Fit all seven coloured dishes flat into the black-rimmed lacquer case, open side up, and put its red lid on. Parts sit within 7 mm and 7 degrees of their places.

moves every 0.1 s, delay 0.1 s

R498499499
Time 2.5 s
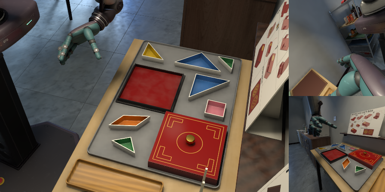C546 R448676459509539408400502491096t515488623i521606624m504606625r487607622l472604602e435585479

hold
Ri501500500r500489501l500498501
R499500500i502500500m501500500r500458494l502476507
R499500500m502500500r502437467l506446496
Rm502500500r503449447l507439468
Ri501500500r502476456l505461455
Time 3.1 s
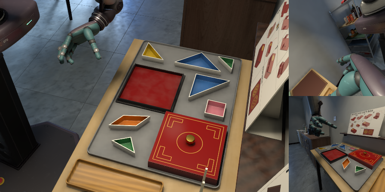C546 R448676459509539408400501491096t515488623i523605624m505606625r488563614l474578609e435585479

Rr501496479l501489465
Rl500501483
Rr500500498
Rr500501496l501500497 B501503500
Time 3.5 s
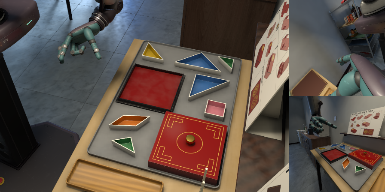C546 R448676459509539408400502491096t515488623i524605624m506606625r490539571l478539564e435585479

B505512500
Rr500500498 B509523500
Rr500500499 B514535500
B518544500
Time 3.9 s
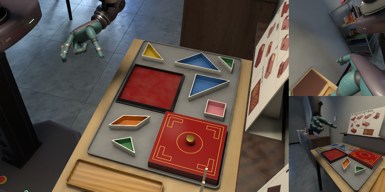C546 R451676461509539409400502491096t515488623i524605624m506606625r490540567l479539560e439585482

B521552500
B522556500
B523559500
B523559500
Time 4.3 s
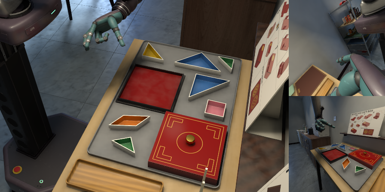C546 R469676478509539408400501491096t515488623i524605624m506606625r490540566l479539560e456585498

B523557500
B521553500
B519547500
B515539500
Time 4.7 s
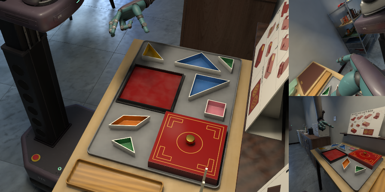C546 R489676496509539408400501491096t515488623i524605624m506606625r490540566l479539560e476585516

B511528500
B507517500
hold
hold
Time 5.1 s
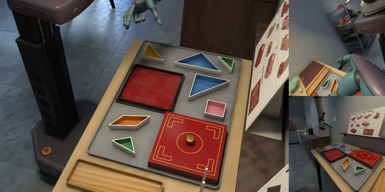C546 R499676506509539408400501491096t515488623i524605624m506606625r490540566l479539560e486584526

hold
hold
hold
hold
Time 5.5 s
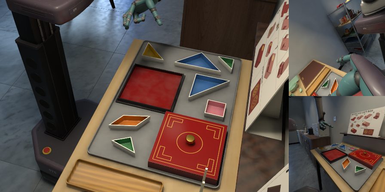C546 R498676505509539408400502491096t515488623i524605624m506606625r490540566l479539560e486585526

hold
hold
R500499503501503500500t500506501i500491501m500493500
R501499506503506500500t500512501i500485501m500488500e501500506
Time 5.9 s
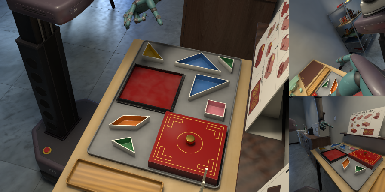C546 R499676506509539408400501491096t515488623i524605624m506606625r490540566l479539560e486585526

R503499511505511500500t500513501i500486500m500488500e501499510
R504499515506514499500t500513500i500489500m500488500
R506500519508517499500t500512500i500488500m500488500
R506501520508520498500t500513500i500487500m500488500
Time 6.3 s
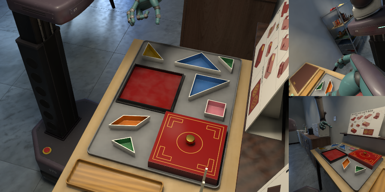C546 R500676510497544410400502504070t515504624i524587625m506591625r490540566l479539560e486585528

R507501521509521498500t500513500i500488500m500488500
R507502521509521497500t500511500i500488500m500488500
R506503521509521497500t500510500i500495500m500488500
R506504521509521496500t500509500i500495500m500493500
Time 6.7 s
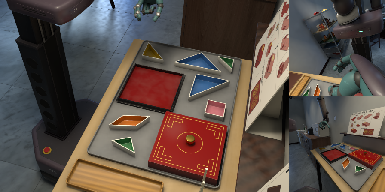C546 R502677518477554419404503529040t515518624i524572625m506575625r490540566l479539560e488587526

R506505520508521496500t500503500i500497500m500495500
R506506520508521495500t500503500m500497500
R505507519507521495500t500503499i500498499m500497499l500500499
R505508519507522494500t501515496i499493498m500492497r500500497l500500498
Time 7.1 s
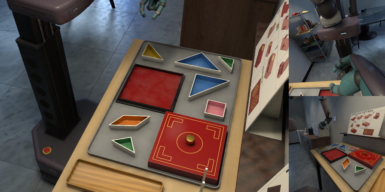C546 R504679526461563433415503552029t515524624i524568625m506568625r490540566l479539560e489590523

R504509518507522494500t500504499i500498499m500498499r500500499l500500499
R505511517507521493500t501510498i499495499m500495499r500500498l500500498
R504512516506521493500t499493502i501504501m500504502r500500501l500500501
R504513516506521492500
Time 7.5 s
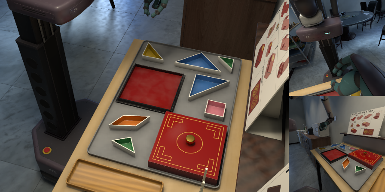C546 R506683533450571449431504573014t516534622i523563624m506563624r490540565l479539558e489591519

R503514515505521492500
R502515514505521492500
R502516513504522491500
R502516513504522491500
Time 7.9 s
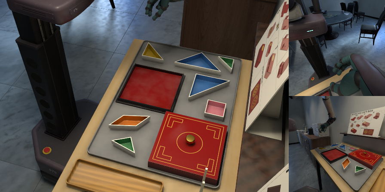C546 R507688539447578467452505588026t515527624i524567625m506567625r490540566l479539559e487592513

R502517512503521490500
R501518511503521491500
R501519510502521491500
R500520509501522490500
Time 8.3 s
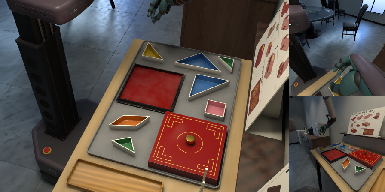C546 R508695544449584483477505597026t515527624i524567625m506567625r490540566l479539559e484591508

R500521509501521490500
R499521508500521490500
R499522507500521490500
R499522506499521490500e489501481
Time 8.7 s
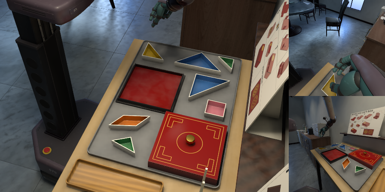C546 R509702548455589495500506600026t515527624i524567625m506567625r490540566l479539559e481590503

R499522506498521490500
R499522505497522491500
R499522505497522491500
R499523504497521491500
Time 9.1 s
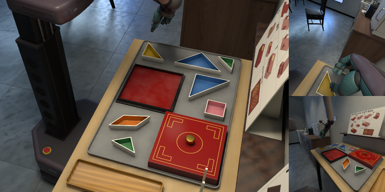C546 R509711550466594503529507595026t515527624i524567625m506567625r490540566l479539559e477590497

R498523504496521491500
R498523503495521491500
R498523503494521492500
R498524503494521492500
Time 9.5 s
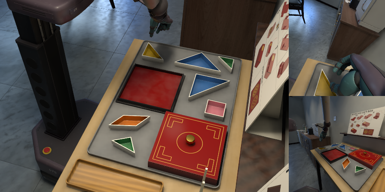C546 R510719552477597506553507585026t515527624i524567625m506567625r490540566l479539559e475593492

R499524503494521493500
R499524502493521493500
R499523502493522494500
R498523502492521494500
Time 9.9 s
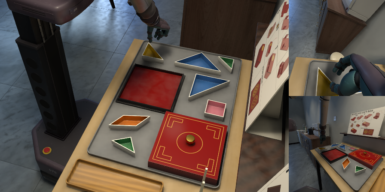C546 R510728553486599503573508568026t515527624i524567625m506567625r490540566l479539559e476601486

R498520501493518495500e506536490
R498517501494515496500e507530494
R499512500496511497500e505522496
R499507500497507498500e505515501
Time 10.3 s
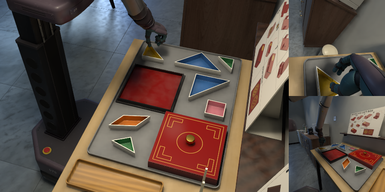C546 R510735553491600498586509550026t515527624i524567625m506567625r490540566l479539559e478613482

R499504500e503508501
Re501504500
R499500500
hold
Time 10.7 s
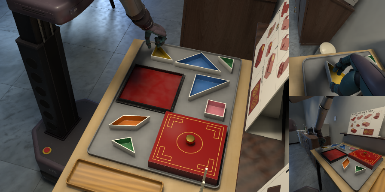C546 R510737553492600496588509546026t515527624i524567625m506567625r490540566l479539559e479617482

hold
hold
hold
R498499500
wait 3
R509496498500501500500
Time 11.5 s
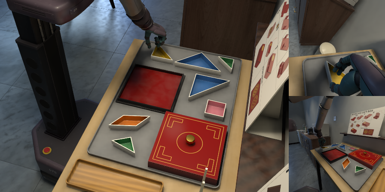C546 R510737553492600496588509546026t515527624i524567625m506567625r490540566l479539559e479617482

R520495497
R530497496
R532503497
R525507497
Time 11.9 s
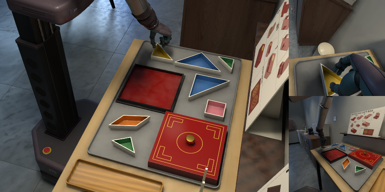C546 R517736552492600496589509546026t515527624i524567625m506567625r490540566l479539559e481614485

R514509498
hold
R501503500
hold
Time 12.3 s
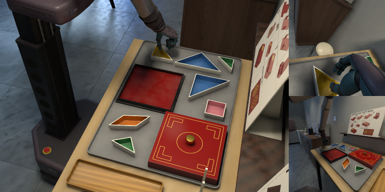C546 R522739552492600496589509545026t515527624i524567625m506567625r490540566l479539559e483615488

hold
hold
R499504499t500505500i500496500m500495500
R499510499
R499515499m500495500e501520495
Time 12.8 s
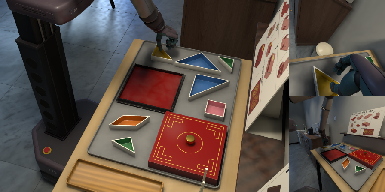C546 R522739552492600496589509546025t515527624i524567625m506567625r490540566l479539559e484615488

R499516500t500504500i500496500m500495500
R500513500t500503500i500496500m500495500
R499509500t500504500i500496500m500495500
Rt500504500i500496500m500495500
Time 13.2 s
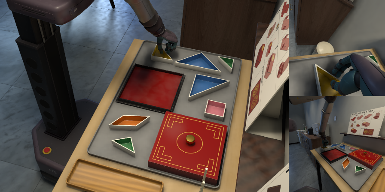C546 R522744552492600496589509546013t515533624i524561625m506560626r490540566l479539559e484622486

Rt500504500i500496500m500495500
Rt500504500i500496500m500495499
Rt500504500i500496500m500497499
Rt500502500i500496500m500500499
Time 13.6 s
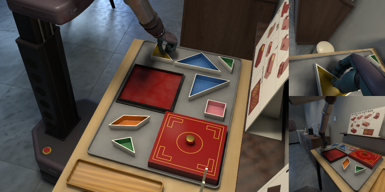C546 R522746552492600496589509546003t515537624i524557625m506554626r490540566l479539559e484623486

Rt500499500i500495500
Rt500503499i499499500m500498499
Rt501510496i498497498m500495498r500500499l500500499
Rt502517494i498495497m500493497r500500497l501500497
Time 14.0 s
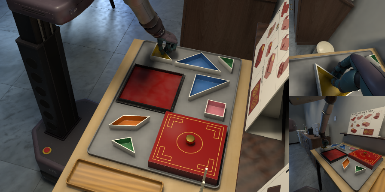C546 R522746552492600496589509546002t515537625i525553626m506554625r490540566l479539559e484623486

Rt502518493i498494497m499492496
R499497499t502516494i499493497r500500497
R499492499r500500497l501500498
R499483500l501500498
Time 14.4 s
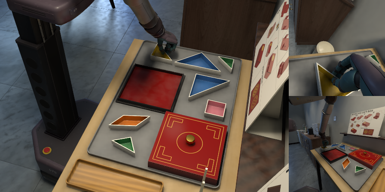C546 R522746552492600496589509546000t515540624i523554625m506553625r490540563l479539557e484623486

R499473500r500500497l500500498
R495467493r500500497l500500498
R488463480
R480468464r500501498l500501498e466465479
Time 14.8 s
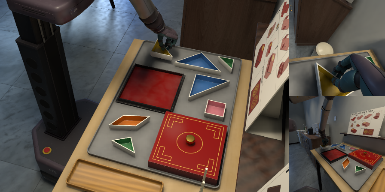C546 R522738551492600496589508546000t515540624i524553625m505553625r490540560l479539554e483615487

R474478452
R471489446
R469496444t501516494r499501499l500501499
R469499444
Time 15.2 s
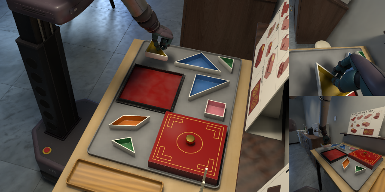C546 R515730537493600496589508546000t515540624i524553625m505553625r490540558l479540552e469605478

R469500443
R469500443r500501499l500501499
R469500443
R469501444500499500500
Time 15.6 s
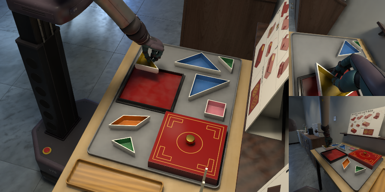C546 R506729520493600496589508546000t515540624i524553625m505553625r490541557l478541552e451603467

R470503444
R472507449
R476511457
R483513470
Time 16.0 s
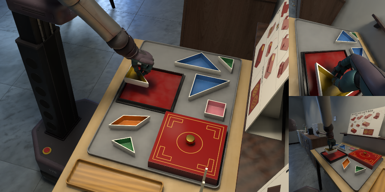C546 R495730500493600497588508546000t515540624i524553625m505553625r490542556l478542551e433603461

R490512482
R495509493
R498505498
R499502500499500500500
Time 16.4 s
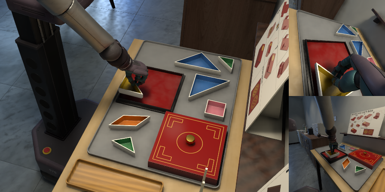C546 R490735489493600497588508546000t515540624i524553625m505553625r490542556l478542551e427607459

hold
hold
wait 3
R500499502
hold
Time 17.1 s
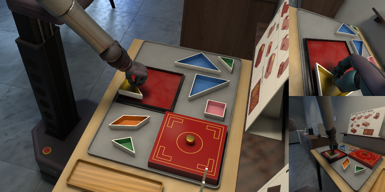C546 R490736489493600496588508546000t515540624i524553625m505553625r490542556l478542551e427608458

hold
hold
R501499502499499500500
R503500504498498500500
R503501504498497501500
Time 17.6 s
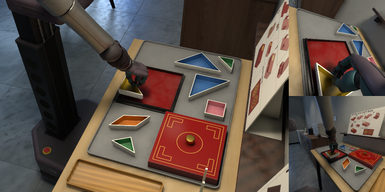C546 R490736489493600496588509546000t515540624i524553625m505553625r490542556l478542551e427607458

R503503503498498501500
R502504502t501515495i498494498m500491496r500501499
R500506501
R499510501
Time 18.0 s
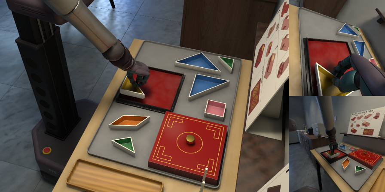C546 R491737490492599493587510548000t515540624i524553625m505553625r490542556l478542551e431607459

R499514501
R498514500
R497512499
R497508499
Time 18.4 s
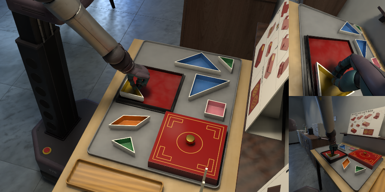C546 R491741490492599493587510548000t515540624i523554625m506552625r490543555l478542551e431612458

R497505500
R498502500
hold
hold
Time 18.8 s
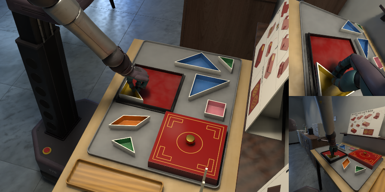C546 R490744490492599493587510548000t515540624i523554625m506552625r490543555l478542551e431614457

hold
R499501500t500508498i499497499m500496498
Rt500501500i500500501m500499500
Rt500498500i500502500m500502500
R500500501t500496500i500504500m500504500
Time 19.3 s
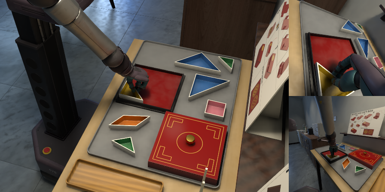C546 R490744490492599493587510548000t514539625i523554625m506553625r490543555l478542551e431614457

R500495501t500490499i501511499m500512499r500499502l500499501
R500487501t500487499i500513500m500514500r500498506l501497503
R501477500500502499500t500491500i500509500m500510500r500499505l500499504
R505470499501504498500r500499503l500499503
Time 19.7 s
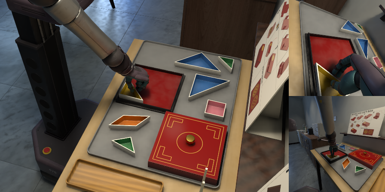C546 R490742490492599493587510548018t515530624i524563625m506563625r490541558l478541552e431613457

R521469494501510497500r500499505l501499505
R538474488502514497500t501501500r500499505
R551483484502517496500l501499504
R557491481502519495500
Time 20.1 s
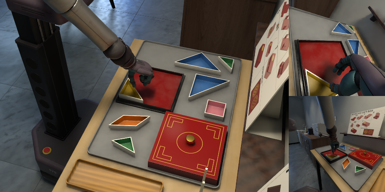C546 R494734489494600495590508542027t515526624i523567625m506567625r490540563l479539557e431605460

R559496481502519495500
R559498481502519494500
R560498481501519494500
R559499481501519494500e532516506
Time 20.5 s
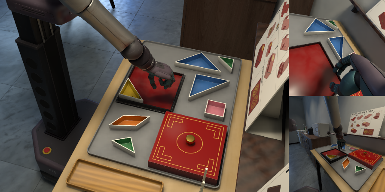C546 R517730481499600499598502519026t515526624i523567625m506567625r490540566l479539559e440607461

R559500481500519494500e534516508
R558501481500519495500e535517510
R558503481500519495500e537520512
R556507482499519495500e538523514
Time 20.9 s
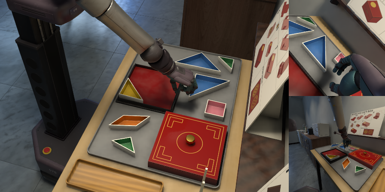C546 R538731474505600500600495496026t515526624i523567625m506567625r490540566l479539559e452612464

R548513485499517495500e532526512
R536517489499514495500e525528509
R522517493499510496500e515527504
R510514497499507498500e506522500
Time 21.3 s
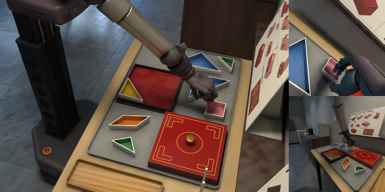C546 R556734469510599498596490475026t515527624i523567625m506567625r490540566l479539559e464620469

R503508499e502514499
Re500507499
hold
hold
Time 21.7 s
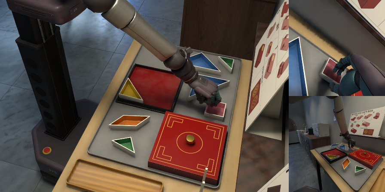C546 R559738468511599497595488470026t515527624i523567625m506567625r490540566l479539559e466626469

hold
R500505501t500505500i500496500m500496500
R501511501
R501516501t500505500i500496500m500496500
R500517501t500504500i500496500m500496500
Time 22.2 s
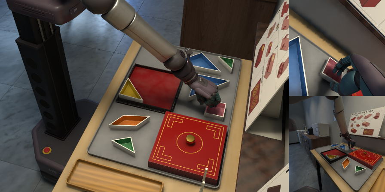C546 R559740468511599496595488470020t515530624i523564625m506564625r490540566l479539559e466627469

R499513501500500499500t500504500i500496500m500496500
R499509501t500504500i500495500m500496500
Rt500504500i500495500m500496500
Rt500504500i500495500m500496500
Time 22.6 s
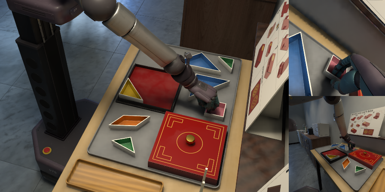C546 R559745468512599497595488470010t515535624i523560625m506560625r490540566l479539559e466633468

Rt499504500i500495500m500496500
Rt499504500i500495500m500496500
Rt500505500i500495500m500496500
Rt500500499i500500499m500495500
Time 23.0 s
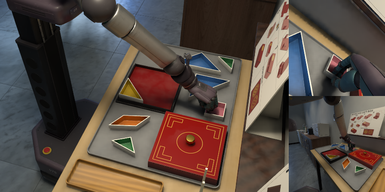C546 R559746468512599497594488470001t515538625i524554626m506555625r490540566l479539559e466634468

Rt501506498i499497499m500499499
Rt501513495i499494497m500497497r500501498l500501498
R498498501499500498500t502519493i498491497m499495496r500500497l501500497
R498493501498500494500t502518493m499493496l501500497
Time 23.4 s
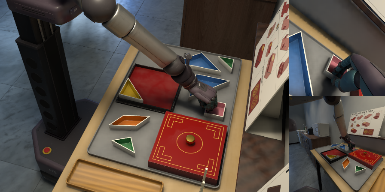C546 R559746468512599497594488470000t515539624i524553626m506554625r490540565l479539559e466634468

R497484501497500490500r500500497l501500497
R497473500496500487500i498491496r500500497
R488466504496504488500t502516494l500500498
R472467513497511493500r500500497l500500498
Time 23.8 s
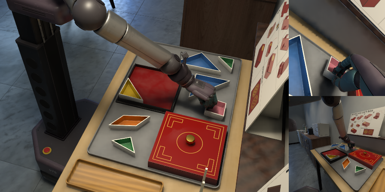C546 R559741468521598493593478470000t515541624i524553626m506554625r490540561l479539555e457638463

R456474521499518497500e473491488
R445485525500521499500e476498491
R439494527500522500500r500501498l500501498e477507492
R437498527500522500500e482514495
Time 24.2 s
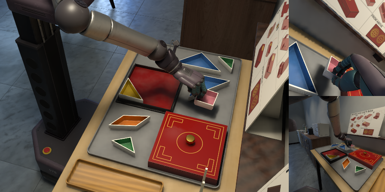C546 R547732473526596487585471456000t515541624i524553626m506554625r490540559l479539553e446637458

R437500528500523501500e487518497
R437501528500523501500r499501499l500501499e491522499
R437501528500523501500e493525500
R437501529500522501500e495529502
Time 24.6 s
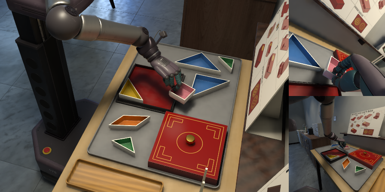C546 R526731482522596481570471435000t515541624i524553625m506554625r490541557l479540551e440642456

R442501527500521501500r500501499l500501500e497530503
R450501523500518501500e499527504
R461501517500514501500e500523505
R473501512500510501500e500516503
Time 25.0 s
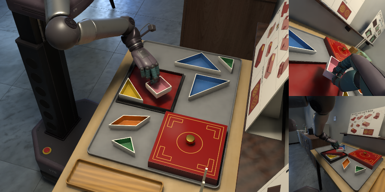C546 R506731491516596477552472419000t515541624i524553625m506554625r490542556l478542551e438652457

R483501507e500511503
hold
hold
hold
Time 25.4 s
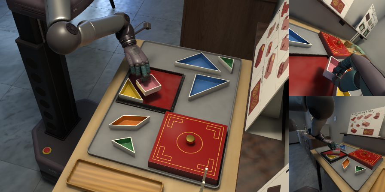C546 R499732494514596475545472415000t515541624i524553625m506554625r490542556l478542551e438656458

hold
hold
hold
R500502501499502499500
R502504502498503499500
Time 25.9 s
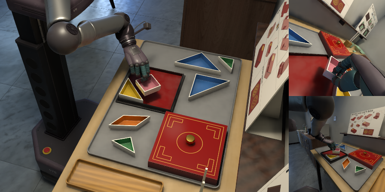C546 R498732494513596475545472415000t515541624i524553625m506554625r490542556l478542551e438656458

R502507502498503499500
R502509502498502499500
R500513501
R500516501
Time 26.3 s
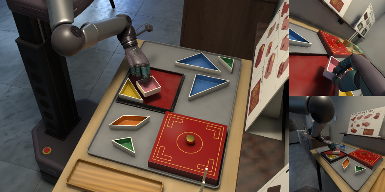C546 R499734494514595473541470414000t515541624i524553625m506554625r490542556l478542551e440659459

R499518500
R499517500
R498515500
R497512499e497508502
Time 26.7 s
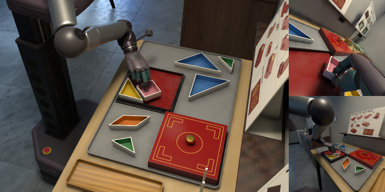C546 R499741494514595473541469414000t515541624i524553625m506554625r490542556l478542551e441662461

R497508499
R498505499
hold
hold
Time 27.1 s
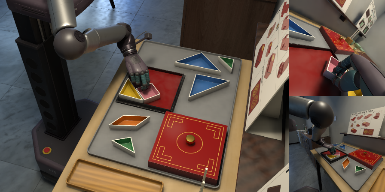C546 R499744494514595473541469414000t515541624i524553625m506554625r490542556l478542551e441664461

hold
R499501501t501512496i498492497m500494497r500501500
Rt500504499i499497499m500498499r500501500
Rt500499500i500501500m500501500r500499500
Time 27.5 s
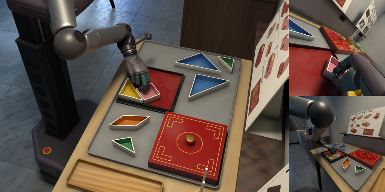C546 R499744494514595473541469414000t515541624i524553626m506554625r490543556l478542551e441664461

R499499500t500497500i500503500m500503500r500499500
R499494500t500495500i500505500m500505500
R499487500t500486500i501515500m500513500r500498503l501498502
R499478499500498501500i500512499m500510500r500499506l501497503
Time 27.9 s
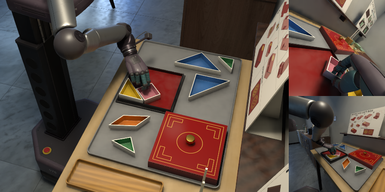C546 R499743494514595473541469414007t515537624i524558626m506559625r490542556l478542551e441664461

R498473496500495503500t500492500i500507499r500499506l500499504
R497472485500489506500i499501500r500500503l500499503e485459486
R496475474500484508500r500500502e476445484
R494482464499481510500r500500502l500500502e469439485
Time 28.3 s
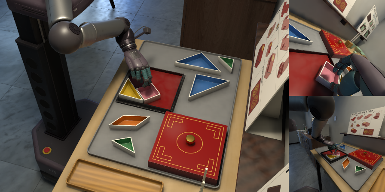C546 R499734491512596474549471418026t515526624i524568625m506568625r490540562l478539555e439656458

R493488459499480511500l500500502
R492494458498480511500r500500502
R492497457497480511500r500500502l501500502
R492499458496480510500e479453502
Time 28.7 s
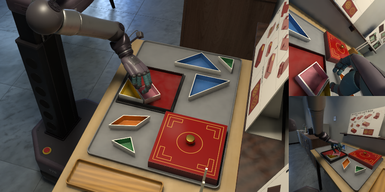C546 R496731477505596474571478433026t515526624i523567626m506568625r490540565l478539557e429634454

R492499458495480510500l501500502e482459504
R492499459495480509500l500500501e483464505
R493499460494479509500e487469506
R492499460494480509500e488473506
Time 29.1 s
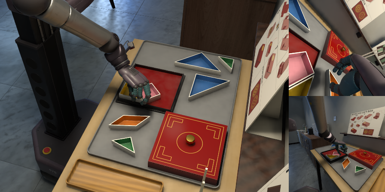C546 R494731462501595469587484453026t515526624i523567626m506568625r490540566l479539559e423619455

R492499460493480508500e488479505
R492500460493480508500e488485504
R492501461492479507500
R493501461492479507500
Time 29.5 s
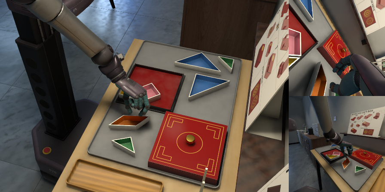C546 R492731449500593462596490474026t515526624i523567626m506568625r490540566l479539559e418611457

R492503462491479506500
R492506462491480505500
R492510465491480504500
R493513471492483504500
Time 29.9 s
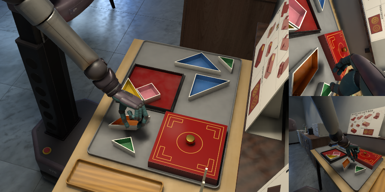C546 R489732434504588452600497503026t515526624i523567626m506568625r490540566l479539559e412611457

R494514479493486503500
R496512488495490502500
R497510495496493501500
hold
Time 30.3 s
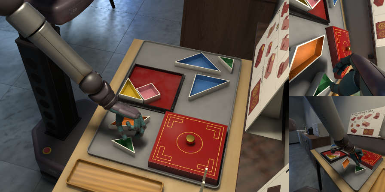C546 R488737426509584447598501519026t515526624i523567626m506568625r490540566l479539559e405620455

hold
hold
R500499501
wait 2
R501506501t500504500i500495500m500496500
R501512502
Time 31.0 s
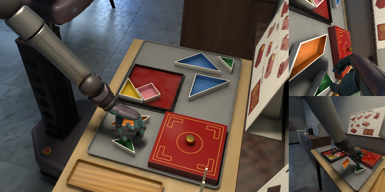C546 R488738426510583445598502521026t515526624i523567626m506568625r490540566l479539559e403622455

R501518502500499500500t500504500i500494500m500496500
R500520502t500504500i500494500m501496500e497524498
R500516501i500494500m501496500
R500511501t500504500i500494500m500496500
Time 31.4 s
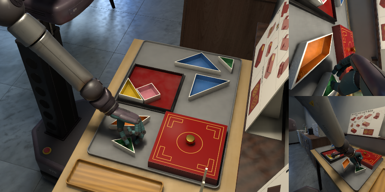C546 R488744426511583446598502522014t515532624i523560626m506562625r490540566l479539559e403628454

Rt500504500i500494499m500495500
Rt500504500i500494499m500495500
Rt500504500i500495500m500495500
Rt500504500m500495500
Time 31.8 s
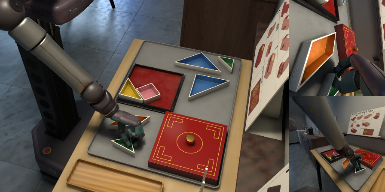C546 R488746426511583446598502522004t515536624i524553625m507556625r490540566l479539559e403631454

Rt500499500i500501500m500495500
Rt500503499i499497499m500499500
Rt501509497i499495498m499498498r500500498l500500498
Rt502515495i498492497m499497497r500500497l501500497
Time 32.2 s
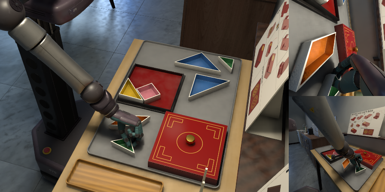C546 R488746426511583446598502522002t515536625i524552626m507552625r490540566l479539559e403631454

R499497501t502515495m499496497
R499493501i498492497m500495497r500500497l501501497
R499484501m500495498r500500497
R500475501l500500498
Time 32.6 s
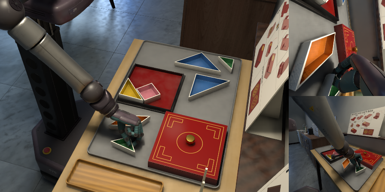C546 R488745426511583446598502522000t515538624i524551626m506553624r490540562l479540556e403631454

R504469508500499500500r500500497l500500498
R511468522500497500500
R519474536500494500500r500501497l500501498
R524483546500493500500e529477502
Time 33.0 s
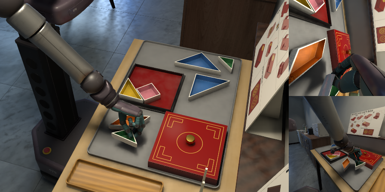C546 R490737428511583446597501523000t515538624i524551626m506553625r491540559l479540553e405621455

R528492551500493500500e535485501
R529497553500493500500r499501498l500501499
R529499553500492500500
R528499553500492500500
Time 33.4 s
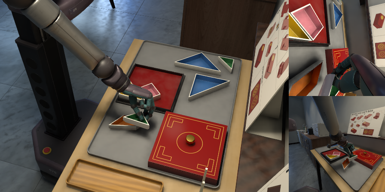C546 R500733447517583447595501532000t515538624i524551626m506553625r490541557l478541552e416614456

R528498553500492500500
R528499554500492500500r500502499e546497508
R526499550500493500500e541499508
R523499543500494500500e535501508
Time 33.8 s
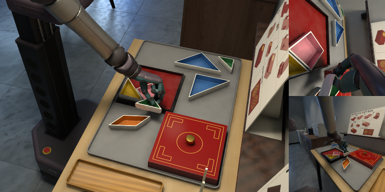C546 R510733465522583449591501541000t515538624i524551626m506553625r490543556l478541551e431612458

R517499532500496500500
R511499523500497500500
R506499514500498500500
hold
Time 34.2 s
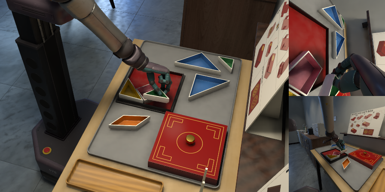C546 R516732475524583450589502545000t515538624i524551626m506553625r490543556l478541551e442612460

hold
hold
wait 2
R502501499501503499500
R504504499501506498500
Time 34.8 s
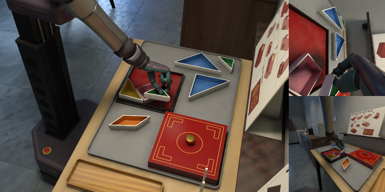C546 R517732477524583450589502546000t515538624i524551626m506553625r490543556l478541551e443612461

R505507499502507498500
R504509500501505499500
R502510499
R500512500500501500500
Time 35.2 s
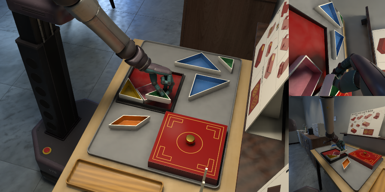C546 R519735476522584450592499540000t515538624i524551626m506553625r490543556l478541551e445615460

R498512502
R498511504
R498511504
R498511503i497491496m500496498e499514497
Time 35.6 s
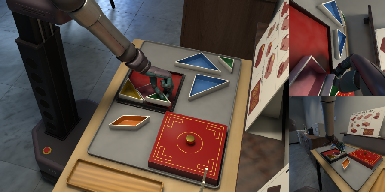C546 R519739477522584450592499539000t515538624i524551626m506553625r490543556l478541551e446619460

R499511501
R499510500
R499508500
R498505500
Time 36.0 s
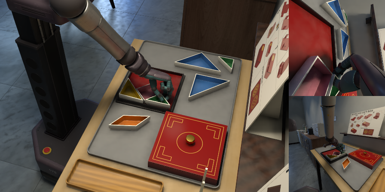C546 R518743477522584450592499539000t515538624i523551625m507553625r490543556l478541551e446624459

hold
R499500500
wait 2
R500500501t501507498i499496498m500498499
Rt501500500i500501500m500499500
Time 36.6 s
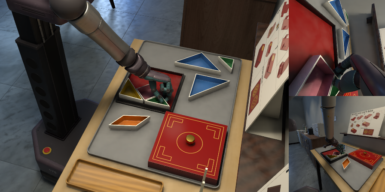C546 R518744477522584450592499539000t515538624i523551625m507553625r490543556l478541551e446625459

Rt500498500i500502500m500502500
R499499501t500496500i500504500m500504500
R499494500t500490500i501513500m500512500r500499502l500499502
R499487501t500487500i500515500m500513500r500496503l500499504
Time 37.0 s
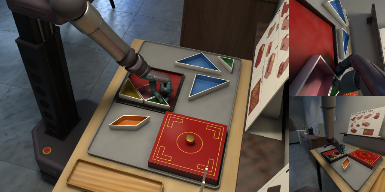C546 R518744477522584450592499539003t515536624i523553625m507554625r490543556l478541551e446625459

R501476501500499500500t500492500i500511500r500499505l500499503
R504469505500496500500t500498500r500499503l501499505
R517467515500492500500m500501501r500501505l501499504
R530472526499488500500r500499505l501499504e518477513
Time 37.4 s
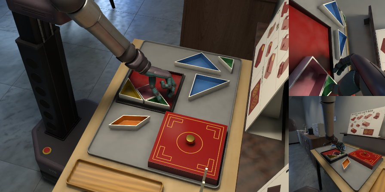C546 R519738477523584451591499541027t515525624i523567625m507567625r490541560l478540555e446618460

R542481536499486500500r500499505l500500502
R547490540499485500500r500500502l500500501
R549495543499484500500r500500501
R549498542499484500500
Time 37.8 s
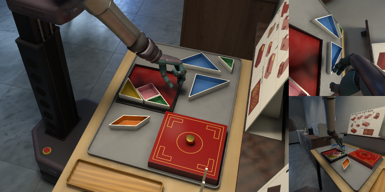C546 R532731488530584454584500554026t515526624i523567625m507567626r490540566l478539559e455612465

R549498542499484499500
R549499542500484499500
R548499542500484499500e531516519
R549499542500484500500e530517520
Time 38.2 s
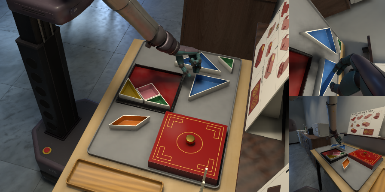C546 R549730502538583460572500569026t515526624i523567625m507567626r490540566l478539559e468614473

R549499541499484500500
R549499541499485499500
R549499541499485499500
R548500541500484499500
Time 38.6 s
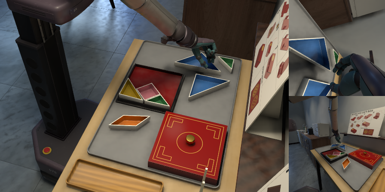C546 R567730517545583467558501582026t515526624i523567625m507567626r490540566l478539559e479619481

R548502541500484499500
R546506539499485499500
R540511533499487499500
R530515526500489499500
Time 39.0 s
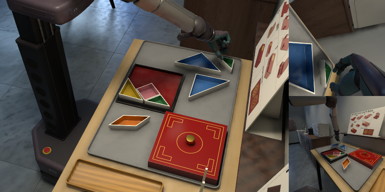C546 R585731532551582475541501591026t515526624i523567625m507567626r490540566l478539559e487630489

R518516515500492499500
R508513507500495500500
R502508502500497500500
hold
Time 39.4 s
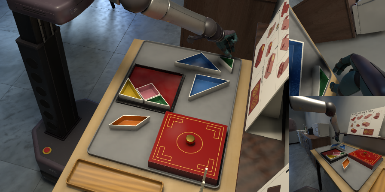C546 R593737539554582481531502595026t515526624i523567625m507567626r490540566l478539559e491643494

hold
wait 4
R498498499
hold
hold
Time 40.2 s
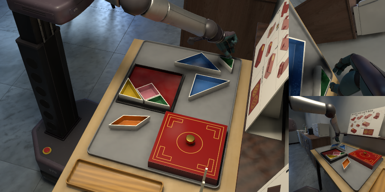C546 R594738539554582481530502595026t515526624i523567625m507567626r490540566l478539559e491645495

hold
R499506499t500505500i500495500m500494500
R500513499
R500519499t500505500i500495500m500494500
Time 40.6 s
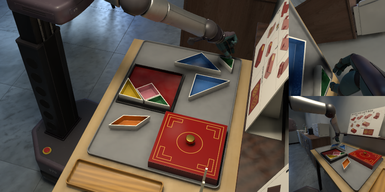C546 R594739539554582481530502595021t515529624i523565625m507564626r490540566l478539559e491645494

R500520499t500504500i500495500m499494500
R499516500t500504500i500495500m500494500
R499511500t500504500i500495500m500494500
Rt500505500i500495500m500494500
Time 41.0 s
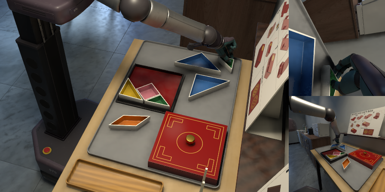C546 R594745539554582481530502595009t515534624i523559625m506557626r490540566l478539559e490652496

R499501500t500505500i500495500m500494500
Rt500505500i500494500m500496499
Rt500501500i500499500
Rt501507497i500498498m499496497r500500499
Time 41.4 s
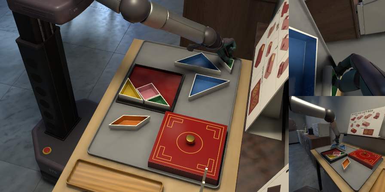C546 R594746539554582481530502595000t515537625i524553626m507552626r490540566l478539559e490653496

Rt502512495i499496497m499494497r500500497l501500497
Rt502515494i499495497m499493496
Rr500500497
R499496499i498494498r500500497l501500498
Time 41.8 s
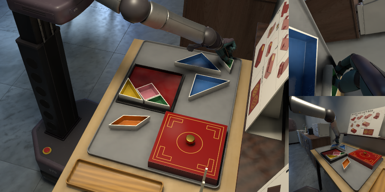C546 R594746539554582481530502595000t515539624i524553625m506552625r490540563l479539557e490653496

R498491499t501512496l501500498
R499483499r500500497l500500498
R499473499r500500497l500500498
R490467496500503499500
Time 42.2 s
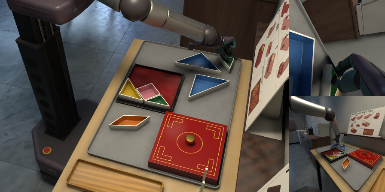C546 R594743539554582481530502595000t515539624i523553625m506551625r490540560l479539554e490651496

R474467491500508500500t501513495r500501498l500501498
R457474484500512500500
R445484479500514500500
R440493476500515500500r499501499l500501499
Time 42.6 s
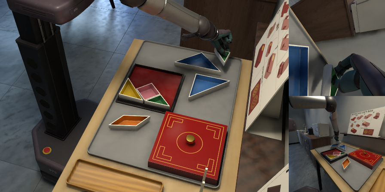C546 R585733535553582476539502592000t515539624i523554625m506551625r490541558l479540552e489635491

R439498476500515500500e483463486
R439500476500515501500
R439500476500515501500t500513496m500494498r500501499l500501499
R439499476500515501500
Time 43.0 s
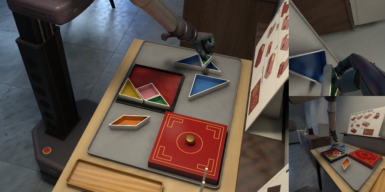C546 R567732528549582469553501585000t515539624i523554625m506551625r490541557l478541552e483620485

R439499477500515500500e480485484
R440499477500515500500e479489483
R439500477499514500500e477493480
R440500477499514501500
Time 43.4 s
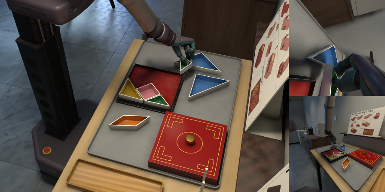C546 R543732518541582460569501573000t515539624i523554625m507551626r490542556l478542551e476614480

R440500477500515501500
R440500477500515500500
R440500477500515500500
R444500479500513500500e473505481
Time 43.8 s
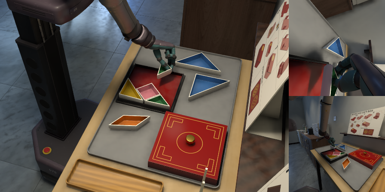C546 R522732510533582453580501559000t515539624i523554625m507551626r490542556l478542551e467613473

R452500482500512500500e476504483
R464499486500509500500e479506487
R475499490499506501500
R485499495499504501500
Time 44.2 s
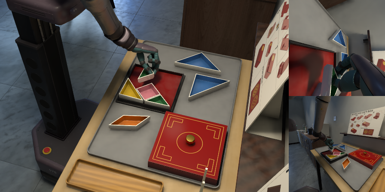C546 R507732504527582450587501549000t515539624i523554625m507551626r490542556l478542551e458614467

hold
R497500500500501500500
hold
hold
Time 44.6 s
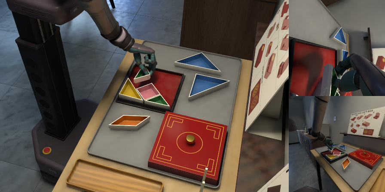C546 R503732503525582448589502546000t515539624i523554625m507551626r490542556l478542551e457615466

hold
Rt500513495i500495498m499493496r500501500
hold
hold
R500500501
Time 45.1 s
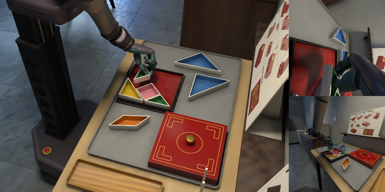C546 R503732503525582448589502546000t515539624i524553625m507551625r490543556l478542551e457615466

hold
hold
hold
R500501502499495501500
R501503503499492503500
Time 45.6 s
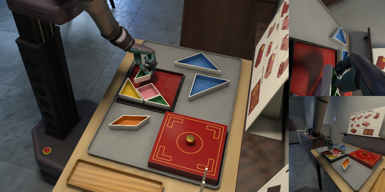C546 R504733503525582448589502546000t515539624i524553625m507551625r490543556l478542551e457615466

R501506503499491503500
R501508502499492503500
R500512501
R500515500
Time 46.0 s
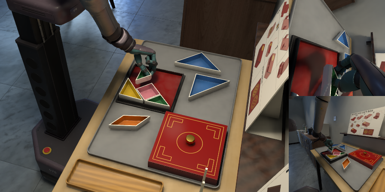C546 R504735504527582450584505554000t515539624i524553625m507551625r490543556l478542551e458614467

R499518501e502521496
R499518500
R499516499
R499512498
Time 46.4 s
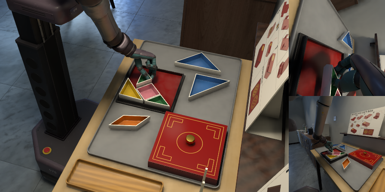C546 R504740504528582450583506556000t515539624i524553625m507551625r490543556l478542551e459620466

R498508499
R498505499
hold
hold
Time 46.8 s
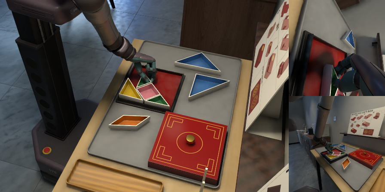C546 R504744503528582450583506556000t515539624i524553625m507551625r490543556l478542551e459623465

hold
R500500500t500510496i499497499m499495497
R500501500t500503499i500499500m499498499
Rt500499500i500501500m500501500
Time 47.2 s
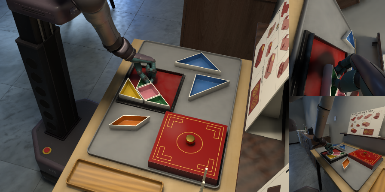C546 R504744503528582450583506556000t515539624i524554625m507551625r490543556l478542551e459624465

R499499501t500497500i500503500m500503500
R499494501t500495500i500505500m501505500
R499487500t500487500i500514500m500517500r500499502l500498503
R499479500501503500500t500490500i500511500m500514500r500498506l500499503
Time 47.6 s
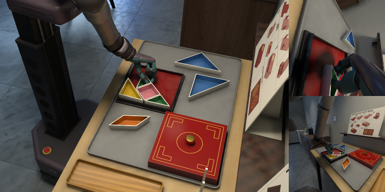C546 R504744503528582450583506556007t515534624i524558625m507555625r490543556l478542551e460623465

R499474497502506501500t500494500m499510500r500499504l501498506
R499474490504512503500m499502500r500499503l501500504e492470504
R498478482505517504500r500500502l500500503e489469503
R497483475507520505500l500500502e486472502
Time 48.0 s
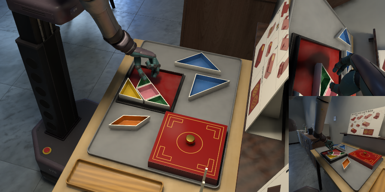C546 R504736501521584451588506548026t515526624i524567625m507568625r490541561l479540557e458615466

R496488471508521505500r500500502e486476502
R496492468508522504500r500500502e485480500
R496495467508522504500r500500502l500500501e486484500
R496497466508522503500r500500502
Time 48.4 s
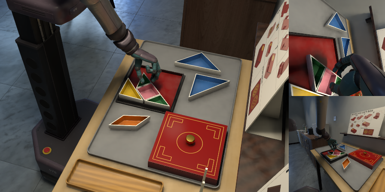C546 R502732491504589455597508525026t515526624i524567625m506567625r490541564l478540558e453606467

R496498467509522503500
R495499467509522502500r500499501l501499501
R495499467509522501500r500499501
R495499466509522501500
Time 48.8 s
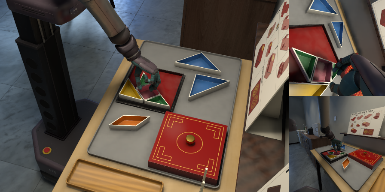C546 R500732480491594466600510500026t515526624i524567625m506567625r490540566l479539559e449602467

R495499466509522500500
R494499467509522500500e489495499
R494499467509522499500e489496498
R494499467508522499500e491497498
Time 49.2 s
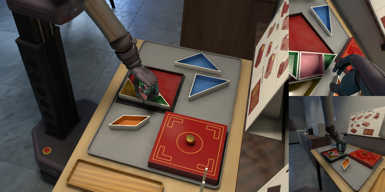C546 R499732468483597480596512475026t515526624i524567625m506567625r490540566l479539560e445599466

R494500466508522498500e493498498
R494502467508522498500e494500498
R493504467508522497500e495503497
R493506468508522496500
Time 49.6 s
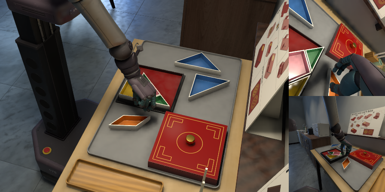C546 R497732458482598493588513454026t515526624i524567625m506567625r490540566l479539560e442598466

R493509470508522496500
R495511476507519496500
R496512483505516497500
R497511490503511497500
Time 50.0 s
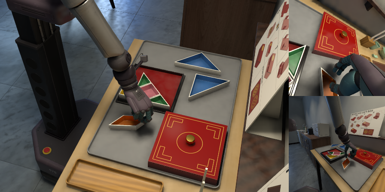C546 R495735448486599507574515434026t515526624i524567625m506567625r490540566l479539560e440601464

R498508495502507498500
hold
hold
hold
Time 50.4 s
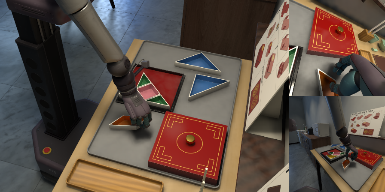C546 R495738446490599512567516427026t515526624i524567625m506567625r490540566l479539560e439604462

hold
hold
R499500502
hold
hold
R500499501
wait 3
R499504501t500505500i500496500m500495500
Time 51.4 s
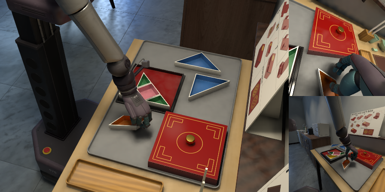C546 R495739446490599512567516427026t515526624i524567625m506567625r490540566l479539560e439605462

R500510501500501500500
R500515501i500496500m500495500
R500516501t500504500i500496500m500495500
R500513501t500504500i500496500m500495500
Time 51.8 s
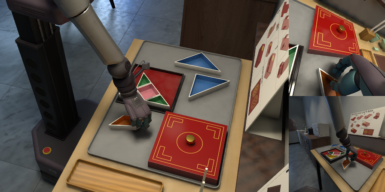C546 R495741446490599512566516427018t515531624i524564625m506563625r490540566l479539560e439607461

R499509501t500504500i500496500m500495500
R499505501t500504500i500495500m500495500
Rt500504500i500495500m500495500
Rt500504500i500495500m500494500
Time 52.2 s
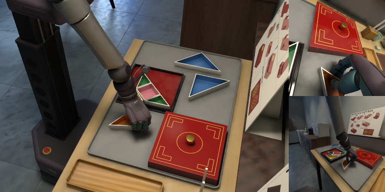C546 R495745446490599512566516427008t515535624i524559625m506557626r490540566l479539560e439611460

Rt500504500i499495500m500499500
Rt499500500i499495500
Rt500506498i499498499m499497498r500500499l500500499
Rt501512496i499496498m499493497r500500497l500500498
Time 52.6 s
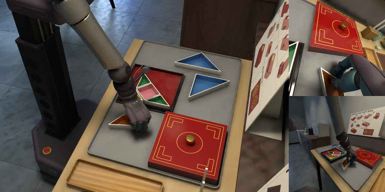C546 R495746446490599512566516427002t515537625i524553626m507554626r490540566l479539560e439612460

Rt502518493i498494497m499491496l501500497
R500496501r500500497e498499500
R500492501i498493497m500491496r500500497l501501497
R500483501r500500497
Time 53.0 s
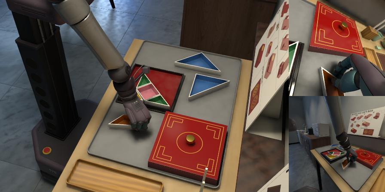C546 R495746446490599512566516427000t515539624i523553625m506552625r490540563l479539557e439612459

R499474500r500500497l500500498
R499468506500496500500i499493497r500500497l500500498
R500467516500489500500
R500473528500482500500r500501498l500501498
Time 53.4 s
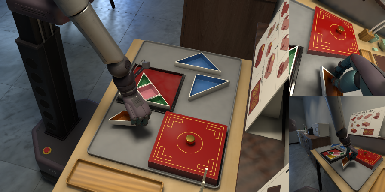C546 R495738446490599512567515427000t515539624i523553625m507552625r490540560l479540554e439604462

R500482537500479500500
R500490542500478500500
R500495544500478500500r499501499l500501499e491499498
R500497545500477500500e494502498
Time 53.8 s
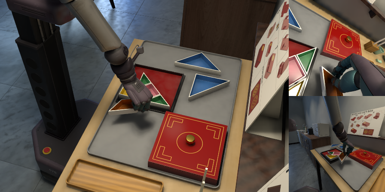C546 R495731455488599509580515442000t516539624i523553625m507552625r491541558l479540552e436597464

R500499546501478500500e497503498
R500499546501478500500i499494498r500501499l500501499e500503499
R500499546500478500500
R500499545500478500500
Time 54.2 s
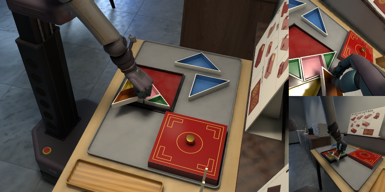C546 R495731473486599505594515468000t516539624i523553625m507552625r490541557l478542552e434598464

R499499545500478500500
R500499545500478500500
R500499546500478500500
R500499545500478500500
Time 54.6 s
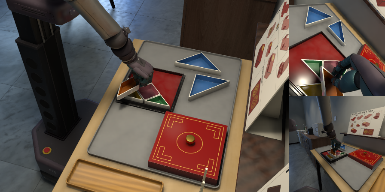C546 R495730488485599501599515494000t516539624i524553625m507552625r490542556l478542551e437599464

R500500545501478500500
R499500545501478500500
R499500545500478500500
R499500542500479500500
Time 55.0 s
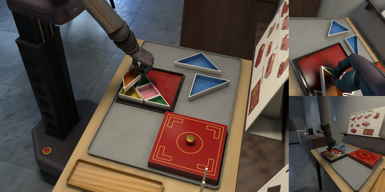C546 R496731503485599497597515520000t516539624i524553625m507552625r490542556l478542551e444600466

R499501536500482500500
R499502527500487500500e517505505
R499502518500491500500e511505503
R499502511500495500500
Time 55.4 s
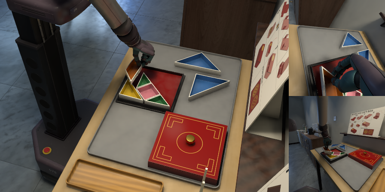C546 R496731516486599494590515541000t516539624i524553625m507552625r490542556l478542551e452600469

hold
R499500502500499500500
Rt501516494m498491495r500501499
hold
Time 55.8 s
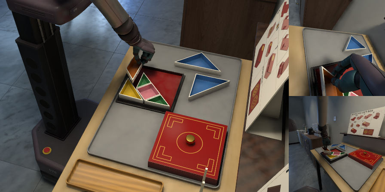C546 R496732519486599493588515545000t516539624i524553625m507552625r490542556l478542551e453601469

hold
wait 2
R499499499
hold
hold
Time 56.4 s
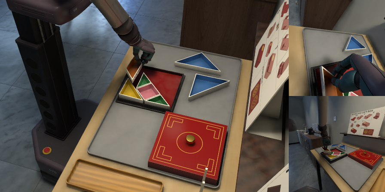C546 R496732519486599493588515545000t516539624i524553625m506552625r490543555l478542551e453601469

hold
hold
R501501505499497500500
R502503510498494500500
R502506512497493500500
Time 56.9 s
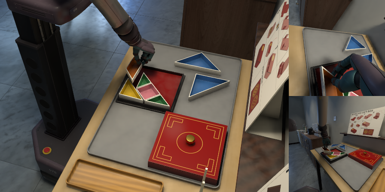C546 R496732519486599493587515546000t516539624i524553625m506552625r490543555l478542551e453601469

R501509510497495500500
R500511506
R500512502
R500512494500499499500
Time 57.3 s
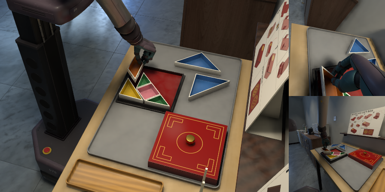C546 R496734522487599489584517551000t516539624i524553625m506552625r490543555l478542551e459604471

R500511489
R499511490
R499511494500500500500
R499512499
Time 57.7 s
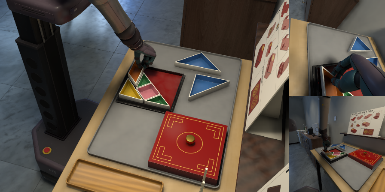C546 R497739520488599489584516552000t516539624i524553625m506552625r490543555l478542551e458608468

R500510500
R500508501
hold
R499502500
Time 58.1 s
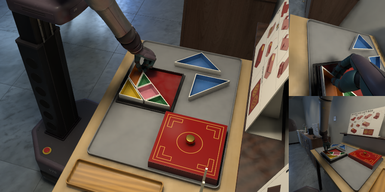C546 R497743519487599489584516552000t516539624i524553625m506552625r490543555l478542551e459612467

hold
Rt500516494
hold
hold
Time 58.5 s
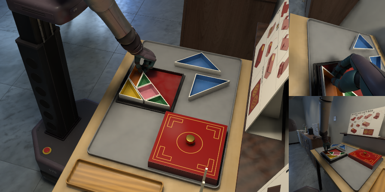C546 R497744519487599489584516552000t516539624i524553625m506552625r490543555l478542551e459613467

R499500501t500508498i499497499m500496498
R499501501t501500500i500499500m500499500
Rt500498500i500502500m500502500
R499499500t500496500i500505500m500505500
R499494500t500491500i502513501m500514500r500499502l500499501
R499487500t500488499i500513500m500514500r500498506l501498505
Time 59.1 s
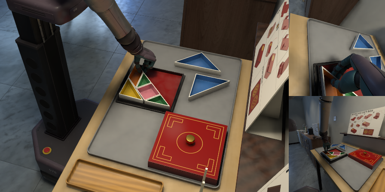C546 R497744519487599489584516552006t515535625i524556625m506555625r490543556l478542551e459613467

R500480501500498500500t500492500r500499504l500498503
R502475502500494500500t500497500r500497504l501498506
R509475505499488501500r500499505
R517478509499483501500l501499504
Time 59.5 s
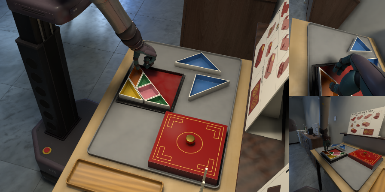C546 R497737519488599489582517555027t515526624i524568625m506567625r490540561l479539556e458607469

R525484512499480502500
R529489514499478502500r500500502l500500501
R530493515499478502500r500500501
R530496515499478501500
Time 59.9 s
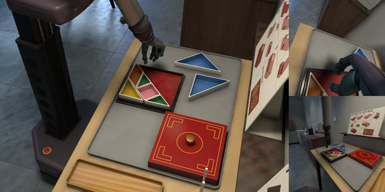C546 R505732522489598485568519570026t515526624i524568625m506567625r490540565l479539559e466597480

R531498514499478501500
R531499514498478501500e528501530
R531499515498478501500e527503530
R530499515498478501500e525505528
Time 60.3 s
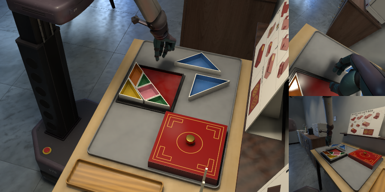C546 R517731528492598480544521587026t515526624i524568625m506567625r490540566l479539559e476597490

R530499515498478501500e523509525
R530499514499478501500e521511523
R530499514499478501500e520513522
R530499514498478500500
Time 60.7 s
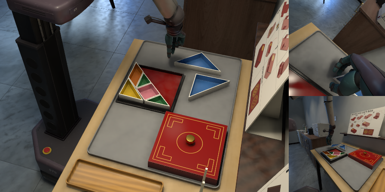C546 R528731533496597477519523595026t515526624i524568625m506567625r490540566l479539559e484599499

R530500514498478500500
R530501514498478500500
R530502514498478500500
R530503514498478500500
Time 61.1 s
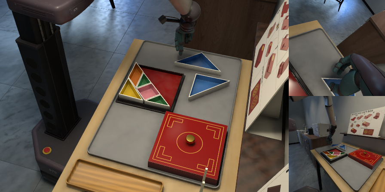C546 R539731538503597474493526596026t515526624i524568625m506567625r490540566l479539559e491604506

R529506514498478500500
R527509512498479500500
R522512510498481499500
R516513507499484499500
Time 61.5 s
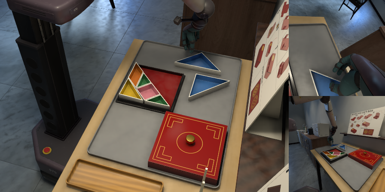C546 R550734542509596474468528591026t515526624i524568625m506567625r490540566l479539559e497613514

R508512504499488499500
R503509502
R500505500500496500500
hold
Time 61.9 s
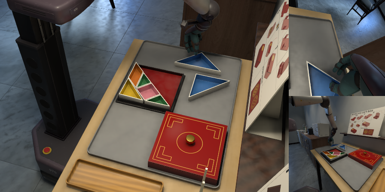C546 R553738544513596474457529585026t515526624i524568625m506567625r490540566l479539559e500620518

hold
hold
R499505500t500505500i500496500m500495500
R499511500
R499516500t499505500i500496500
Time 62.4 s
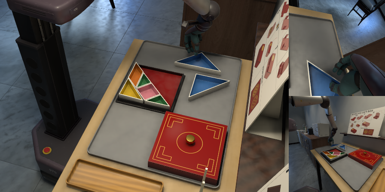C546 R554739544513596475456529585025t516527624i524567625m506567625r490540566l479539559e500621518

R499517500t499504500i500495500m500495500
R499514500t500504500m500495500
R499510499t500505500i500495500m500495500
Rt500505500i500495500m500495500
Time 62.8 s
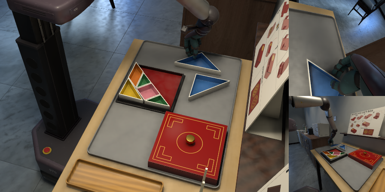C546 R554745544513596475456529585012t515533625i524561625m506560625r490540566l479539559e501626518

Rt500505500i500495500m500495500
Rt500505500i500495500m500495500
Rt500505500i500495500m501500500
Rt500502499i500497500m500499499
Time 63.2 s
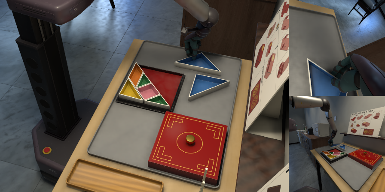C546 R554746544513596475456529585002t515538625i524555626m506555626r490540566l479539559e501627519

Rt501509496i499497498m500496497r500501499l500500499
Rt502516493i498494496m499491496r500500497l501500498
Rt502521492i497491496m499490496l501500497
Rm499491496r500500497
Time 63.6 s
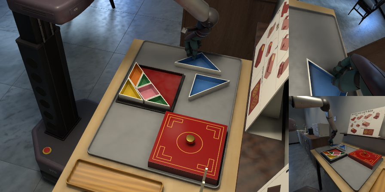C546 R554746544513596475456529585000t515540624i524554625m506554625r490540564l479539558e501628518

R499498500r500500497l501500497
R499494500r500500497
R499487500r500500497l500500498
R498476500r500500497l500500498
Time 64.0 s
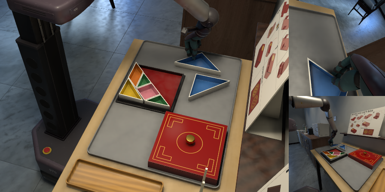C546 R554746544513596475456529585000t515540624i523554625m506553625r491540561l480539555e501627518

R498468500499502499500
R498467499499508499500t502519492r499501498l500501498
R497472497500514500500
R495480494500520500500
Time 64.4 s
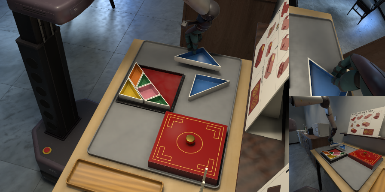C546 R554737544513596474458529586000t515540624i523554625m506553625r491540558l479539553e500619518

R493486492500523500500r500501499l500501499
R492491491500524500500
R491493490500524500500
R490495489500524500500r500502499l500501499
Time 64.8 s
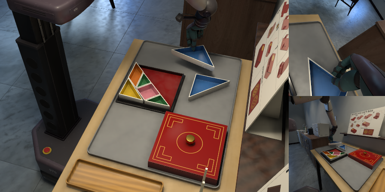C546 R552731542506596472481529594000t515540624i523554625m506553625r490541557l478541551e497612515

R490495489500524500500
R490496489500523500500
R490496488499524500500
R490497489499524500500
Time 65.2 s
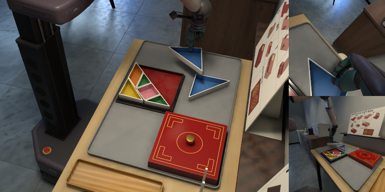C546 R549730538497596471509529595000t515540624i523554625m506553625r490543556l478542551e494607512

R490497489499524500500
R490498488500524500500
R490498487500523499500
R489498488500523499500
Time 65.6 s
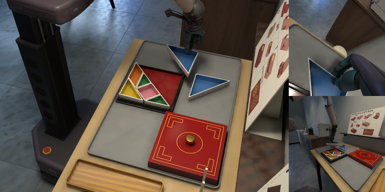C546 R546730535490596472532529590000t515540624i523554625m506553625r490543556l478542551e492602511

R489498488500524500500
R490499488500524500500
R490499488500524500500
R490499488499524500500
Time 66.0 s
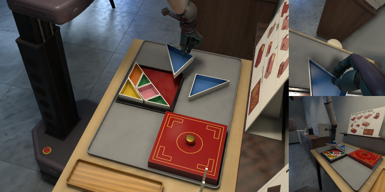C546 R542730530482596477560529575000t515540624i523554625m506553625r490543556l478542551e489598510

R489499488499524500500
R490498488500524500500
R490498488500523500500
R489499488500523500500
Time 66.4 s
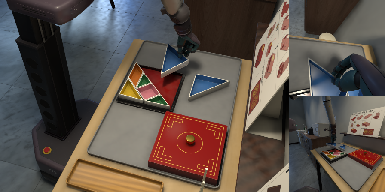C546 R539730527477596482577529557000t515540624i523554625m506553625r490543556l478542551e488595511

R489499488500524501500
R489499488500524500500
R489499488500524500500
R489499488499524500500
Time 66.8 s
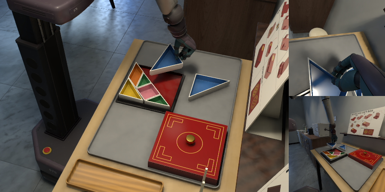C546 R535730523473596491591529530000t515540624i523554625m506553625r490543556l478542551e487592512

R489498487499524501500
R489498487500524501500
R489499487500523500500
R488499487500523500500
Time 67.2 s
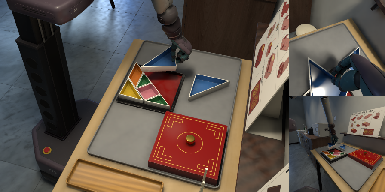C546 R531729519471596499596529503000t515540624i523554625m506553625r490543556l478542551e487590516

R489499488500524500500
R489499488500524500500
R489499488500524500500t501519492
R488499488500523501500
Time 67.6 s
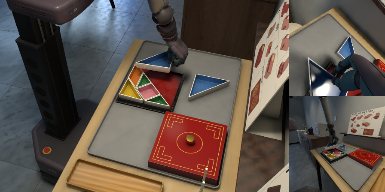C546 R528730515472596508593529476000t515540624i523554625m506553625r490543556l478542551e487589519

R488499487500524501500
R488499488500524500500
R488499487499524500500
R488499488499524500500
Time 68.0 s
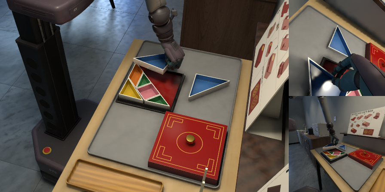C546 R525730511475596515582529450000t515540624i523554625m506553625r490543556l478542551e488588525

R488499488500523500500
R488499488500523500500
R487499487500523501500
R489499489500521501500
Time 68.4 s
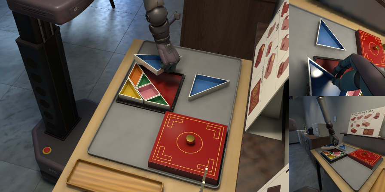C546 R521730507481596521564529429000t515540624i523554625m506553625r490543556l478542551e490589533

R491499492500517500500e506511533
R493499494500512500500e504509524
R495499495500508500500e503507517
R497499497e502505511
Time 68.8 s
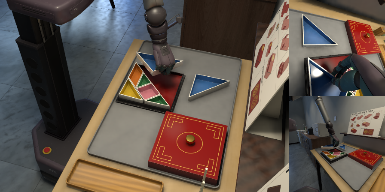C546 R518730505486596525547529417000t515540624i523554625m506553625r490543556l478542551e492592544

Re502503506
Re501502503
Re501501502
Re500501502
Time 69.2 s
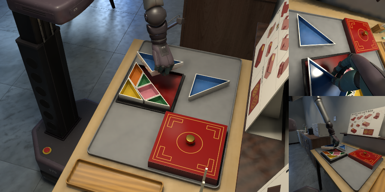C546 R518730504486596525544529415000t515540624i523554625m506553625r490543556l478542551e493592546

R498499500501500500500e500501501
Rt500518492i499491496m500493497e500501501
hold
hold
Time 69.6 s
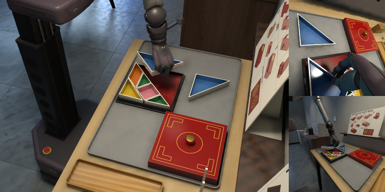C546 R518730504486596526544529415000t515540624i523554625m506553625r490543556l478542551e492593547

Rt501519492i498493497m499492496
hold
hold
R498499499
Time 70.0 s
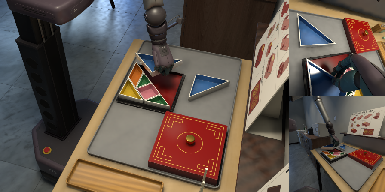C546 R518730504486596526544529415000t514540624i524554625m507554625r490543556l478542551e492592547

hold
hold
hold
R501503500501500501500e505510511
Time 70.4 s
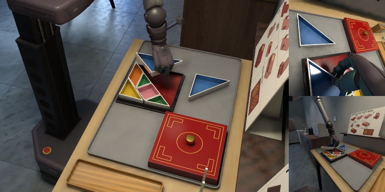C546 R518730504486596526544529415000t514540624i524554625m507554625r490543556l478542551e492592546

R503507500501500502500e508518520
R504513500501500503500
R503516500
R501516500
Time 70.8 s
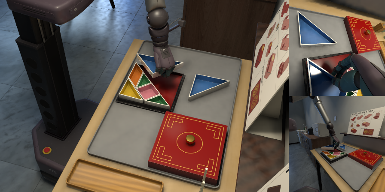C546 R519732504484595527544531415000t514540624i524554625m507554625r490543556l478542551e494597551

R499515499
R496512498
R494511497
R495510498
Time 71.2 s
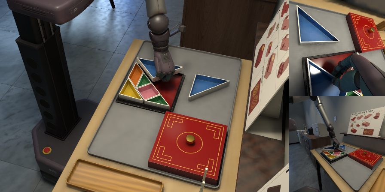C546 R519738504483595527543531415000t514540624i524554625m507554625r490543556l478542551e497601549

R497511498
R498511500501500500500
R499511501
R498508500t502519492
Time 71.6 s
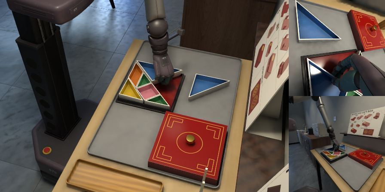C546 R518742504484595527543532415000t514540624i524554625m507554625r490543556l478542551e498603543

R498505501
hold
hold
hold
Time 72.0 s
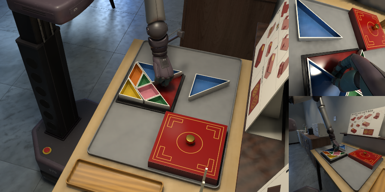C546 R518744504484595527543532416000t515540624i524554625m507553625r490543556l478542551e498604541

R499500499500500500500t501510497i499496499m499496499
R499501499t500501500i500499500m500499500
Rt500498500i500502500m500502500
R498500500t500497500i500505500m500505500
R498495500t500491499i500512500m500512500r500499502l500499501
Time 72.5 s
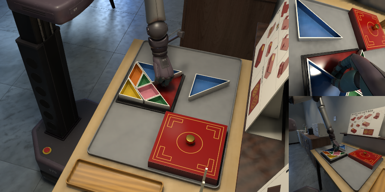C546 R518744504484595527543532416003t515537625i524555625m506554625r490543556l478542551e498604541

R499488499t500488499i500512500m500513500r500497503l501498505
R501478499t500491500m500509500r500498506l500499504
R505471498499500499500r500499504l501498504
R520472494l501499504
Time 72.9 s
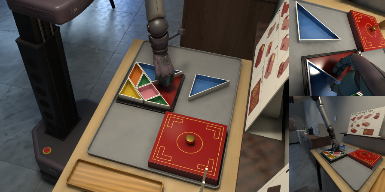C546 R518741504483595527543532416025t515527624i524566625m506567625r490540559l478540554e498603544

R538477490498500498500r500500502l501499504
R551485486497500498500r500500502e505533540
R556492485497500498500r500500502e507538529
R557496484497500497500r500500502l500500501e508540518
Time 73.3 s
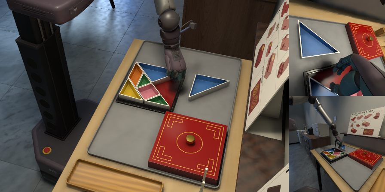C546 R532733500485596525544529415027t515526624i524567625m506568625r490540563l479539559e497606558

R557499484497500497500r500500502e509541507
R557502484497500497500r500500502
R556505485497500497500
R548509487497500497500
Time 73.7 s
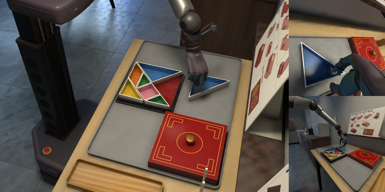C546 R552733495488597522544525414027t515526624i524567625m506568625r490540565l479539559e500620562

R537512490
R522513494498500498500
R511512496
R504508499
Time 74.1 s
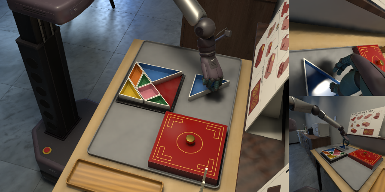C546 R565737491490598519545521413027t515526624i524567625m506568625r490540566l479539559e503632558

hold
hold
hold
R499504499t500505500i500497500m500495500
R499509499
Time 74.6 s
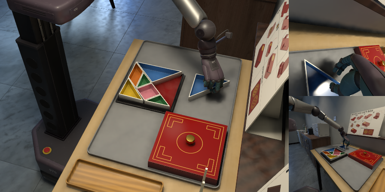C546 R566739491491598518545521413027t515526624i524567625m506568625r490540566l479539559e503634557

R499513499t500505500i500496500m500495500
R499514499t500504500i500496500m500495500
R499511500t500504500m500495500
R499508500t500504500i500496500m500495500
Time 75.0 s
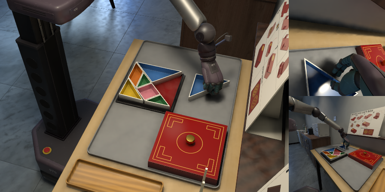C546 R566742491490598519545521413017t515531624i524564625m506562625r490540566l479539559e503637556

Rt500504500i500496500m500495500
Rt500505500i500496500m500495500
Rt500505500i500496500m500495500
Rt500505500i500496500m500495500
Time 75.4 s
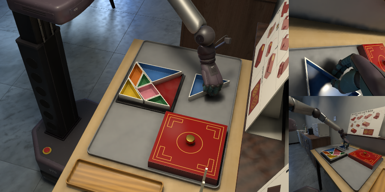C546 R566745491491598519545521413006t515536624i524558625m506555625r490540566l479539559e503639556

Rt500500499i500496501m500500499
Rt500500499i500496500m500500499
Rt500502499i500496500m500498499
Rt501510497i499497498m500494498r500500499
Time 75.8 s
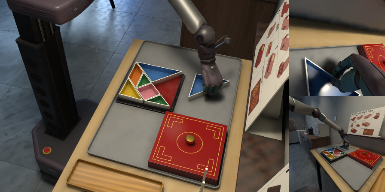C546 R566745491491598518545521413002t515537624i524554626m506554625r490540566l479539559e503639556

R499496500t502518495i498495497m499491497r500500497l501500498
R498492500t502523492i498493496m499490495
R499483499t502521492r500500497l501500497
R499473499m499489494r500500497l501500497e499485506
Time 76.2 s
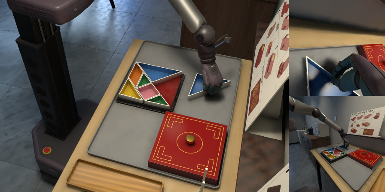C546 R566744491491598518545521413000t515540624i523554625m506553626r490540563l479539558e503638556

R495467499500496500500t502519492i498491496
R488467499500489500500r500500497l500500498
R478473499500482500500l500500498
R470482499501479500500i498492497r499500497l500500498
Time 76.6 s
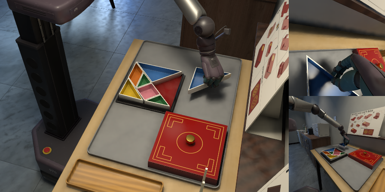C546 R564733491489598517551520417000t515540624i524554625m507553625r491540560l479539555e502630558

R465489499501478500500
R463495499500477500500r500501498l500501498
R463497499500477501500
R462499500500477501500
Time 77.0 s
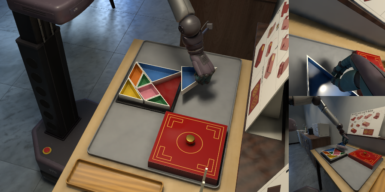C546 R552730490485598514571520433000t515540624i523554625m507553625r490540557l479539552e500610547

R462499500500477501500t501519492r499501499l500501499
R462499500500477500500
R466497500501478500500
R471497501501481499500r500502499l500501500
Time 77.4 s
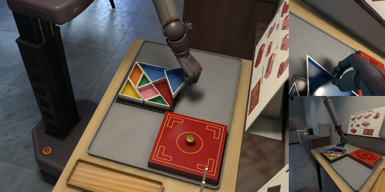C546 R539731490481598509586521454000t515540624i523554625m507553625r490541556l478541551e491596519

R478497501501486499500
R485498501501491499500
R491498501500494500500
R495499501
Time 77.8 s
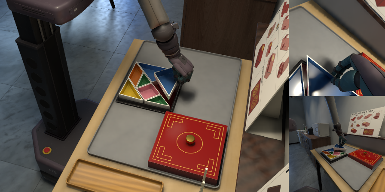C546 R532730490481598507593520469000t515540624i523554625m507553625r490543556l478541551e480593498

hold
hold
R501502499501498501500
R504505499501495503500
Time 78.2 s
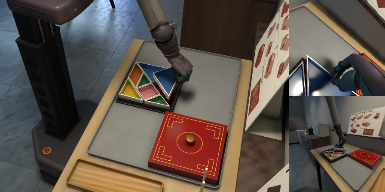C546 R532730490480598506593521471000t515540624i523554625m507553625r490543556l478541551e479593497

R504509499501494503500i499493497m498488493
R504511500500495502500
R501513499
R499513499
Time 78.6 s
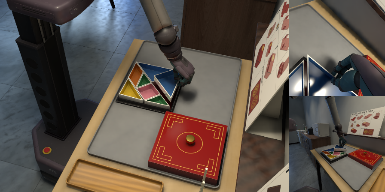C546 R533733490477597505594524477000t515540624i524554625m504552625r490543556l478541551e483595499

R496512500
R493511502
R494511502
R495511501
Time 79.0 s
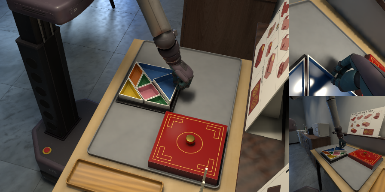C546 R532738490477597505594523477000t515540624i524554625m504552625r490543556l478541551e483599496

R498511501
R499510500
R499508499t500519493m501490495
R499505499
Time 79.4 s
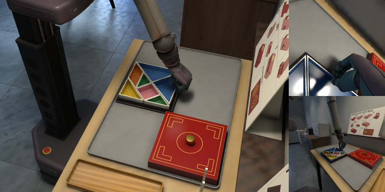C546 R532742490477597505594524477000t515539624i524554625m504552625r490543556l478541551e483603493

hold
hold
R499501500t500515494i499495498m500492495
Rt500505499i499498500m500497499
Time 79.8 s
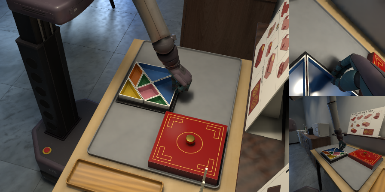C546 R532743490477597505594523477000t515540625i524554625m506552625r490543556l478541551e483604492

Rt500499500i500501500m500501500
R499500500t500497500i500504500m500503500
R499495500t500496499i501506500m500505500
R499488500t500484499i502520501m499518500r500498504l500499501
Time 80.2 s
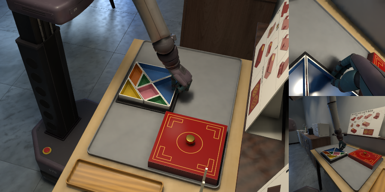C546 R532743490477597505594524477003t515536625i524554624m506554625r490543556l478541551e483605492

R499477497t500473499i500526501m500526500r500499504l501498505
R499470491500501499500i499524500m500524500r500498507l500499504
R501471473499503497500t500486500m501515500r500500504l500499503
R502477456499505495500l500500502
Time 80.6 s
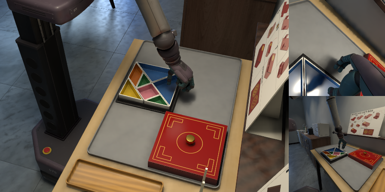C546 R532735488478597505594523476054t515512624i524582625m506580625r490541561l478540555e482599495

R504487441499506494500i500501500r500500502
R504493436499505493500m500501500l501500502
R504497435498505493500r500500502
R504499435498506494500r500500502l500500502
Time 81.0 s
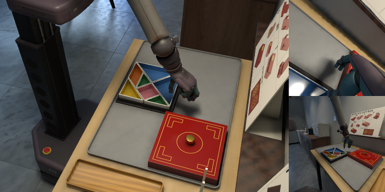C546 R534731469485599505594516470060t515509625i524585625m506584625r490541564l478540557e475598488

R504499435497506494500l500500502e488519478
R505499435497506494500r500499501e490521480
R505499435497506493500e490523480
R504499437498505493500
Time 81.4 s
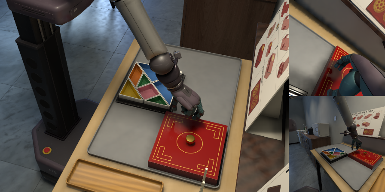C546 R536731446492600503593508463060t515509625i524584625m506584625r490541566l478539559e470604479

R503499445498505494500
R503499454498504495500
R502499468498503497500
R501499479498502498500
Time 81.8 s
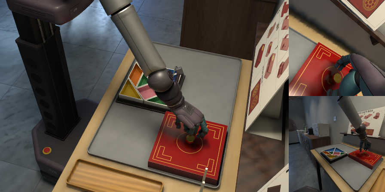C546 R538731427499600501591502458060t515509625i524584625m506584625r490540566l478539559e468612474

R501499490
hold
hold
hold
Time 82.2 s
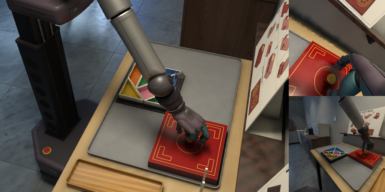C546 R539731423500600500590500457060t515509625i524584625m506584625r490540566l478539559e468614473

hold
hold
hold
R500499502
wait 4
R499505501t500505500i500495500m500495500
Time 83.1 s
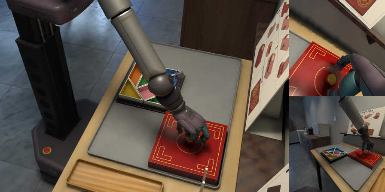C546 R539731423500600500590500457060t515509625i524584625m506584625r490540566l478539559e468614473

R499511501
R499517501i500495500m500495500
R499518501t500504500i500495500m500495500
R499514500t500504500i500495500m500495500
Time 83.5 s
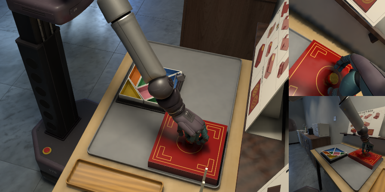C546 R539735423500600500590500457051t515514625i524579625m506579625r490540566l478539559e468617472

R499509500t500504500i500495500m500495500
R499504500t500504500i500495500m500495500
R499502501t500504500i500496500m500495500
Rt500504500i500496500m500495500
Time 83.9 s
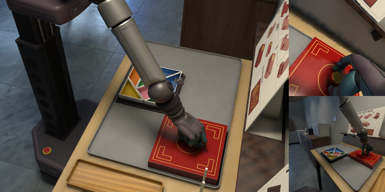C546 R539738423500600500590500457041t515518625i524574625m506573625r490540566l478539559e468621471

Rt500505500i500496500m500495500
Rt500505500i500496500m500495500
Rt500505500i500496500m500495500
Rt500505500i500496500m500495500
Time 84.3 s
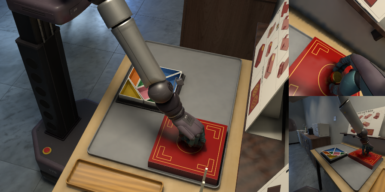C546 R539738423500600500590500457028t515524625i524568625m506566625r490540566l478539559e468621471

Rt500505500i500496500m500495500
Rt500501500i500496500m500499500
Rt500503499i500499500m500499499
Rt500509498i499497499m500496498r500500499l501500499
Rt501515496i499495498m500493497r500500497l501500497
Rt501517495i499493498m500492497
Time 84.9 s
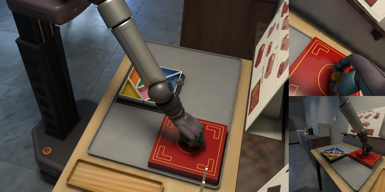C546 R539739423500600500590500457022t515527625i524565625m506563625r490540566l479539559e468621471

Rr500500497
Ri499492498m499492497r500500497l500500498
Rl500500498
R499494501r500500497l500501498
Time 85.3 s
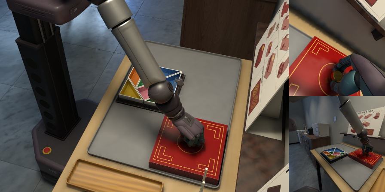C546 R539739423500600500590500457018t515530624i524564625m506562625r490540562l479540556e468621471

R499490501r500500497l501501498
R499481501
R499472501r500501498l500501498
R497460506
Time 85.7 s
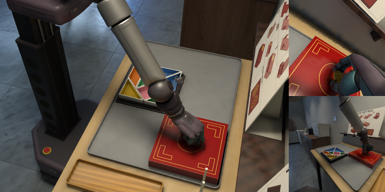C546 R539736423500600500590500457018t515530624i524564625m506562625r490540559l479541553e467619471

R493452516
R486456530r499501499l500501498
R480468544
R476484555
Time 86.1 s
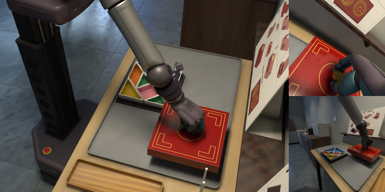C546 R537722428500600499590500457018t515530624i524564625m506562625r490541557l478542552e464605474

R474493560t501513497r500501499
R474497561
R474498561e462497484
R474498561e467501486
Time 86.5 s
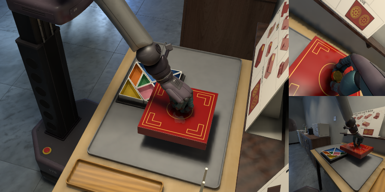C546 R529719447500600500590500456018t515530624i524564625m506562625r490542556l478542551e451596471

R474498562
R474498562
R474498561
R474499561e490508493
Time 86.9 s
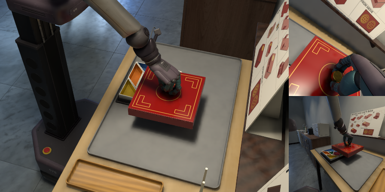C546 R520718468500600499590500457018t515529624i524564625m506562625r490542556l478542550e441596466

R474501561e496511493
R476503555
R479504547
R485506534
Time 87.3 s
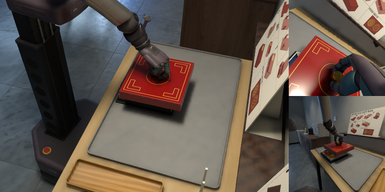C546 R512719486500600499590500457018t515529624i524564625m506562625r490542556l478542550e439600464

R490507522
R495506512
hold
hold
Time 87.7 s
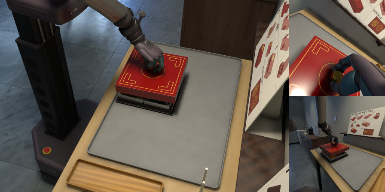C546 R507721498500600500590500457018t515530624i524564625m506561625r490542556l478542550e442604463

hold
hold
hold
hold
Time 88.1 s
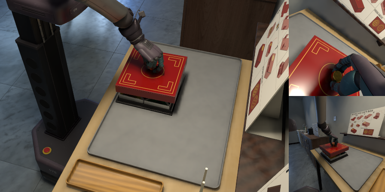C546 R507722498500600500590500457018t515530624i524564625m506561625r490542556l478542550e442605463

R499499499i498492498m500495498r500501500
hold
hold
hold
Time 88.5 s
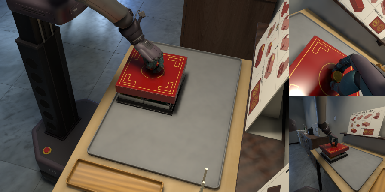C546 R507722498500600500590500457018t515530624i524564625m506561625r490543556l478542550e442605463

R499500501
R498510501500501501500
R498520502499501502500e509523495
R498524501e508528494
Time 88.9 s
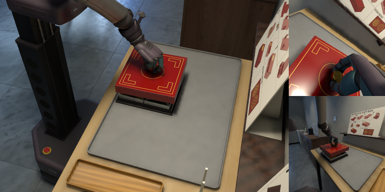C546 R507723498500600500590500457018t515530624i524564625m505561625r490543556l478542550e442606462

R499522501e507525495
R499518500500501500500
R499515501
R499513501
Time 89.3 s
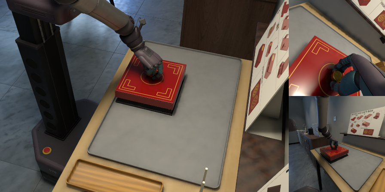C546 R507731498498600499590501456018t515530624i524564625m505561625r490543556l478542550e445615460

R499512501
R499510500
R499507500
R499503500
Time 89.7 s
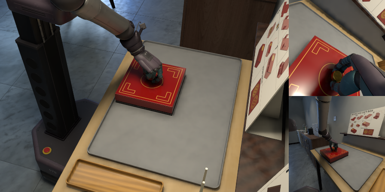C546 R506736498498600499589502455018t515530624i524564625m505561625r490543556l478542550e446619460

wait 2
R499501501t500507498i499496499m500497499
Rt501500500i500500501m500499500
R499500501t500498500i500502500m500502500
Rt500496500i500505500m500505500
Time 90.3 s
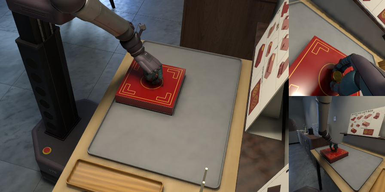C546 R507737498498600499589501455019t515529624i524564625m505561625r490543556l478542550e446620460

Rt500490500i500512500m500513500r500499502l500499501
Rt500483500i500520500m500520500r500500504l501498505
R499496500t500484500i500520500m501515500r500499504l500498504
R500492500t500493500i500517499m501510500r500497504l500498506
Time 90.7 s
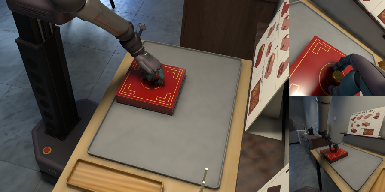C546 R506737498498600499589501455047t515516625i524577625m505577625r490542559l479541553e446620460

R500481500t500500499i500505500m501502500r500497504l500499504
R499472501499500499500t500502500i500496500m500499500r500498504l501499504e492476503
R498468501497500493500t500502500i500492501m500498500r500500502e484484499
R496469501494500487500r500500502e477498493
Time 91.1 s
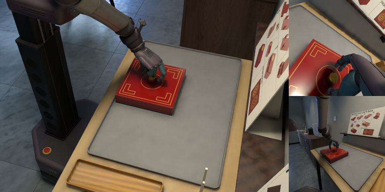C546 R507730498499600499589500455056t515513624i524585625m506582625r490539564l479539559e445615461

R496471501491500482500e475511489
R496472502490500480500r500501502
R496472503490500478500
R496472503491500479500
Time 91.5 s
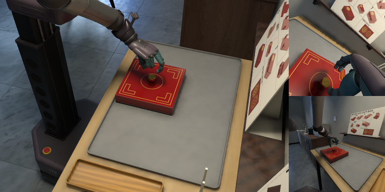C546 R506720498519598489587478456052t515513624i524580626m506581625r490540566l479539559e438616458

R497475503492500481500
R497480502493500484500e488518494
R498486502495500489500
R498491501497500493500
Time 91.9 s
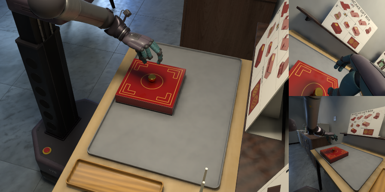C546 R506712498539590480580456460052t515513624i524580626m506581625r490540566l479539559e432622456

R499495501498500496500
hold
hold
hold
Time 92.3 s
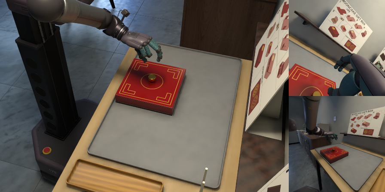C546 R506710498544587478578451461052t515513624i524580626m506581625r490540566l479539559e431625455

hold
hold
hold
hold
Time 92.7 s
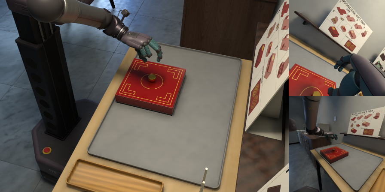C546 R506710498544587478578451461052t515513624i524580626m506581625r490540566l479539559e431625455

hold
hold
hold
hold
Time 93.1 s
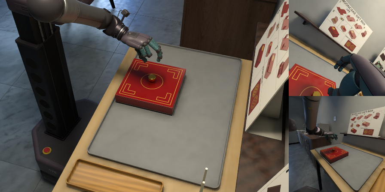C546 R506710498544587478578451461052t515513624i524580626m506581625r490540566l479539559e431625455

done
